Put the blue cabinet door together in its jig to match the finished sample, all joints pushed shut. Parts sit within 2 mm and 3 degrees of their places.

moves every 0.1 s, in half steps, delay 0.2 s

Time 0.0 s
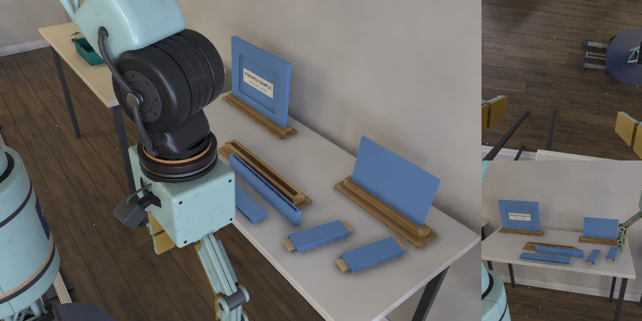C536 R484630349500600500442500581176e415459392

hold
B500503500
B500511500
B500522500
B500532500
B500541500
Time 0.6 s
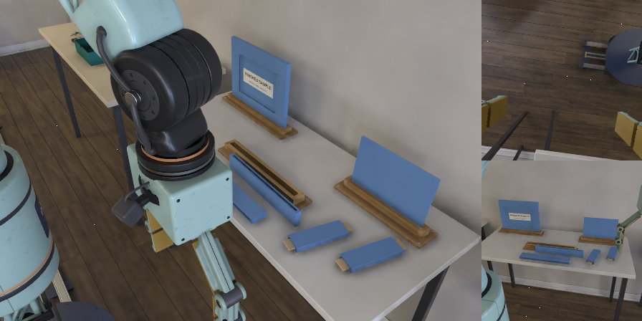C536 R482630351500600500442499581176e415459393

B500549500
B500555500
B501559500
B501561500
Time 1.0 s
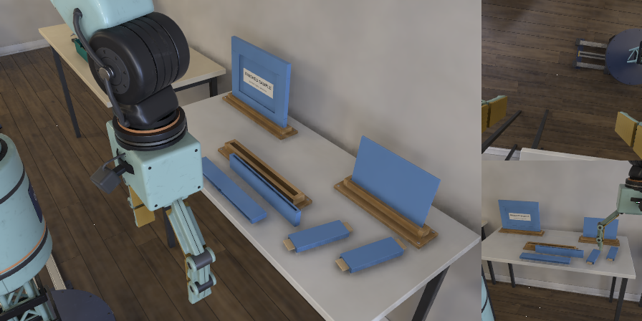C536 R471630367500600500442499581176e405459407

B500561500
B500559499
B500555499
B500549500
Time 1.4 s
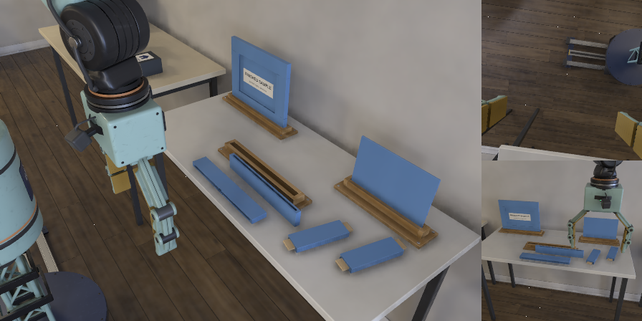C536 R455630389500600500442500581176e389459429

B500542500
B500534500
B500525500
B500514500
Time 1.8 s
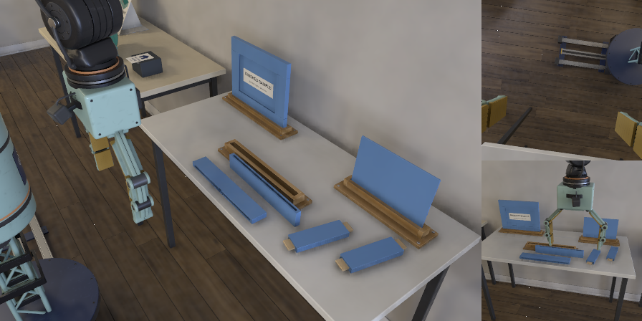C536 R443630406500600500442500581176e376459447

hold
hold
hold
hold
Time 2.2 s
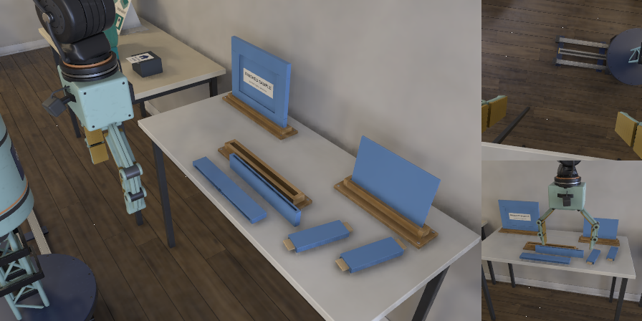C536 R440630410500600500442501581176e372459453

hold
R520512526500504500460
R542526554500510500460
R560538575500524500460
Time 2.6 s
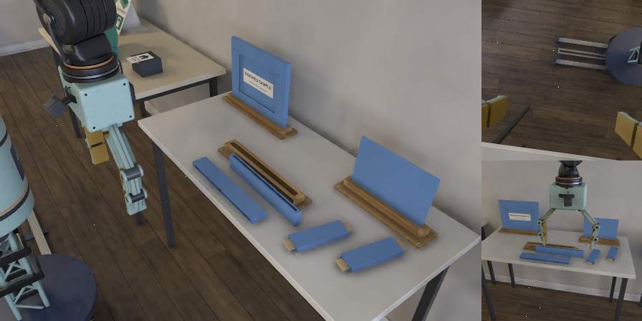C536 R441630410500600500442500582176e372459453

R565542584500536500460
R569544588500542498460
R570544592500544498460
R569544590502544498460
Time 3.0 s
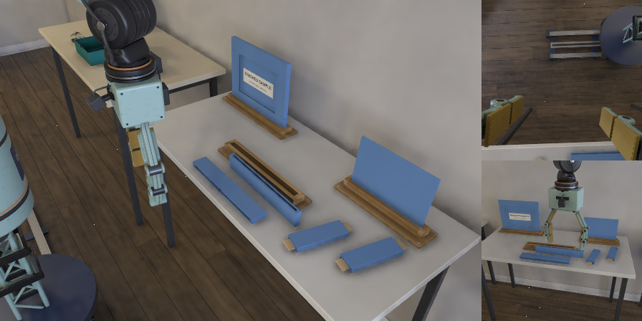C536 R454639427499600499461500592127e383464458

R571544590502544496460
R571544588502546496460
R569544590502546496473
R569546590502544496500
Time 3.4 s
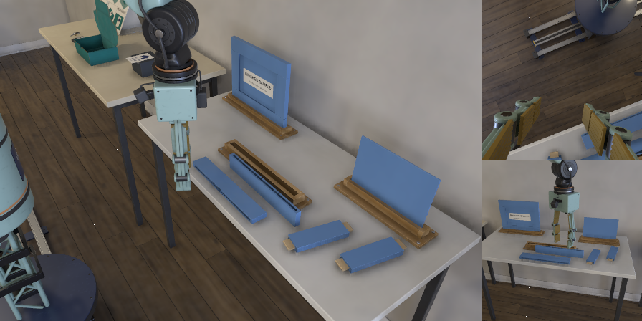C536 R469648447498600499495501600070e398471467

R569544588503544494500
R571544590503546494500
R571544590502546496500
R571544590502546496500
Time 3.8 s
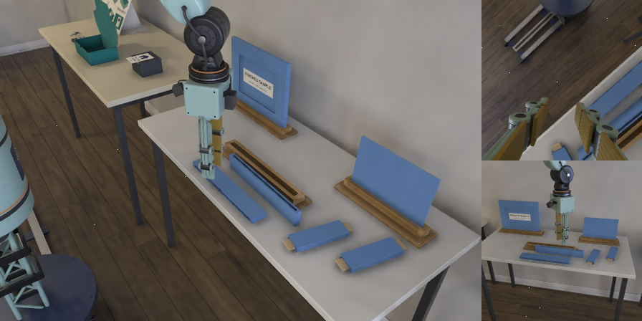C536 R484658466498600498530502595050e411480478

R571544590503546494500
R569546590503544494500
R569546590503544494500
R569548588502540496500
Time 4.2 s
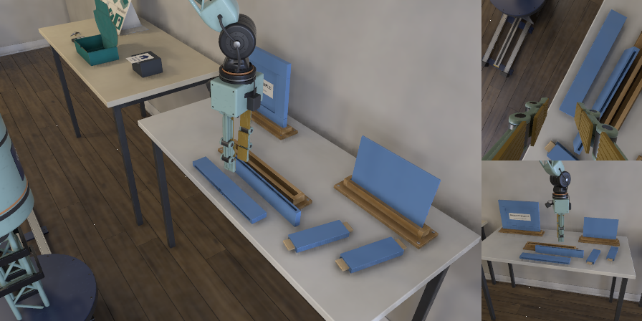C536 R500668486498600498562502579050e424492490

R567550584502532496500
R556556569503520494500
R542554552
R522532526504502494500
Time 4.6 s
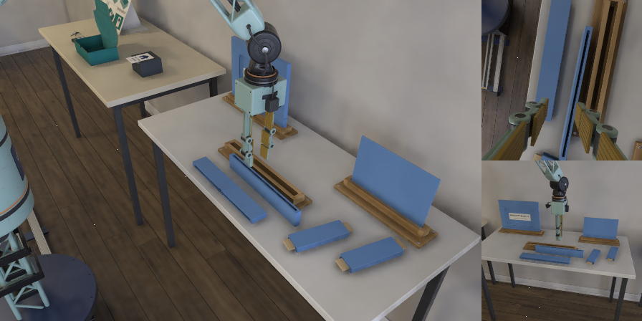C536 R514679505497600498581503559050e435506502

R507512509
R500498498
hold
hold
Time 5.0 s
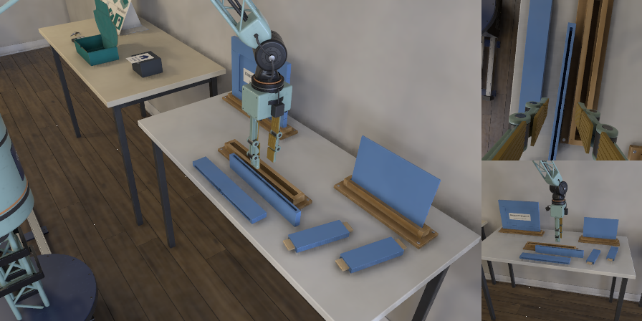C536 R518685510499600499582501557050e440513506

hold
R502498498
R502498498
hold
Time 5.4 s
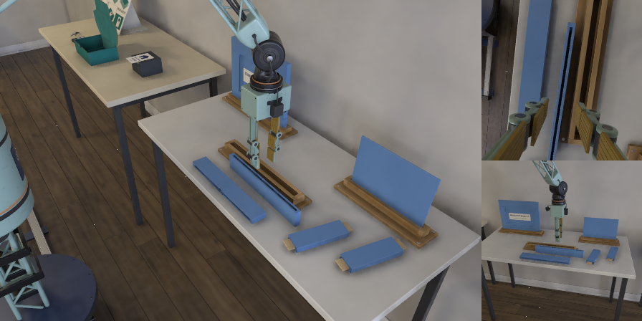C536 R518685510500600500582500557050e439513505

hold
R498540498500500500481
R498580498
R498596498500502500500
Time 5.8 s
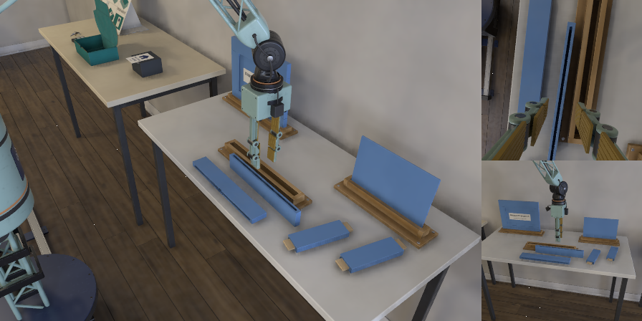C536 R518685510500600500582500557050e439512505

R496582498
R498560498
R500546500
R498520500
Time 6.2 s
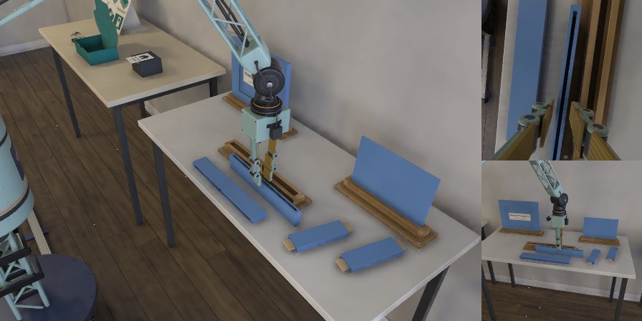C536 R518704509499600500583501556031e446525505

R498506500
hold
R500500500500500500477
hold
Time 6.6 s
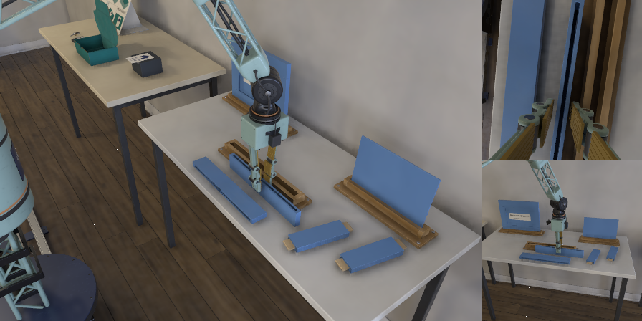C536 R518708509500600500583500556031e448529505

hold
hold
hold
hold
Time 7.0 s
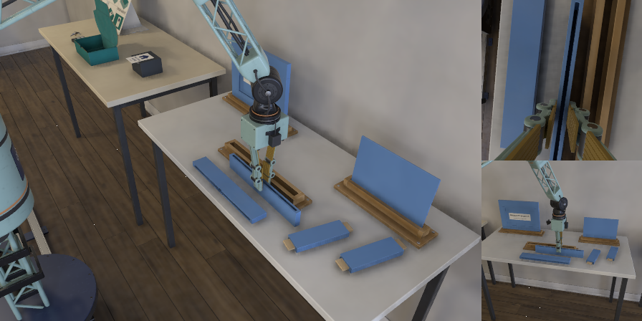C536 R518708509500600500583500556019e448529505

hold
hold
R500502502
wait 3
R500468504498500502500
R501436516494500505500
R504420547489498511500
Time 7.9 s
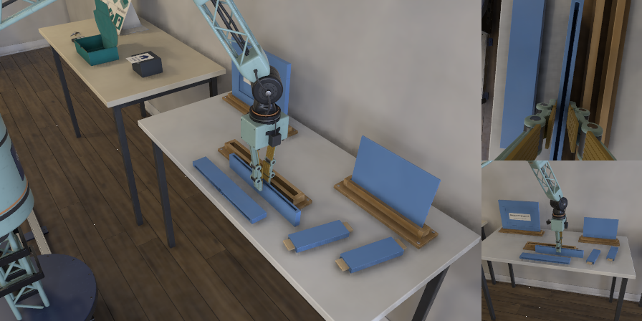C536 R518708509500600500583500556018e448529505

R510432575484498519500
R510454595480498522500
R510478599482498521500
R508510575489498511500
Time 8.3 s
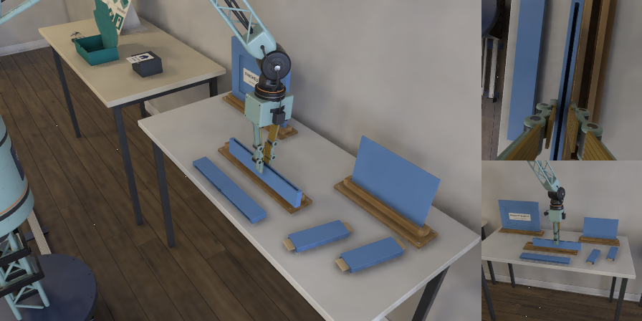C536 R518694519492599494582510557018e445524514

R505532541
R501524514
hold
R500496500
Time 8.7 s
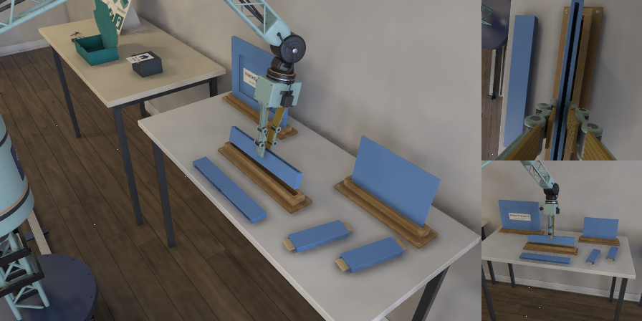C536 R520695534482597484579524556018e448535529

hold
hold
hold
R500508500
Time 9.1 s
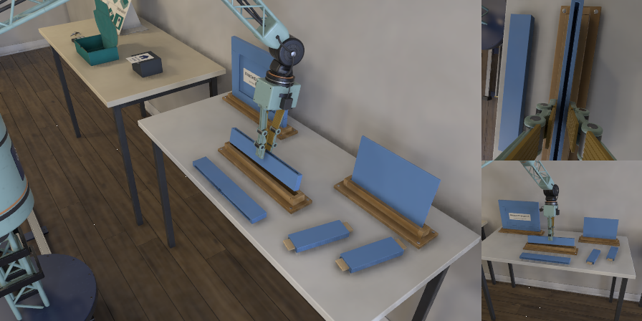C536 R520696535483597485580522556018e448535528

R500516500
R498514504
R493504507
R496502506502500500500
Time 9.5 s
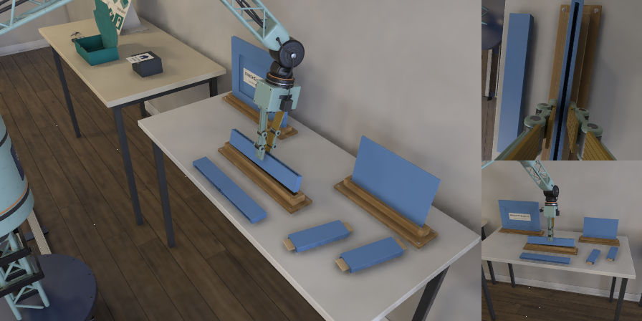C536 R520698535483597485580523556018e449537529

R500508504504500502500
R504508504504500502500
R503506506504502496500
R498504504511502485500
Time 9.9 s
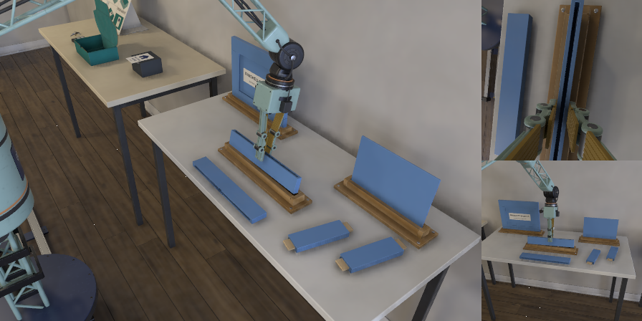C536 R520699535482597486579523557018e449538528

R490508497518500475500
R488508495518500477500
R492510497513500485500
R496506500
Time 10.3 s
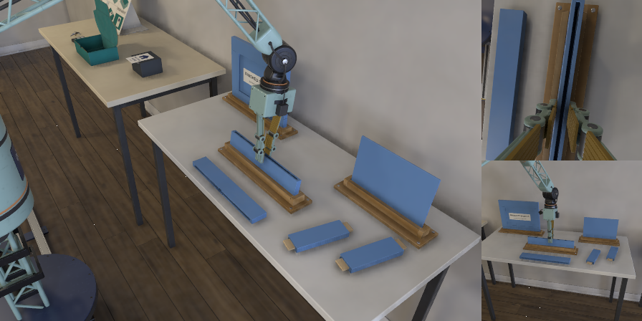C536 R519701535493600494581509557019e447530525

R498502504500500500500
hold
R498500504
R498502504
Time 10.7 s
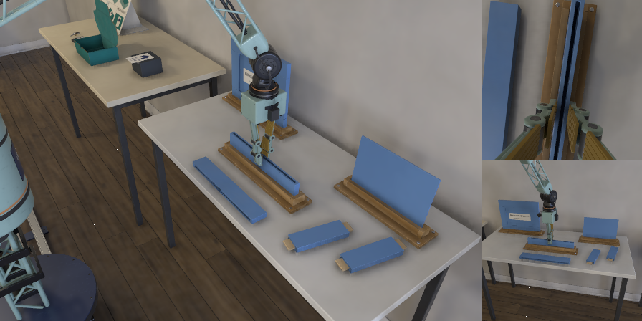C536 R518702534500600500582500558019e445525521

R498510502
R498518502
R498522502500500500500
R498516502
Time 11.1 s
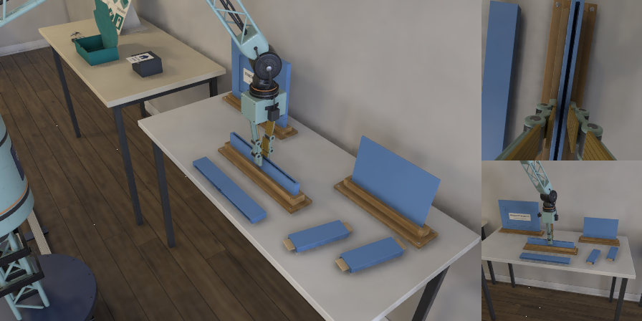C536 R518703534500600500582500558018e445526522

hold
hold
R500504502502500502518
R500502500
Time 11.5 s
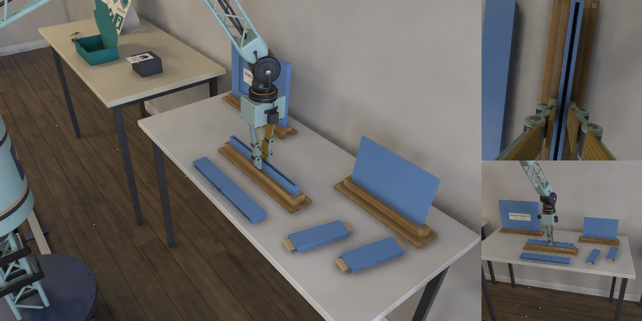C536 R518705534501600499582500558019e446528522

R500500500
hold
hold
hold
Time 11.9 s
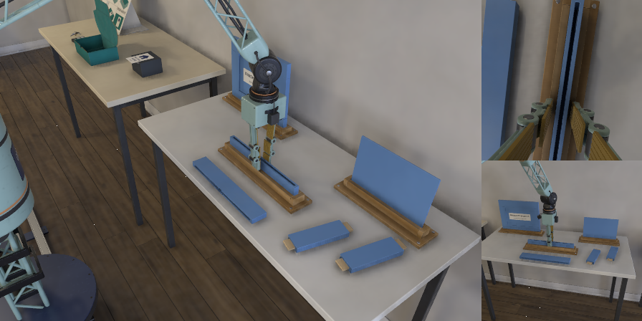C536 R518706534500600500581500558037e446528522

R502462498
R511428489500496500540
R538428457502484504540
R571458424505472506540
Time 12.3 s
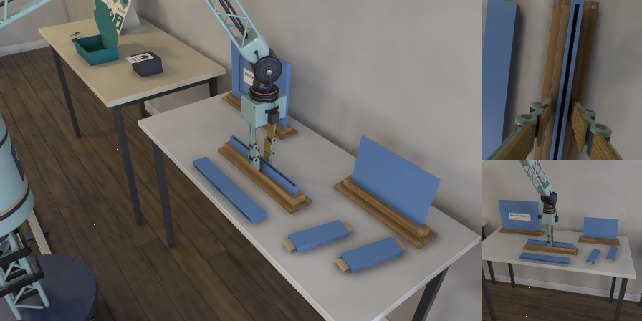C536 R518703534500600500582500558037e445526521

R588486405509462507539
R589494401512456503500
R591504401510454495500
R589506401509452489500
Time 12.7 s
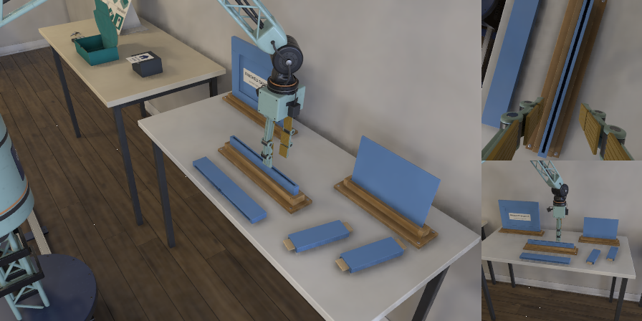C536 R531691520496600503569500573073e447527510

R591502401510454481500
R593504400508454475500
R591502401507456468500
R593502404505456464500
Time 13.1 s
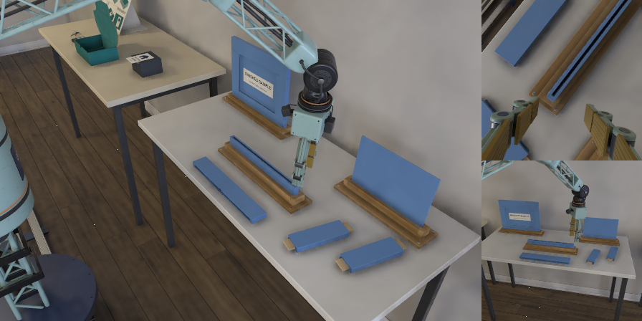C536 R551691499499599510538491592083e454541493

R588504405501458460500
R582506411498462456500
R575504420498468456500
R568504430496472457500
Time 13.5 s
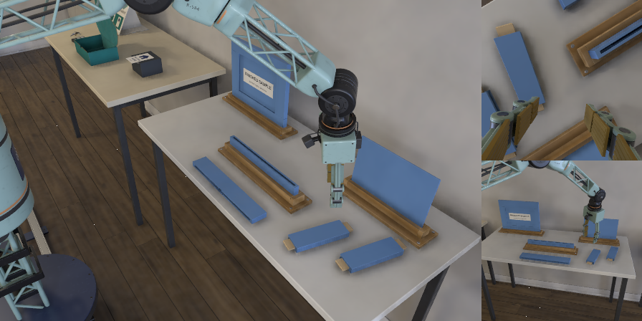C536 R570692477516597517502483599083e456550477

R564508433496476457500
R560510435493478459500
R562512433493480461500
R560524437495488469500
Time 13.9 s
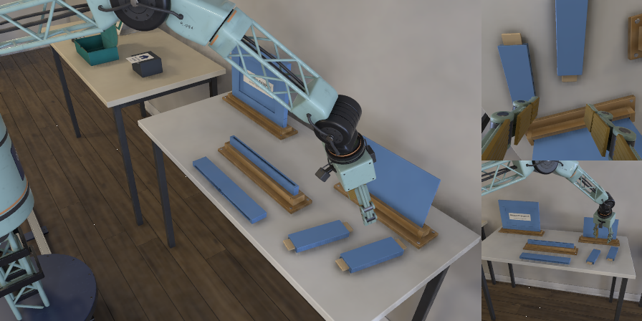C536 R585693462538590521474489596083e455554465

R553542440496494480500
R537536461499498488500
R517518485
hold
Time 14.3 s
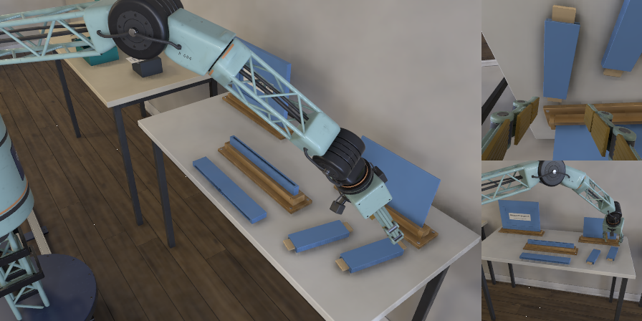C536 R597698448552583522462499593083e456567455

R500502500498502496500
R500502500
R500500500500500498487
R500526500
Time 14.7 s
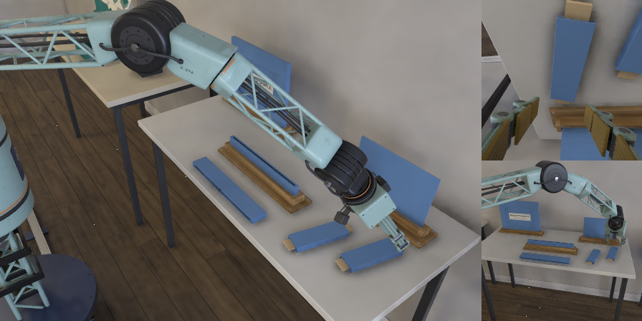C536 R599700446554581522462500593083e456571454

R500562500
R500572502
R502554500
R500526500
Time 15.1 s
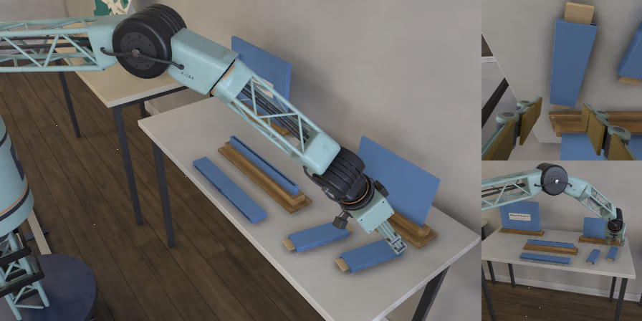C536 R599706446554581522462500592070e457576454

hold
hold
R500500500500502500473
R500502500
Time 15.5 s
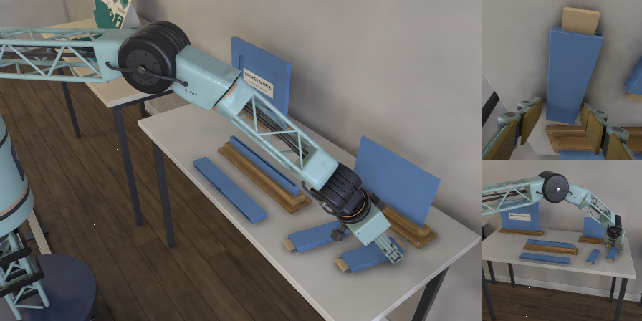C536 R599714446555581523462500592070e458582454

hold
hold
hold
hold
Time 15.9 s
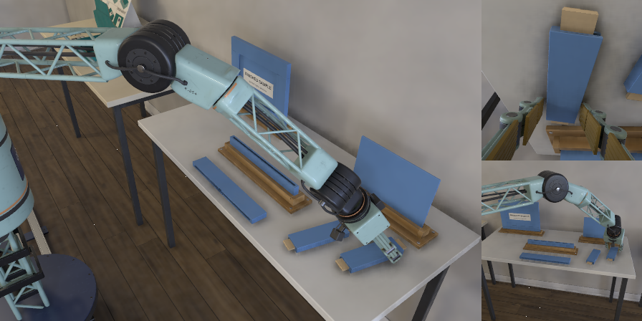C536 R599714446555581522463500593060e458581454

hold
hold
R498466502
R493432507502504502500
R474408528509514507500
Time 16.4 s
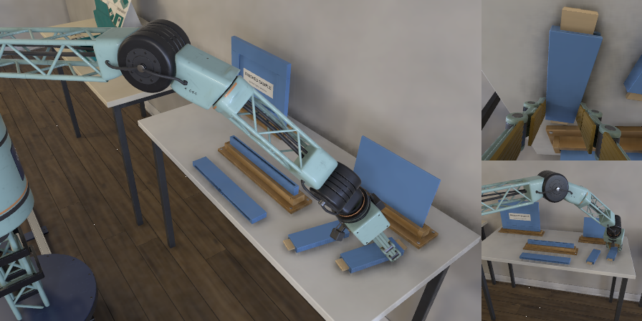C536 R599714446555581522463500593055e458581454

R458412551519524514500
R444422565527536518500
R438432571532544523500
R435446577534546523500
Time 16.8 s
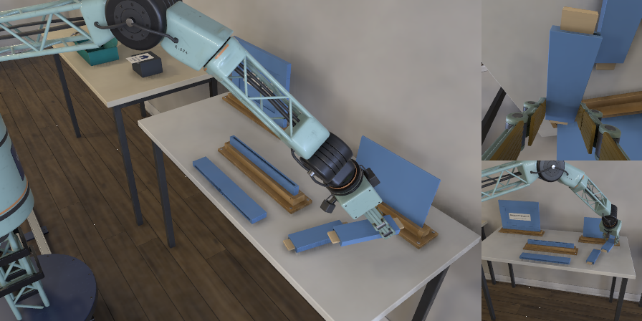C536 R593695453556580522478489597055e455560457

R435452581536546523500
R433462583536548525500
R431470584536548525500
R428476586534548523500
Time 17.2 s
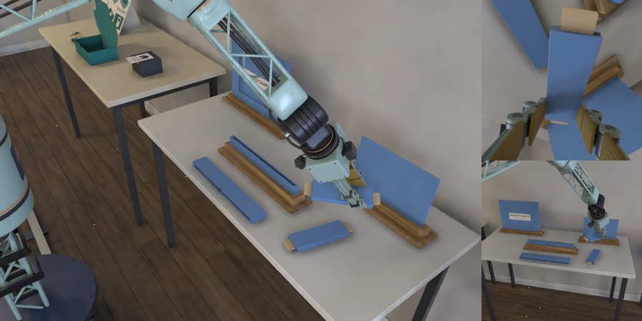C536 R579683470554581522518463591055e449537466

R426482586534548523500
R426488588534550523500
R426492588534550525500
R426496588532548525500
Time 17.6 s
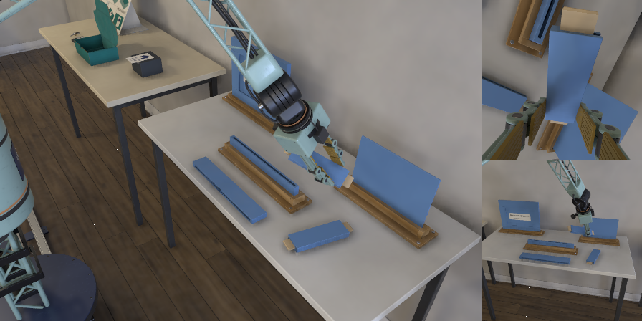C536 R563678488551583523556448564055e443521477

R426500590532548523500
R426502588532550523500
R426502588532550523500
R424502588532550523500
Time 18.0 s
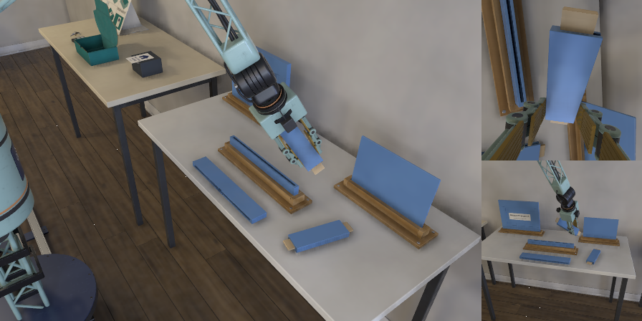C536 R547677507548585524582447523055e438511488

R424502588532550523500
R424502588530550523500
R426502588530552523500
R424504588530552525500
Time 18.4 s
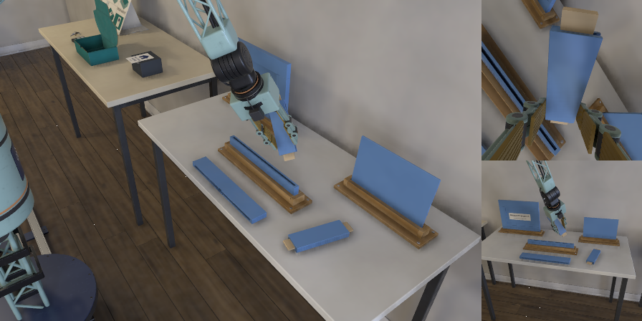C536 R531677525545586525589460477055e434504500

R424504588530550523500
R424502590528550522500
R422504592526548520500
R422514590519534516500
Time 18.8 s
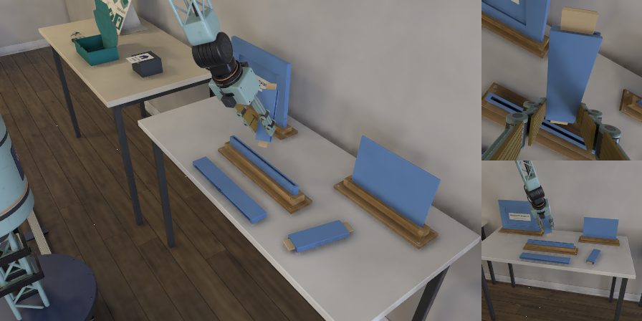C536 R515677544542587526575484435055e429498513

R427522584513520511500
R449532558507508507500
R475538530
R491528509
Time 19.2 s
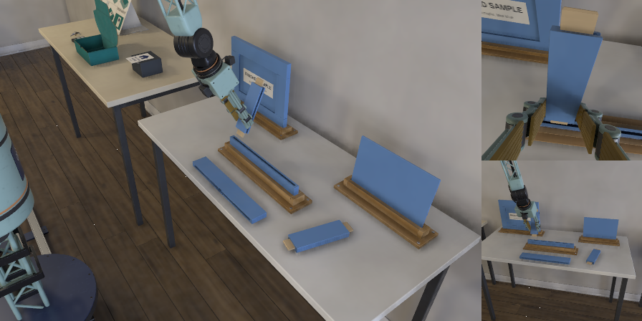C536 R499680563540588527557499418055e424496528

hold
hold
hold
R500508502
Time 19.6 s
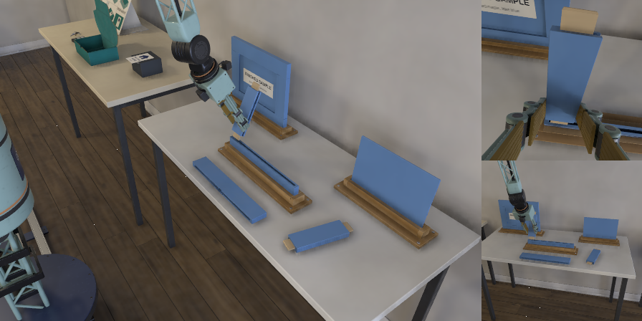C536 R497685565539588528558500418055e426500531

R500512502
R502512502500500498500
R500508502500500498500
R498506500502500496500
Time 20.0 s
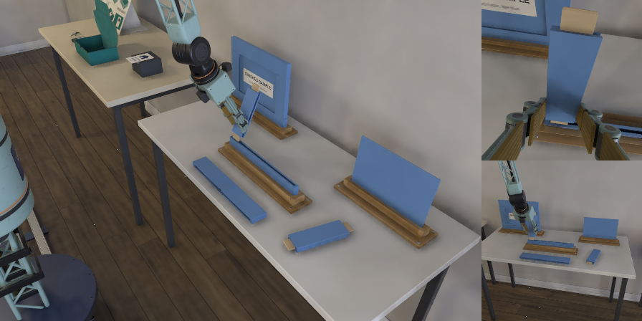C536 R498687565539588528558500418055e427501531

R498504500505500492500
R490502495513500483500
R487504491520500474500
R483508487523500470500
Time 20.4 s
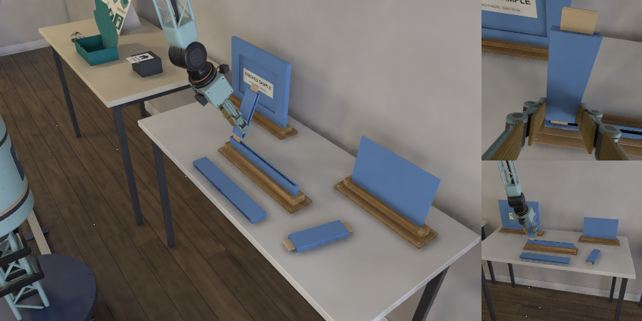C536 R497688565543585530558499418055e428502531

R481510488523500470500
R479514492520500472500
R480514494518500475500
R488510499513498487500
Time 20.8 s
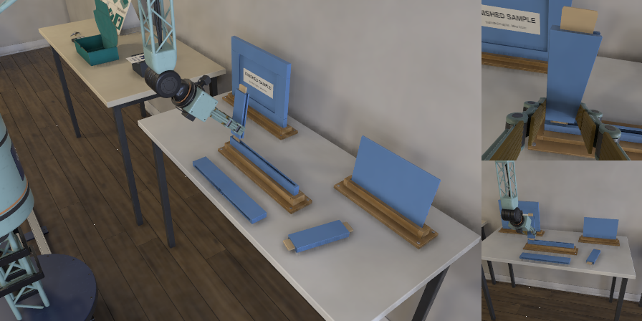C536 R493689563561568542557499418055e436512527

R494504501506498497500
hold
hold
R498506502
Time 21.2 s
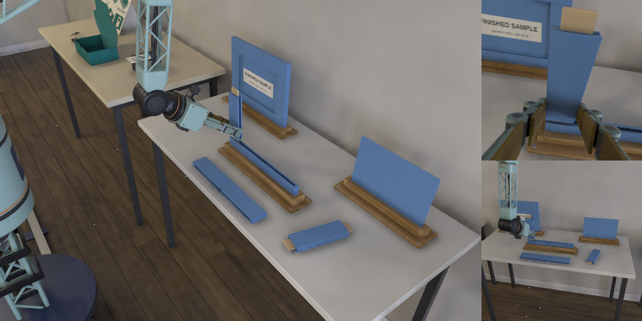C536 R491690562567558546557499418055e443523525

R498512502
R500514502
R500512500
R500512500
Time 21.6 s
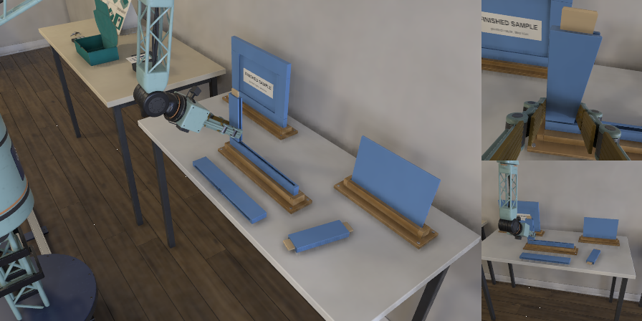C536 R491692562567559546557499418055e444524525

R500510500
R500510500
hold
hold
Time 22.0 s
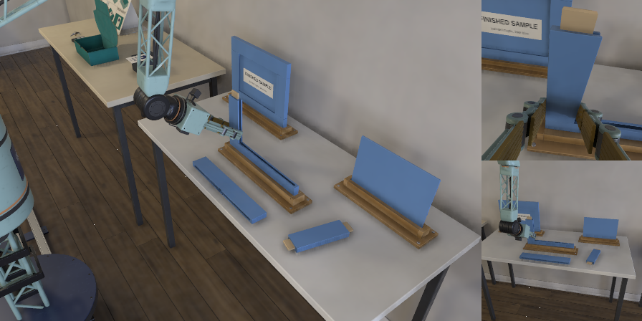C536 R491693562567558547558500418055e445526524

R500506502498500502519
R500502502
hold
hold
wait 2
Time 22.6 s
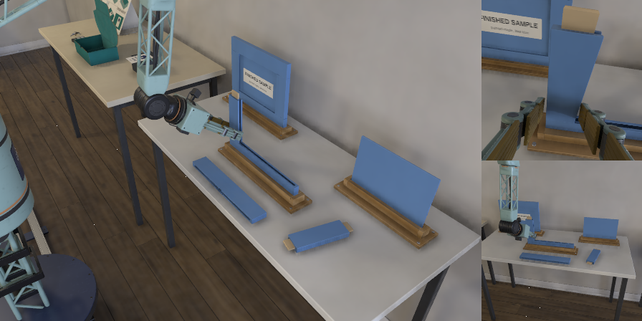C536 R491693562566559546558500418071e445526524

hold
hold
R477476482
R457456458500500502509
R472458423497500510500
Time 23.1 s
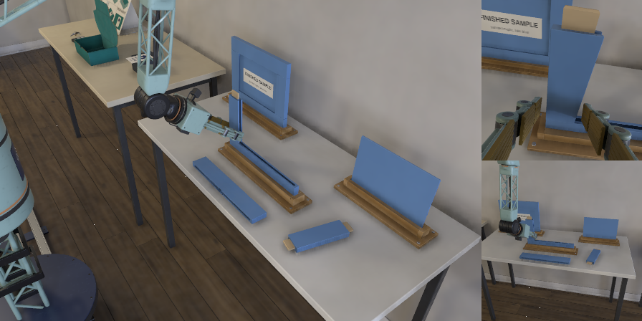C536 R491693562566559546558500418074e444526525

R508478402492502519500
R537492393489502529500
R549500398485502535500
R554508408483504533500
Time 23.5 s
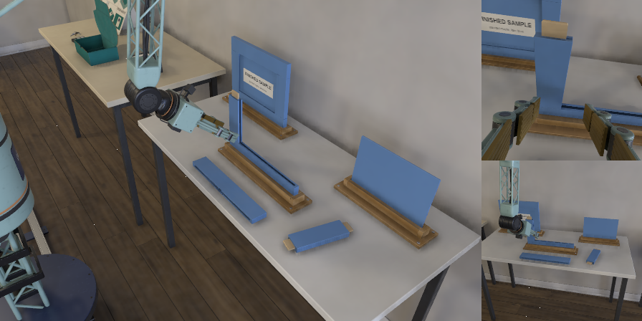C536 R487686547563564544556501417083e440513511

R549506420483506529500
R546506430486506527500
R541506441486504523500
R532504453489504517500
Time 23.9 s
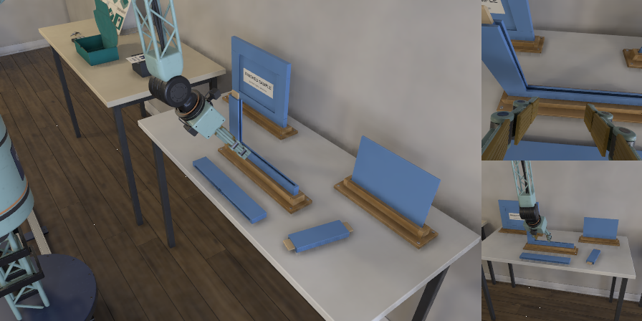C536 R497687527548580536554506416083e433503496

R527502462489504513500
R525504466491504511500
R522504472491504509500
R520502474493504507500
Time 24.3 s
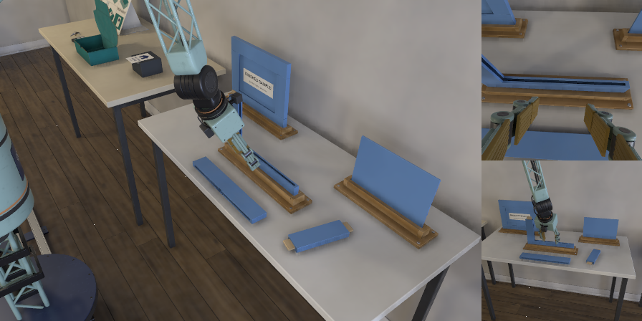C536 R505688516536588530552508415083e433503492

R518502475493504507500
R518504473493502507500
R518502475493502507500
R518502473493502507500
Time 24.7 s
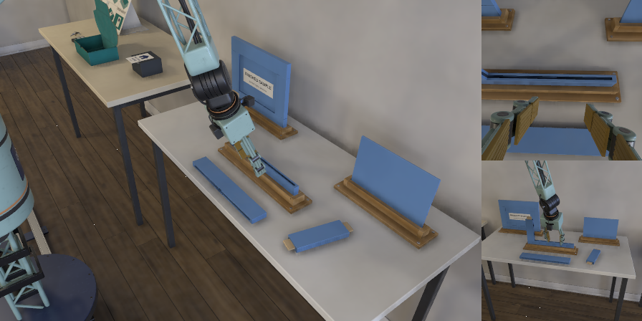C536 R509689509530592525549508413083e434504491

R518504473493502509500
R520504472493504509500
R521504468493504509500
R521504466493502511500
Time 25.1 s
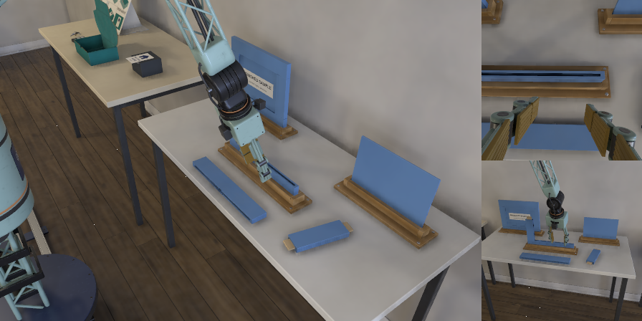C536 R513689504524595521548507412083e435506489

R527506460491504513500
R534508451489504515500
R539510443487504517500
R543510437484506521500
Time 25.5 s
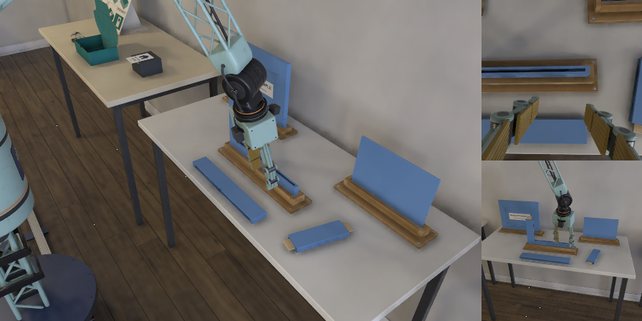C536 R518690496516597516545508411083e438511487

R548510426482506523500
R555512416480506524500
R555516416482506523500
R553518422482506521500
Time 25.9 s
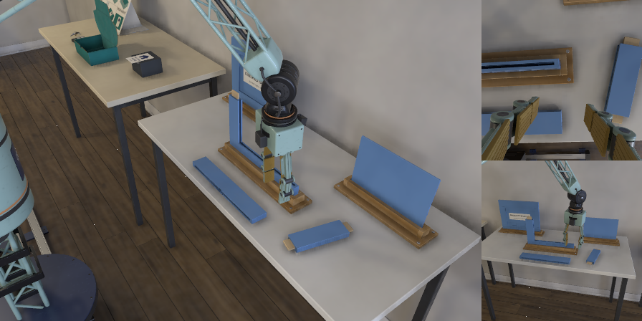C536 R528692481500600506541506409083e445524484

R550520428483504517500
R548532436487502509500
R539540443494500503500
R521530466
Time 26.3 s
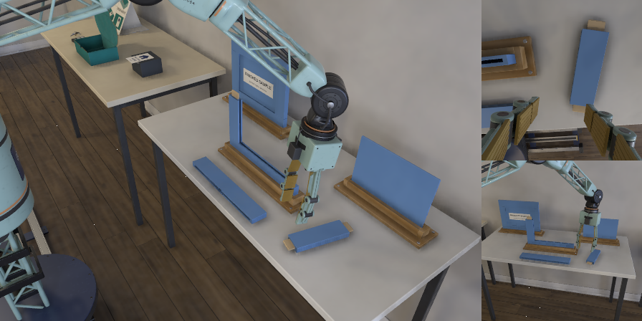C536 R540695463482598496536502407083e455548479

R509514493
hold
hold
hold
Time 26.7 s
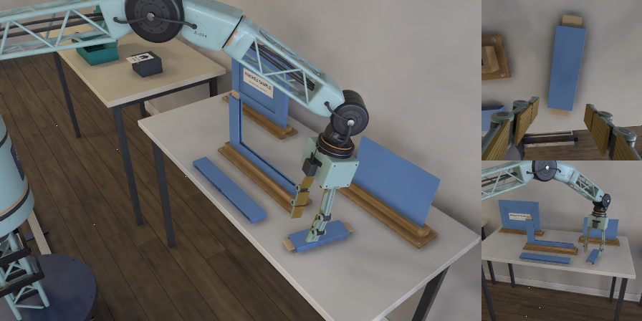C536 R545700455480598494536501407083e459563475

hold
R500536500498500500487
R500570500
R502572500500500500500
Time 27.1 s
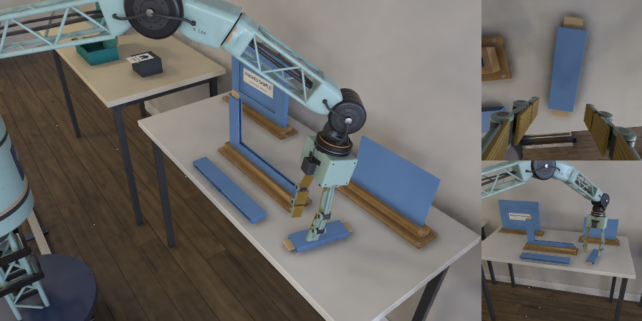C536 R545700455481598493536500407083e459561475

R500544500
R500518500
hold
R500500500
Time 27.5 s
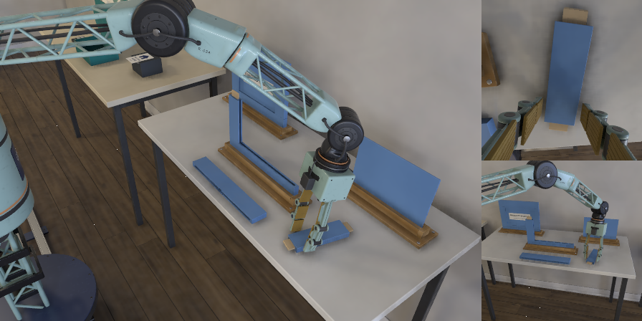C536 R545713455480598492536500407070e461571475

R500500500500500498473
R500502500500500500500
hold
hold
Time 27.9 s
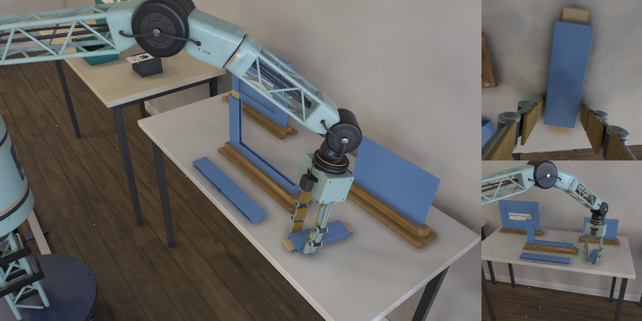C536 R545714455481598492536500407070e461571475

hold
hold
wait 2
R499462508504498494500
R499426516509498487500
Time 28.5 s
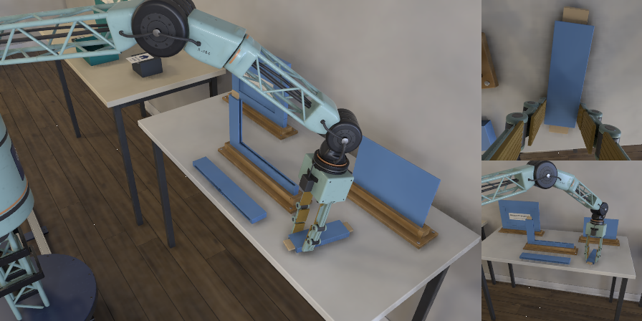C536 R545714455481598492536500407055e461571475

R498420528514496477500
R497448540520494472500
R494460546525492470500
R494460544525492468500
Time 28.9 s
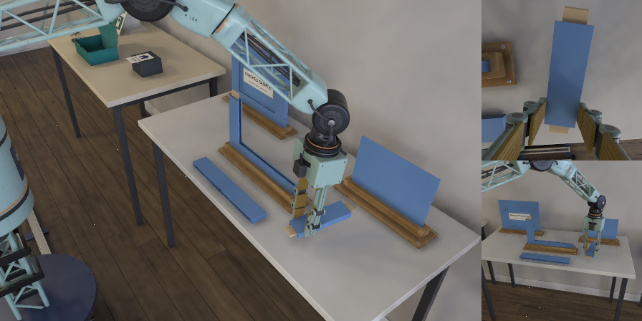C536 R545702460494600499539501408055e456552475

R496468542523494470500
R494474542522494472500
R495478538520494476500
R495482532516494479500
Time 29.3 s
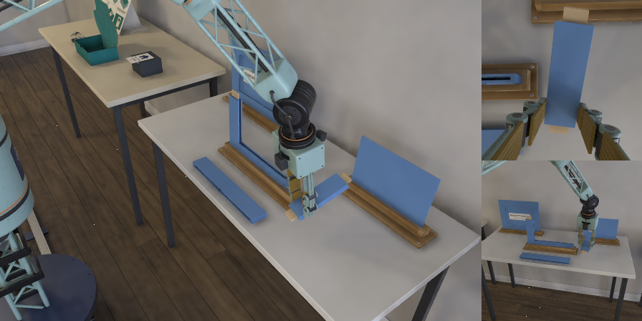C536 R544695470517598513545505411055e447530473

R497486530514494481500
R498488528514496481500
R498488526514496481500
R498488526511496483500
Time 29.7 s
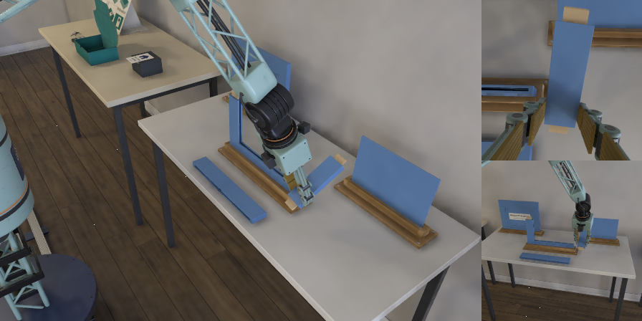C536 R543691478532592524549505413055e443522471

R498488526511496483500
R498490526511496483500
R498492528512496481500
R497490532512496479500
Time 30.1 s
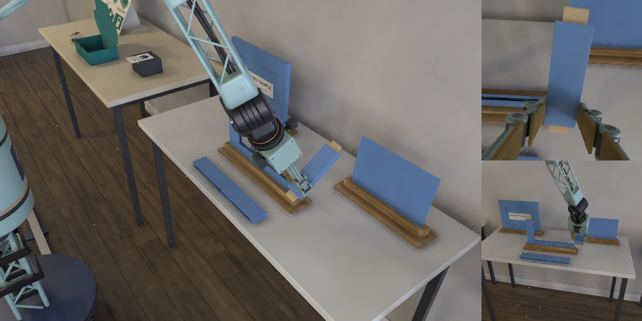C536 R542688484543585531552505415055e441519470

R497488534512496477500
R494486544514494473500
R493486554517494469500
R495492556515496471500
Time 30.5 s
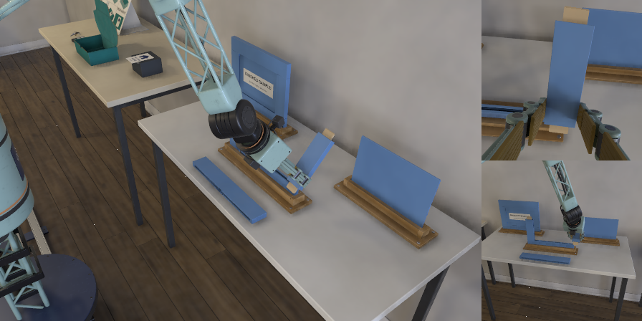C536 R541686491555574538555503416055e440518470

R496510550510496481500
R497524540
R498520522
hold
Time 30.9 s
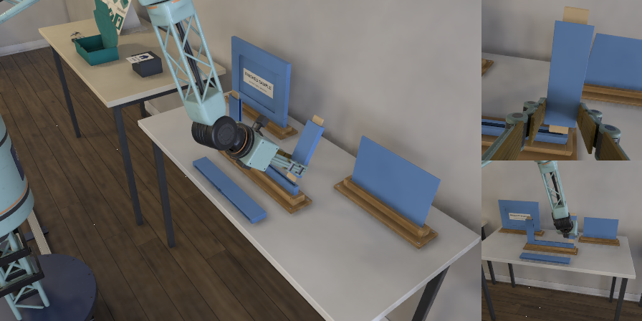C536 R540686502565561545557499418055e443523472

hold
hold
R500498502500500498500
hold
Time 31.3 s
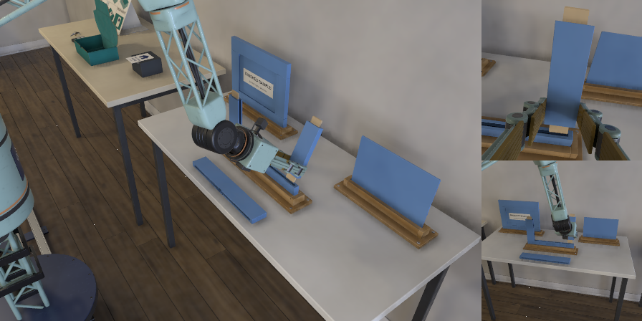C536 R540688504565561545558500418055e445525472

R498504500
R498512498
R498514498
R500512500
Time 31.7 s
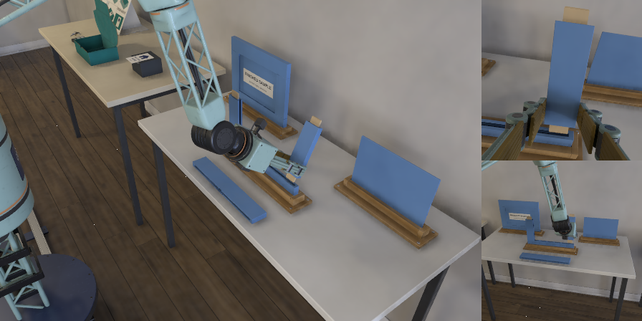C536 R539688504565561545557499418055e445526472

R500506500502500498500
R500504500504500496500
R496502498509500489500
R490502495516500477500
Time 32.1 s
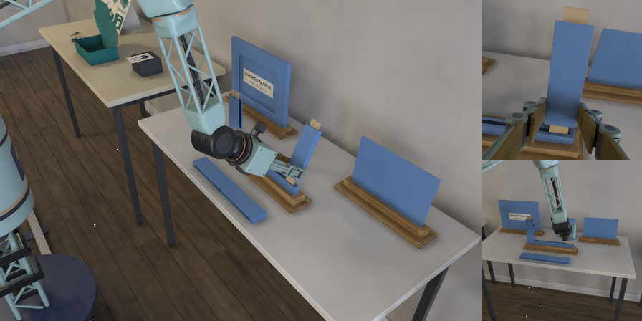C536 R540690504566559546557500418055e446528472

R487504489523500468500
R487508485525500466500
R487512483525498468500
R492512481523498470500
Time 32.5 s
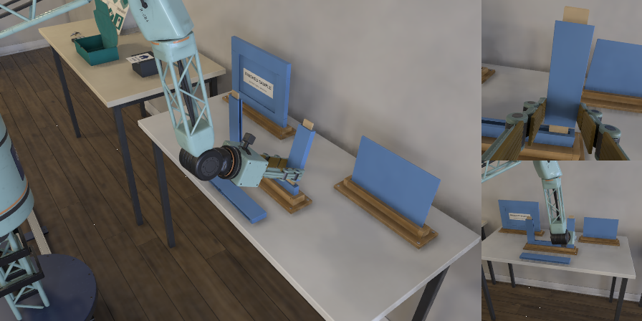C536 R537691503575543551557499418055e449537466

R495512486516500479500
R499504494507500489500
hold
R500500498
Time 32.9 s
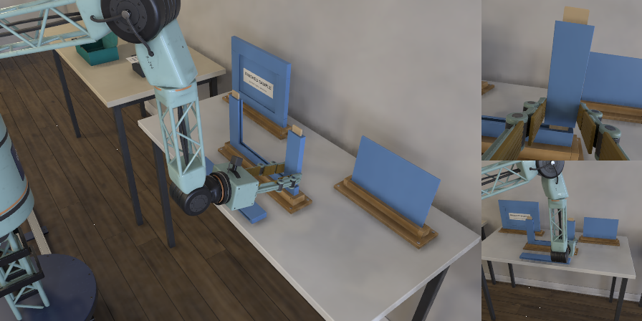C536 R536693500580522556557500418055e454556457

hold
R500502498
R500508498
R500514500
R500514502
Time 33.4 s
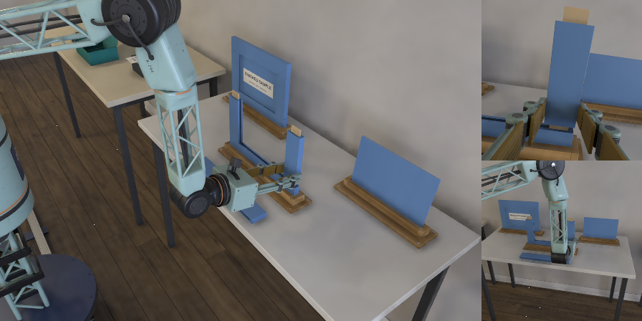C536 R536694500580522556558500418055e454558456

R498512502
R498510502
hold
hold
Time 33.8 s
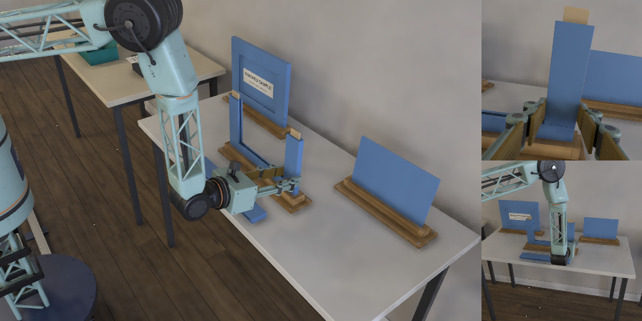C536 R535696500580521556557500418055e455561456

R500504502498500502519
R500500502
hold
hold
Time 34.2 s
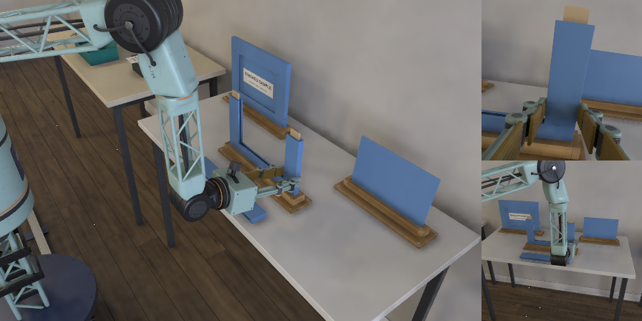C536 R535697500580521556557500418062e455561456

hold
R473492482
R447486461
R436480452
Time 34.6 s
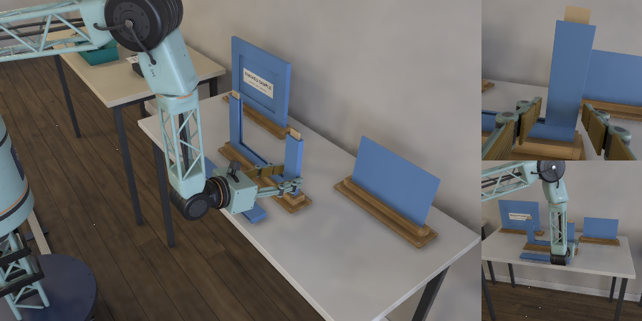C536 R535696500580522556557500418074e455561456

R441484459
R462490475
hold
hold
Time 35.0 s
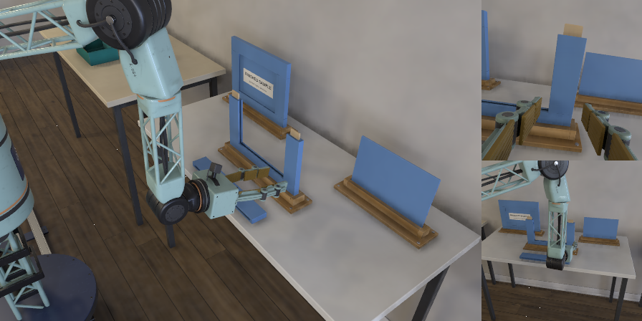C536 R522692491581522555556499417074e450556446

hold
hold
hold
B500495500
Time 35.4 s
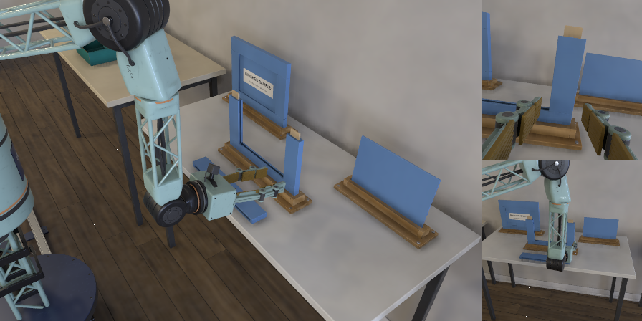C536 R521692490580522556557500418074e450556445

B500484500
B500470500
B500458500
B500452500
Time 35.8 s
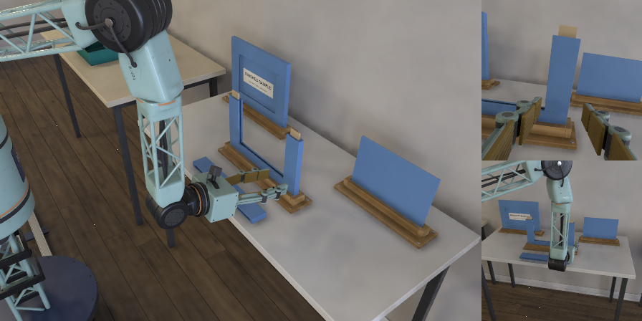C536 R524692487580522555557500418074e451556442

B500453500
B500460500
B500473500
B500488500
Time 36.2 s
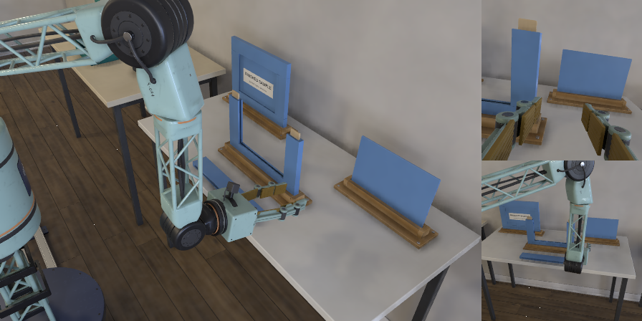C536 R536693470580522556557500418074e463556426

hold
hold
hold
hold
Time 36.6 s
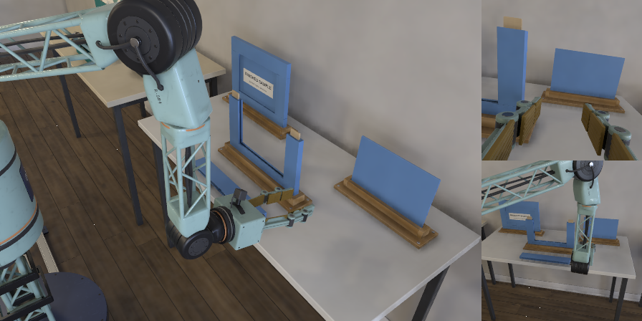C536 R539692466580522556558500418074e467556420

hold
R512476505489496509466
R521452508480492518500
R521444510472490526500
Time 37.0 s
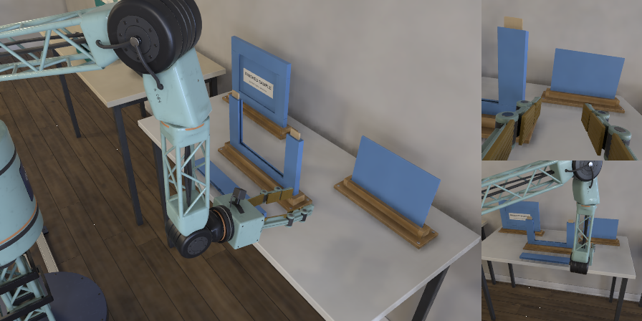C536 R539693466580523556558500418074e467556420

R520458506467488531500
R517462508465486533500
R514464503465484531500
R514468503467484529500
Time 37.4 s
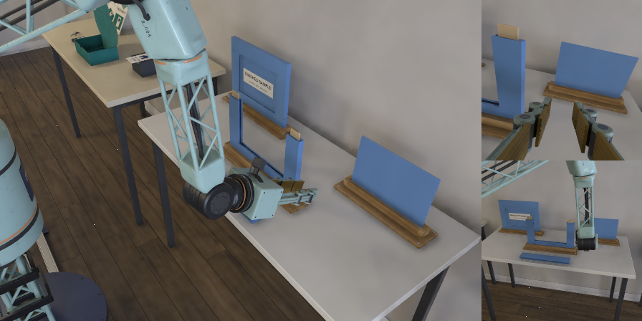C536 R544682468569547555565495424040e460531428

R514472503470486528500
R514472505472488524500
R514476505476488520500
R512478503479488516500
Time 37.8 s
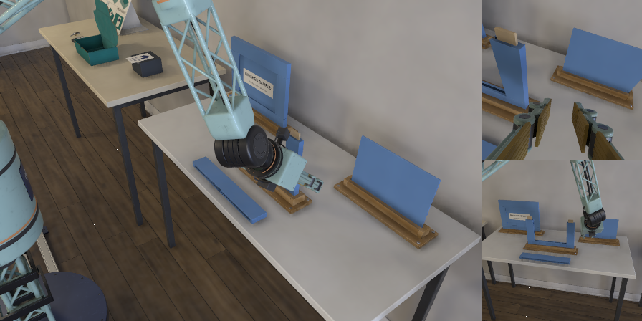C536 R546675469551570550575493434040e452512438

R512480505481488516500
R511480507481488516500
R513480507481488514500
R513480507481486514500
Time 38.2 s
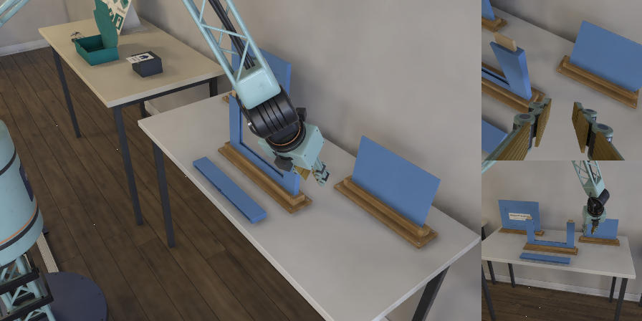C536 R549670469537583542581493442040e449505446

R514478505481484514500
R515478507481484516500
R521474510478480518500
R527470512474476518500
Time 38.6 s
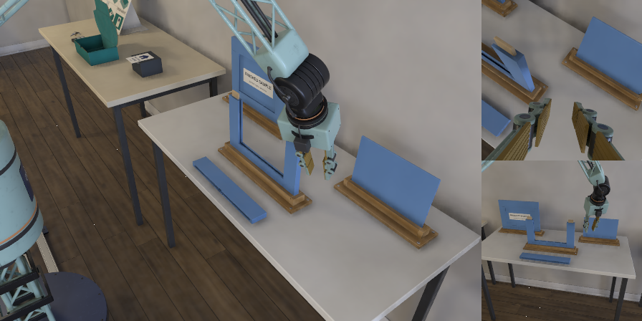C536 R553665470523591533588495453040e450504453

R531470511472474520500
R539468513468470519500
R551468516466464519500
R556474521464462517500
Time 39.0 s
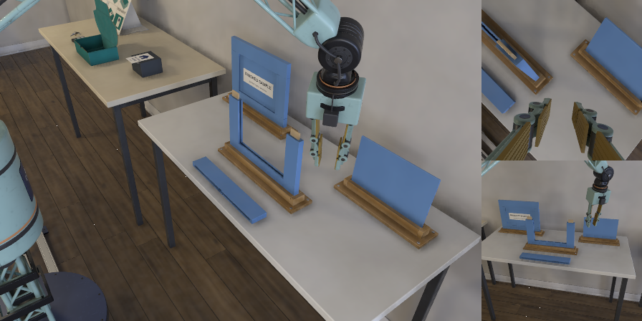C536 R560657472505598518596500471040e455510462

R566482522463460513500
R570492524463458509500
R580500527460454503500
R586506529456450494500
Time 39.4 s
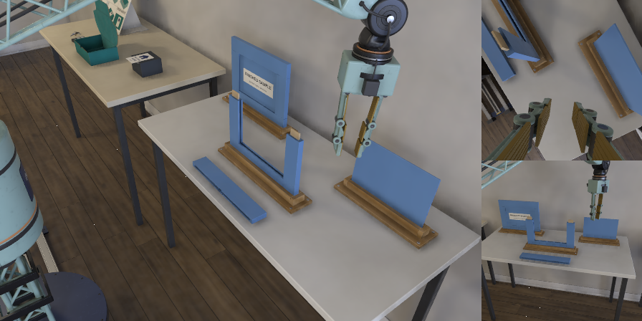C536 R574651476493599493600507499040e466528476

R588508530455448488500
R588506528454450480500
R588506528452452474500
R586506529452454470500
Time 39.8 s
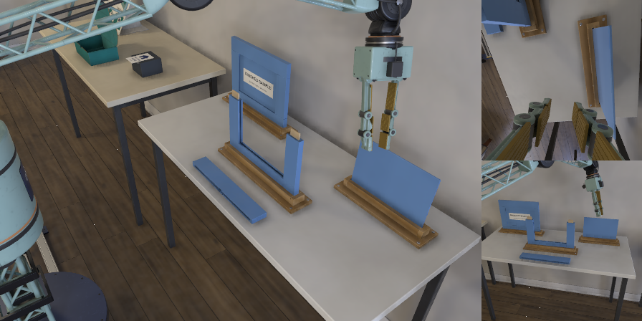C536 R593650481505593463594508533040e473552493

R580520531464466475500
R570536528479480482500
R545536514489490489500
hold
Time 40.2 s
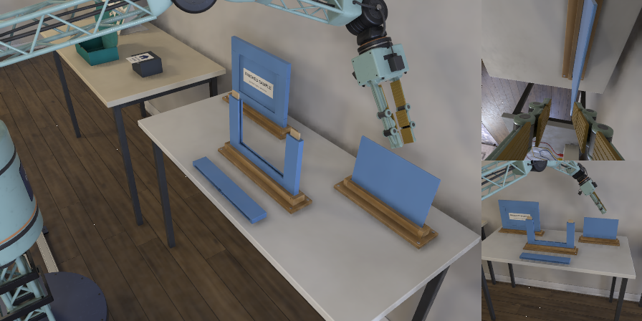C536 R611652487531577444583507555040e473558507

hold
hold
hold
hold
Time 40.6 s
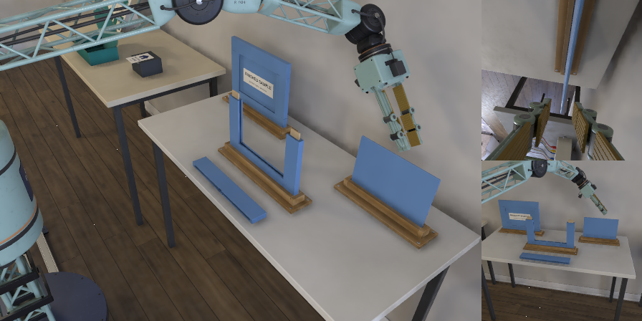C536 R615655488535574442582506557040e474565510

hold
R498502502
hold
hold
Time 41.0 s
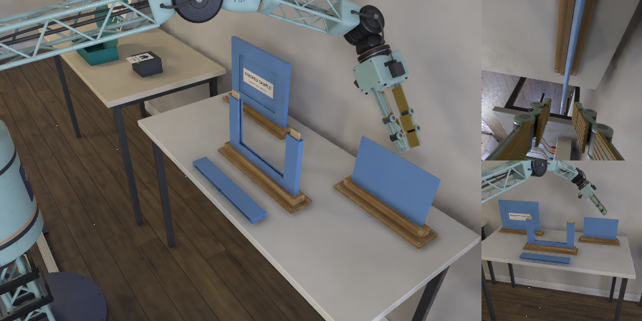C536 R615656488535574443582505557040e474564510

hold
R496542498502500498486
R490582495502500496500
R494590496
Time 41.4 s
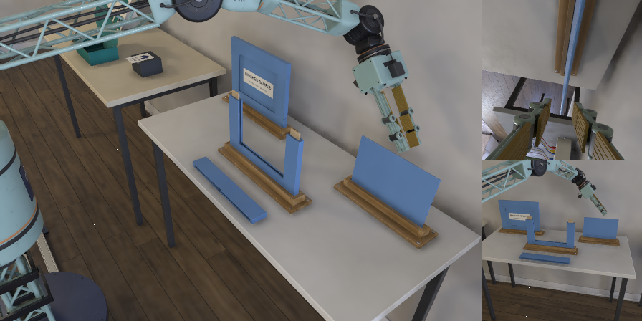C536 R614656488535574443582505557040e474563510

R498570500
R498560502
R498562500
R500546500502498500500
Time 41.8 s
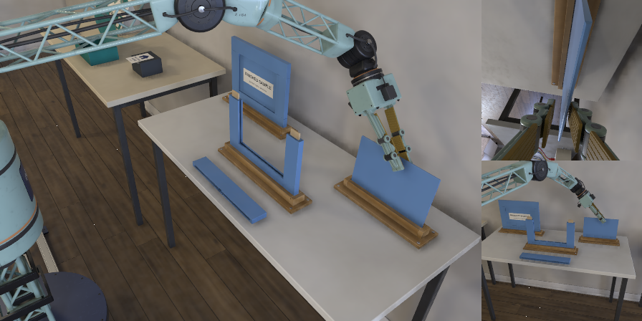C536 R613674488536574443582504557026e475569510

R500530500
R500514500
hold
hold
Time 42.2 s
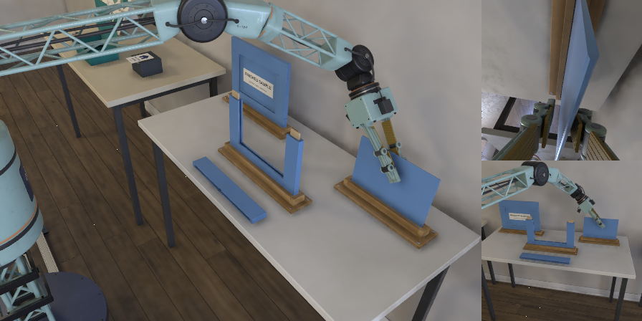C536 R613683487536574444582504557026e476576510

R500498500500500500474
hold
hold
hold
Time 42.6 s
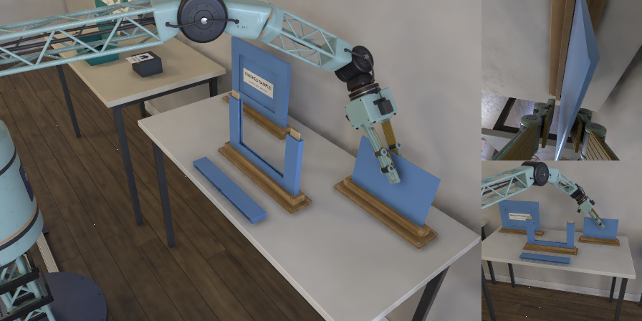C536 R613683488536574444582504558026e476576510

hold
hold
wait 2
R500462500
R500420502
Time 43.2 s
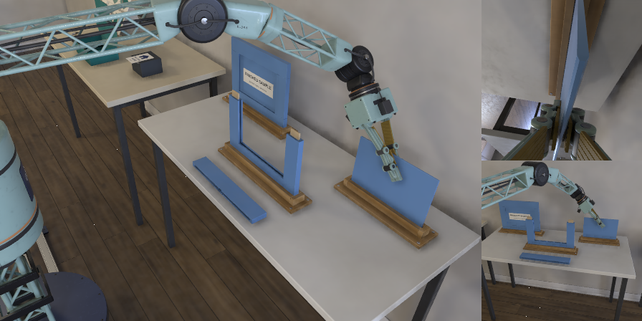C536 R613683488536574444582503557005e476576510

R493384509500500502500
R487378515497502506500
R461386531491502511500
R438398547487502515500
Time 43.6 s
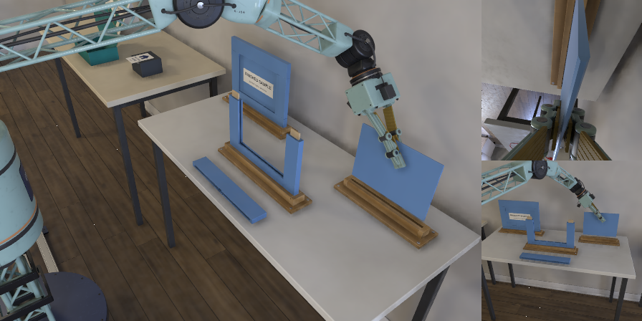C536 R613668488538574444581503558005e474564510

R419416559483504517500
R408432564482504519500
R404446566482504519500
R400450570484506521500
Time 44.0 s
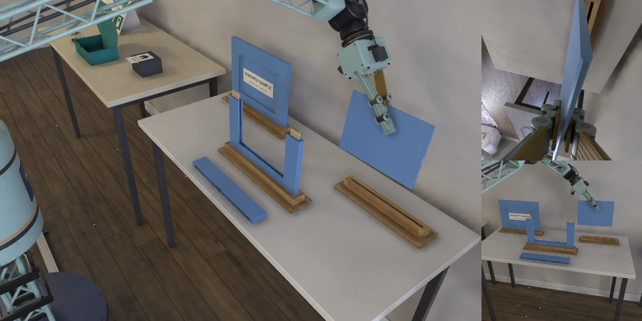C536 R601646498532572438580514558005e467547517

R400454572484506521500
R398454572484506521500
R400454570484506521500
R398456570484506521500
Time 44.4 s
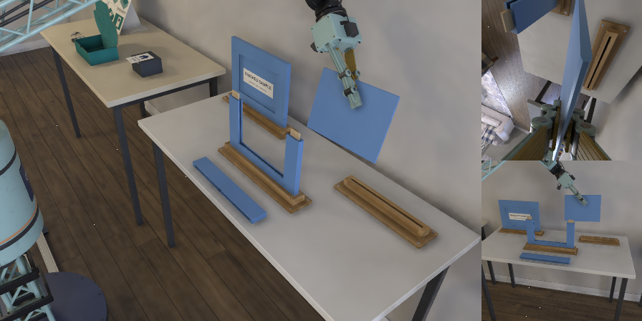C536 R579635513524567430578530555005e457535530

R398456572482506521500
R398458572484506519500
R398464572487506517500
R402474568489506515500
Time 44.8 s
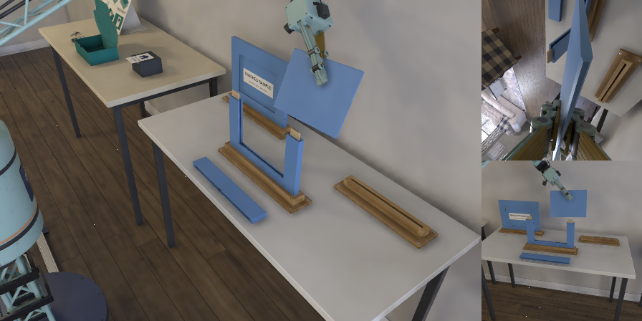C536 R557625528515561423573546551005e448528542

R429500552
R459522531
R483522511
hold
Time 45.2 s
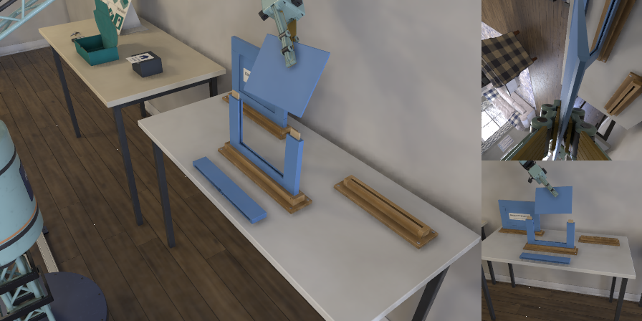C536 R537620542510557418570555546005e439523552

hold
hold
R496512500
R496524502498500502500
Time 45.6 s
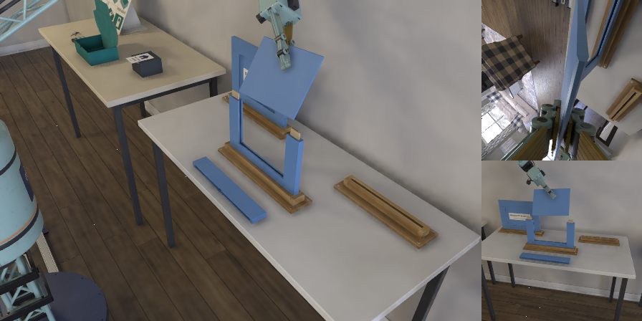C536 R535623544507557418570556545005e440525553

R496524506
R495518508502500502500
R496514502506500504500
R502518496508500505500
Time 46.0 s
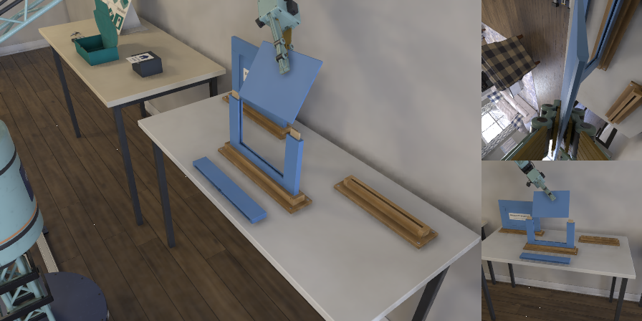C536 R535627544507556417570557544005e440528554

R507520493508500505500
R505518492508500505500
R504516494
R502514496502500500500
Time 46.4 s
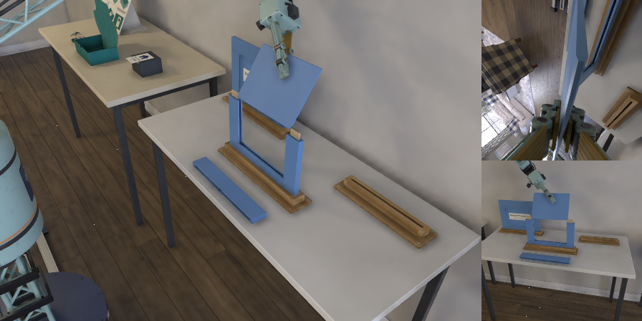C536 R535631544505559420568557547005e442528553

R498506496502500496500
R493494493507500491500
R485486489513500483500
R479484486516500479500
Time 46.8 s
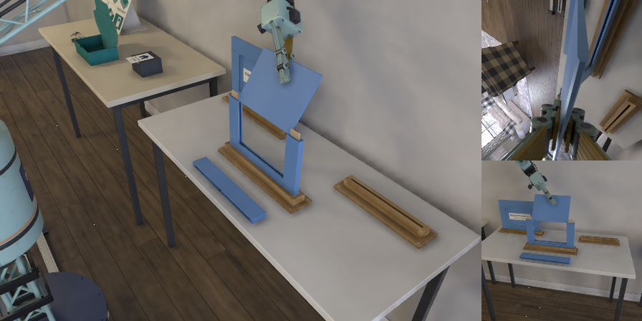C536 R535634542505561421568556548005e442528552

R473484482520500476500
R468484479522502474500
R462488475522502472500
R462492475522502474500
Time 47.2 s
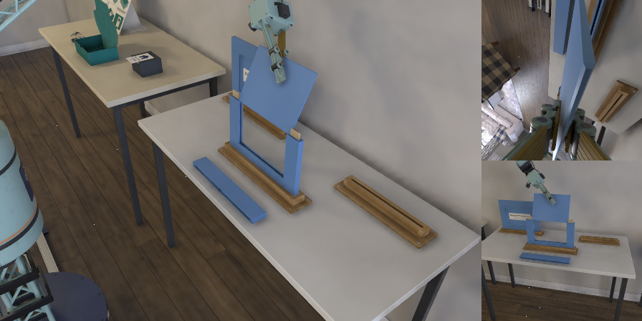C536 R531631539517568428575538554005e433509546

R462502473522502474500
R464508475522502476500
R477504486513502487500
hold
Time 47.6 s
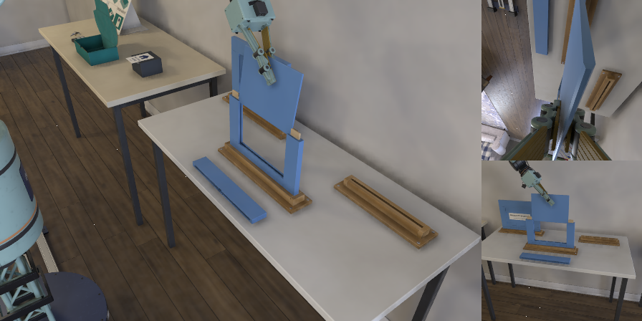C536 R523630534534573441581509558005e420489537

hold
R502500500500502502500
hold
hold
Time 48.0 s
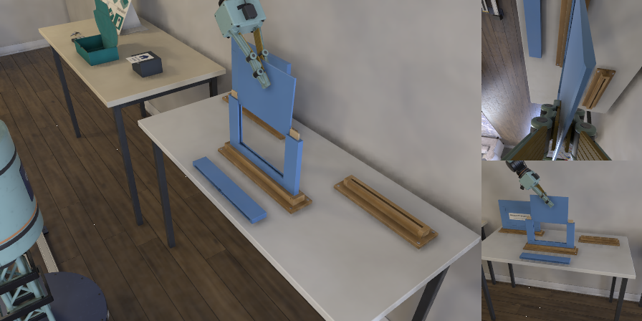C536 R520631532538574445582501558005e417484534

hold
R500520500
R498546500498500498500
R500568500
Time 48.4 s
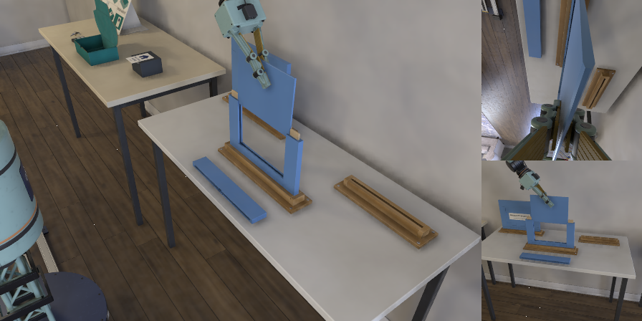C536 R520631532539574445581501558005e417484534

R498578502
R500582500
R498584498
R498578500
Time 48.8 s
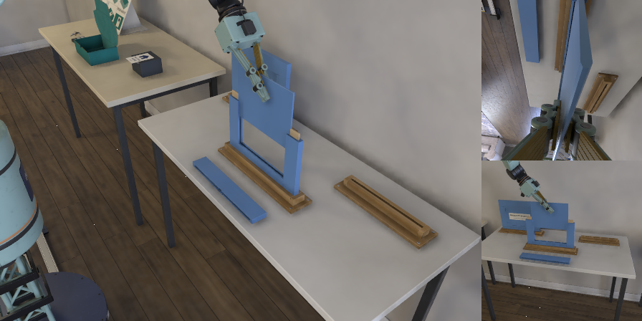C536 R520644532539573444582500558005e422492539

R500572500
R498560500
R498546500
R498530500
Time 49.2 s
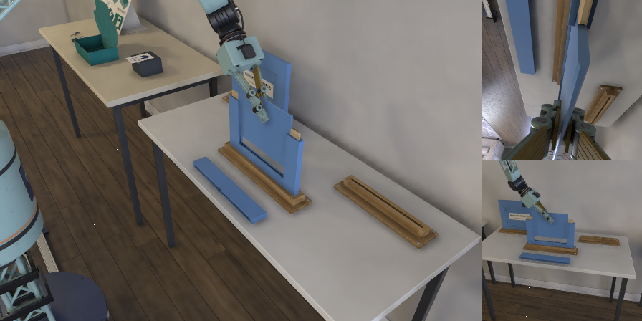C536 R520662531539573444582501558005e430503543

R500520500
R500516500
R500514500
R498512500
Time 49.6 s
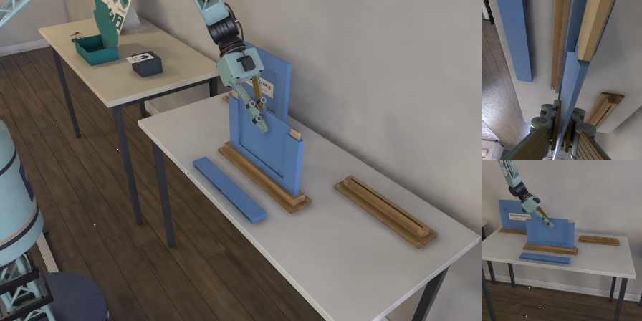C536 R519670531539573444582500558005e433508545

R498508502
R500506502
R500504500
hold
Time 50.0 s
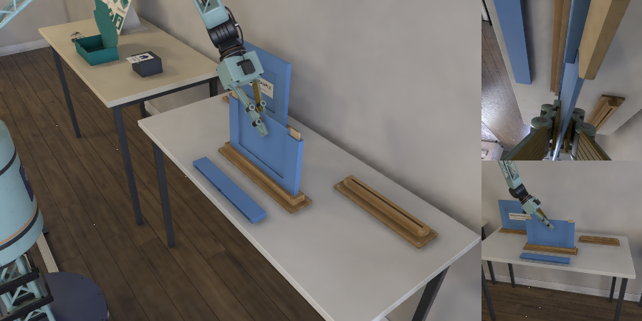C536 R519672531540573444582500558005e434510546

hold
R500502500500500500518
R500500500
hold
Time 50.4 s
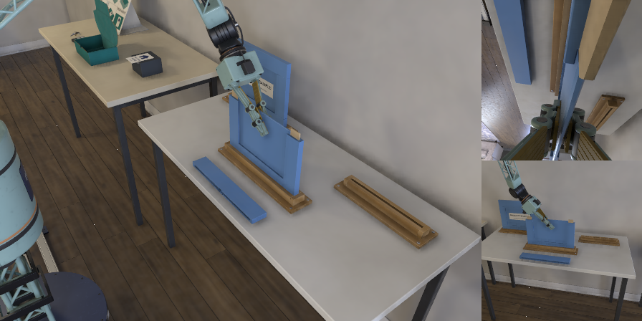C536 R519672531540573444582500558005e434510546

hold
hold
hold
hold
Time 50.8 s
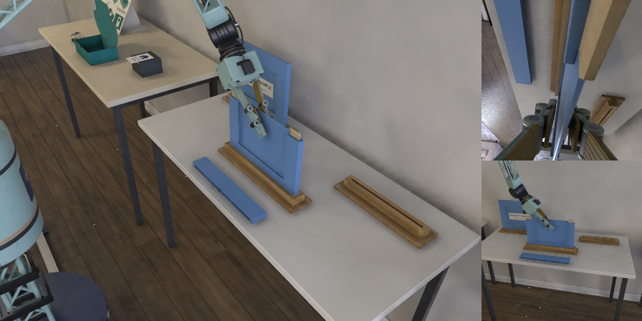C536 R519672531540573444582500558024e434510546

hold
R500464500
R500424500
R498394500500500502500
R496390498501502508540
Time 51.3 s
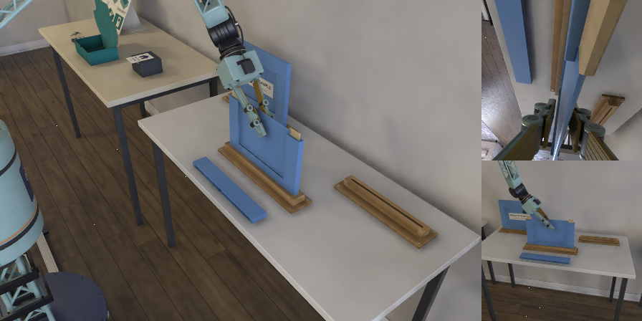C536 R520670531540573444581500558024e433508545

R477408484506508523540
R454430472513510537540
R429468460518510544540
R408498450524512546529
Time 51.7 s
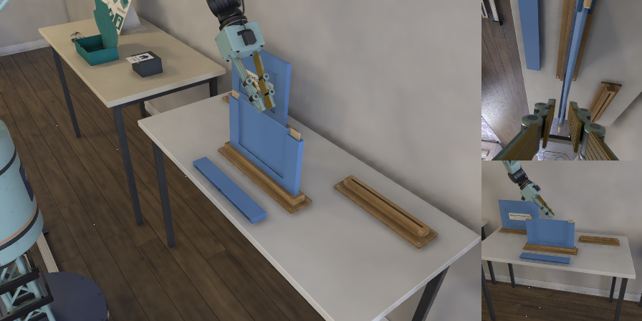C536 R517647530534577445582504557029e424492537

R412540452529510541500
R433580462531508535500
R452608474534508525500
R467618481539506515500
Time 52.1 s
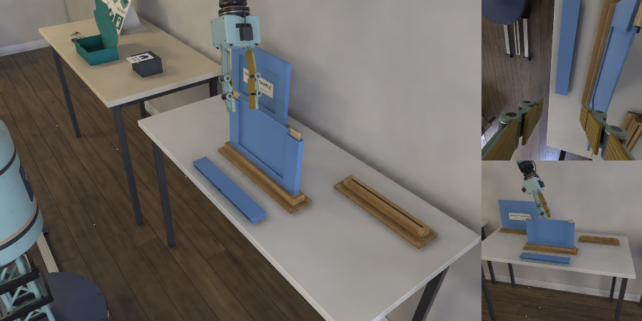C536 R499646521506591459582519555072e422483521

R473616488542502504500
R479616490543502494500
R485606491535502491500
R489594491523500492500
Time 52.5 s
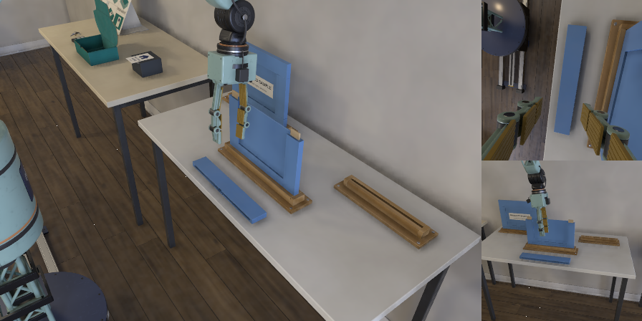C536 R491671516495598483581514557072e433489510

R494564496
R496526496
R498502498
hold
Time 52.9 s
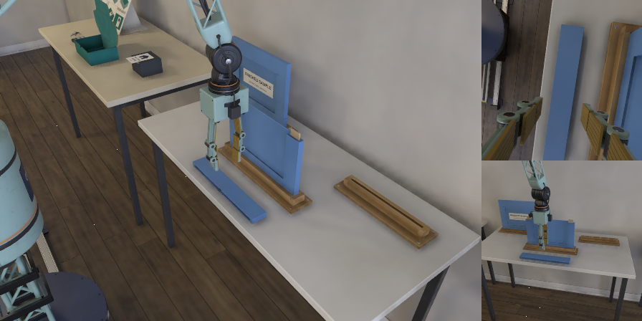C536 R489691515499600499582501558072e443498504

hold
hold
R500548502500500500495
R500596502
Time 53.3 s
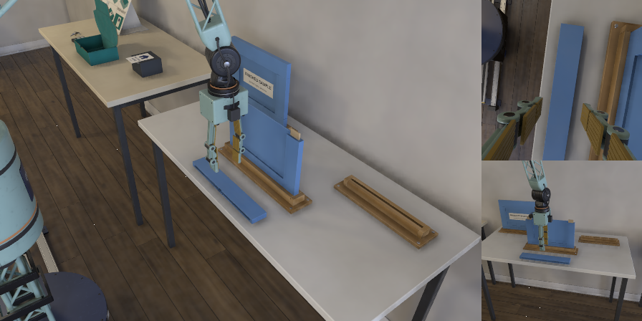C536 R488691515500600500582500558072e443498503

R502606502
R498578500
R498542500
hold
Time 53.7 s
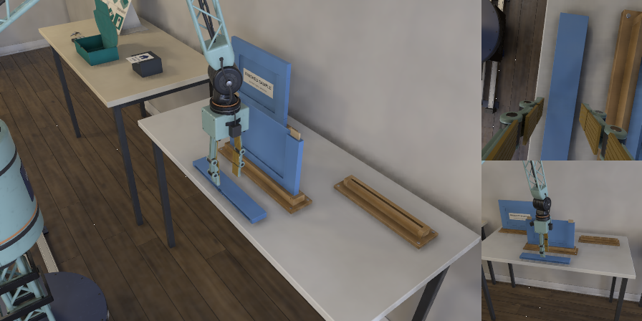C536 R488707515499600499582502558067e452511506

hold
R500500500500500498476
R500502500
hold
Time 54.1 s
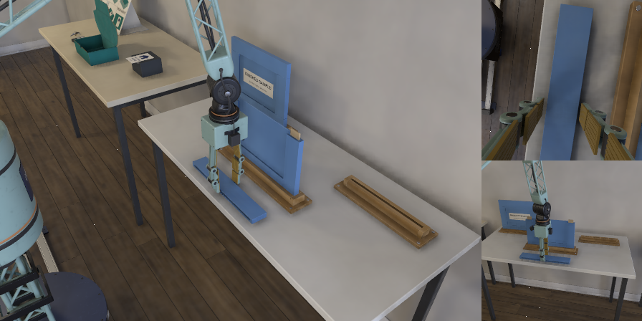C536 R488712515500600500582500558067e454515507

hold
hold
hold
hold
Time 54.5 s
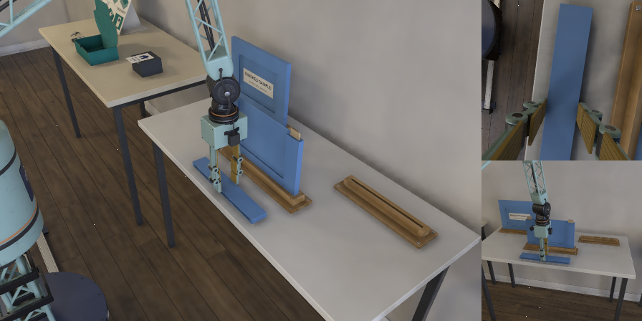C536 R488712515500600500582500558055e454515507

hold
R500462500502500500500
R502420500
R504386502508500499500
R509378507512500495500
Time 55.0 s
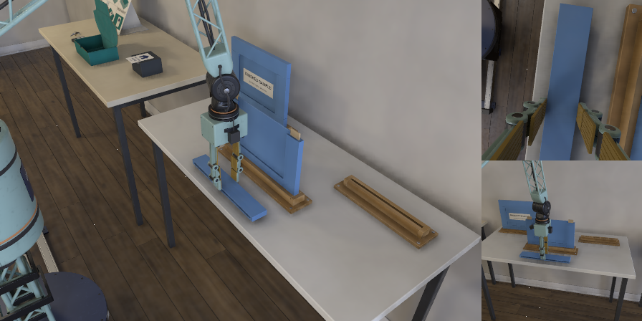C536 R488707515500600500582499558055e453512506

R509384507517500493500
R509396507519500490500
R511416507517500487500
R507430507515500487500
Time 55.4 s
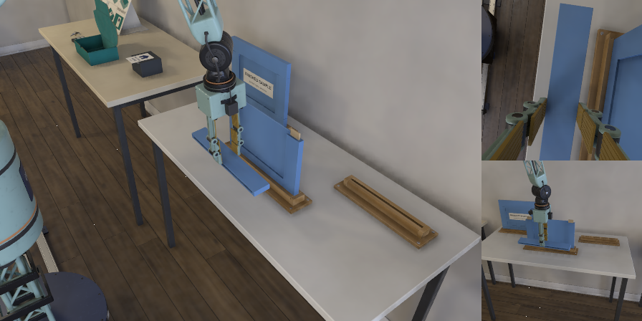C536 R490682516506599509581489557055e439492499

R508444505513500487500
R508452503511500487500
R506456503511500487500
R504460504509500489500
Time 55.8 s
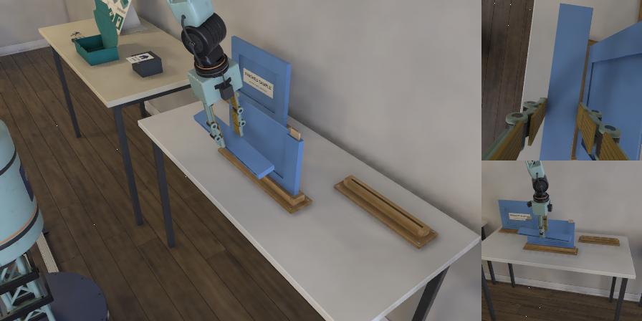C536 R492667518517597519580475555055e428480493

R504464502509500489500
R506466503509500489500
R506466504509500487500
R504466504509500487500
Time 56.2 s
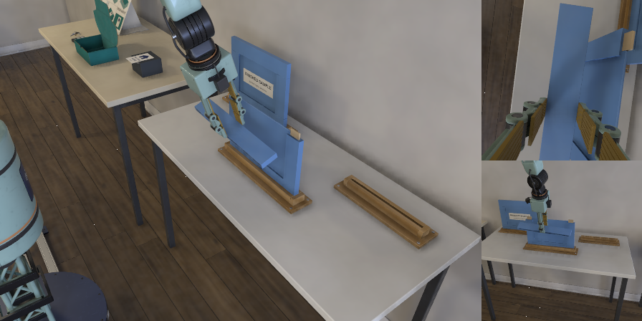C536 R493659518526593525577464553055e422474489

R508466505509500485500
R507464507511500485500
R509460507511500483500
R511456507512500479500
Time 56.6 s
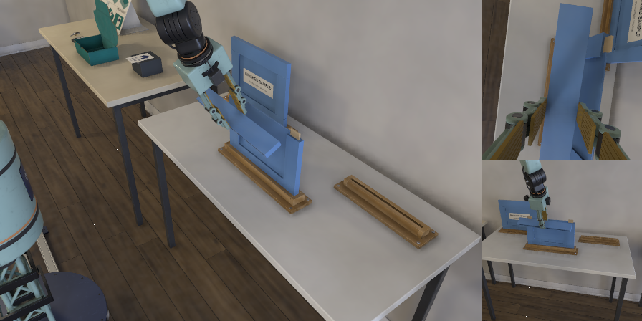C536 R494651519536588531573453550055e417470486

R515456511514500475500
R528458520519502469500
R538460527521502464500
R547468534522502460500
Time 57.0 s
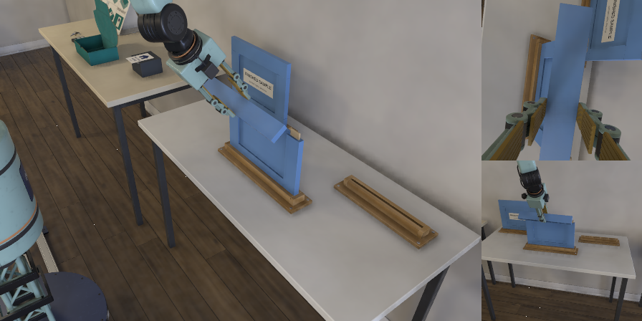C536 R497642522550577539563437544055e413466484

R561486543522502460500
R566506548521502462500
R549528536516500473500
R521544518
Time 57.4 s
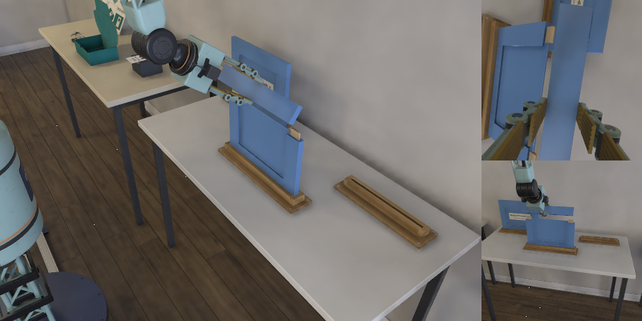C536 R509637530569554547543416533055e422473486

R505534506
R502516504
R498502502
hold
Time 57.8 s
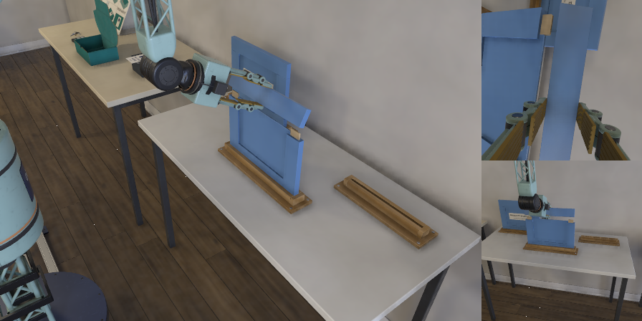C536 R514644533574545550536411528055e437488489

hold
hold
R498506500
R498514498
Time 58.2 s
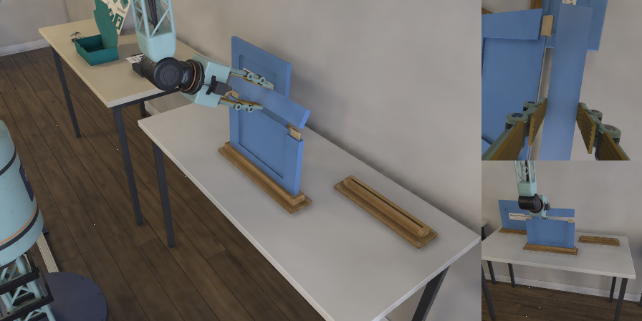C536 R514644534573546550536411528055e437488489

R500516496
R500512496500500498500
R503506492
R507502491
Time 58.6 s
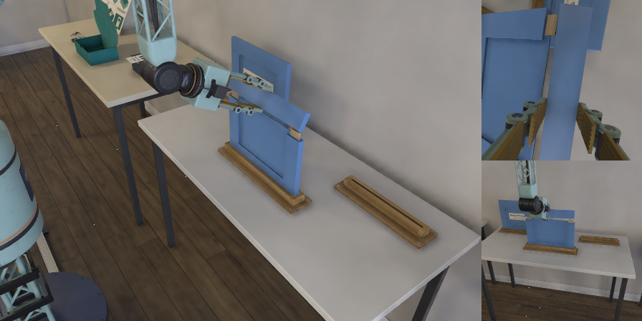C536 R514647533574546550536411528055e439490489

R507502493502500500500
R502504496502500502500
R500504498502500502500
R498504498502500500500
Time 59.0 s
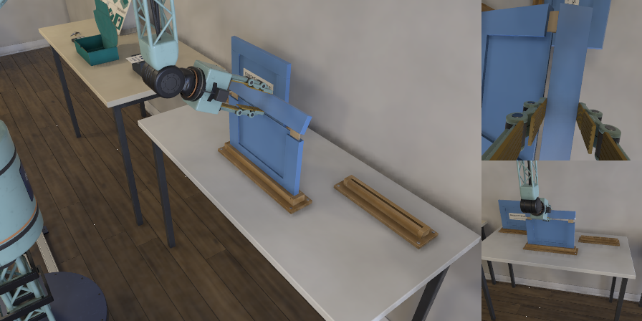C536 R515648532573545551536411527055e440492488

R496504498507500491500
R494504497514500479500
R492508495518500471500
R492510495523500468500
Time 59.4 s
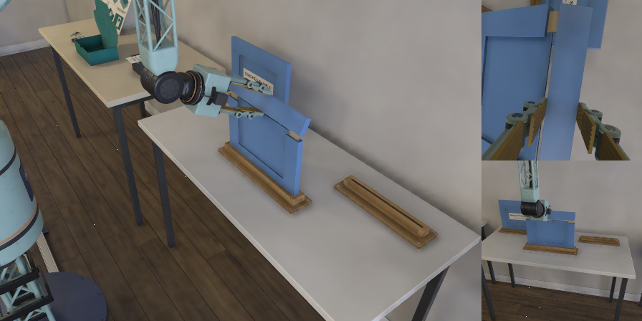C536 R514648531575541552533409524055e443494486

R492512495523500468500
R492514497523498468500
R494512497520500472500
R496510498516500479500
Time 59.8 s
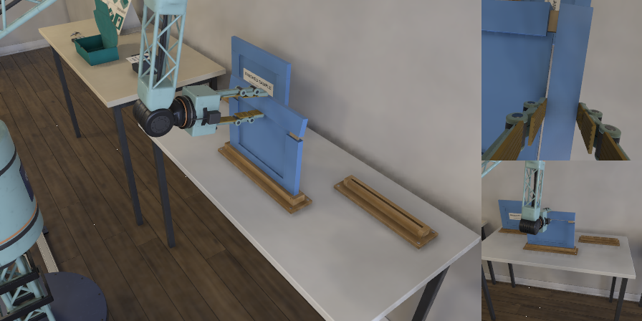C536 R512650530581516556513401509055e459516484

R498506500509500487500
hold
hold
hold
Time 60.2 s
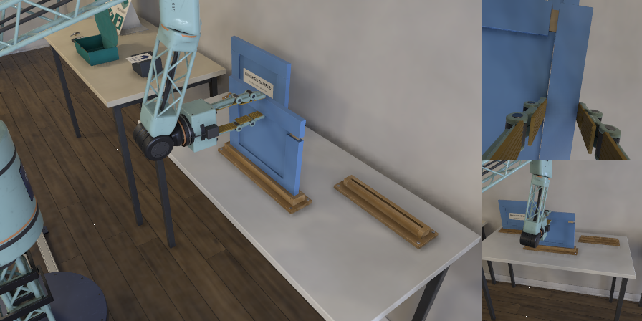C536 R512652530582501557500400500055e469536484

R500504500
R500508500
R500512500
R500512500
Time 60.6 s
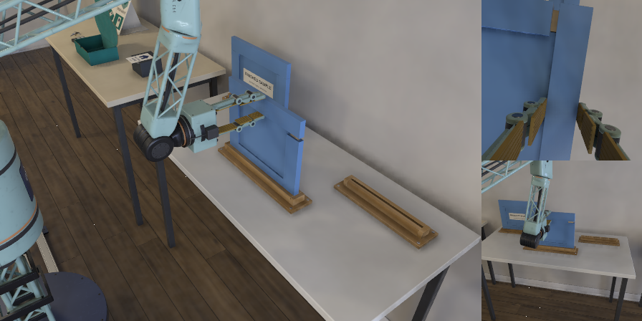C536 R512653530582501557500400500055e469537484

R500510500
R500508500
R500506500
R500508500500500500500
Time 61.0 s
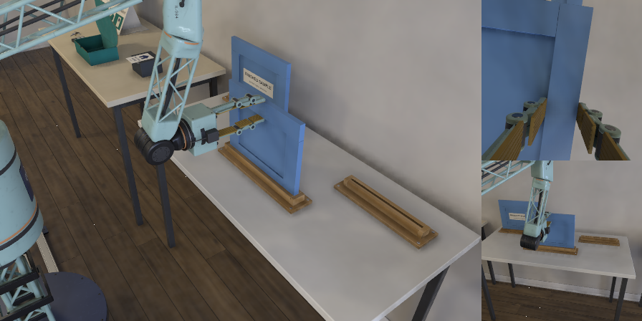C536 R512655530582500557500400500055e470540484

hold
hold
R500504500498500502514
R500500500500500502518
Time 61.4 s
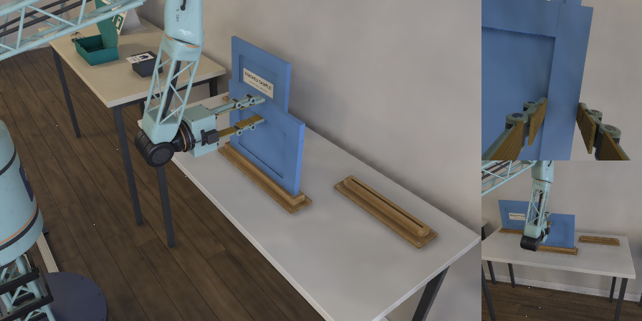C536 R512655530582499557499400499055e471542484

hold
hold
hold
R494498496
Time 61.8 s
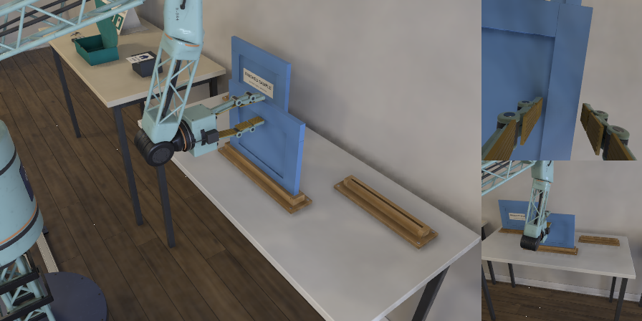C536 R512655530582500557500400499073e471541484

R470492479
R443482459
R428468448
R430460452
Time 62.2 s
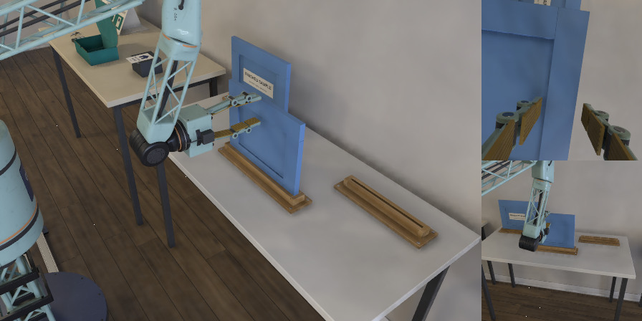C536 R507654527583500557500400500073e471541482

R456470470
hold
hold
hold
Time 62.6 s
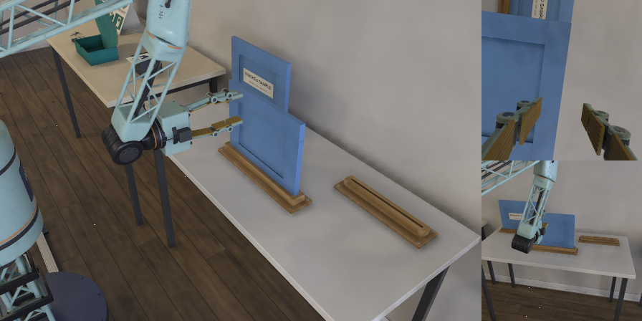C536 R495648518583501556501400500074e470537470

hold
hold
hold
hold
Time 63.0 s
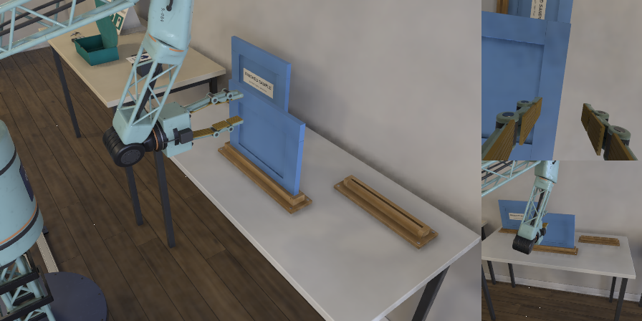C536 R495648519582500557500400500074e470538470

hold
hold
hold
hold
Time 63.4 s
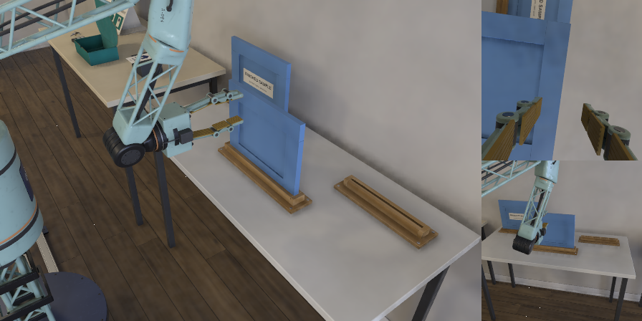C536 R495648519582500557500400500073e470538469

hold
hold
hold
hold
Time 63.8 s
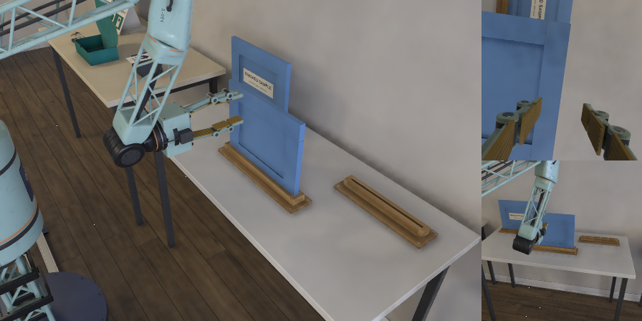C536 R495648519582500557500400500073e470538469

done
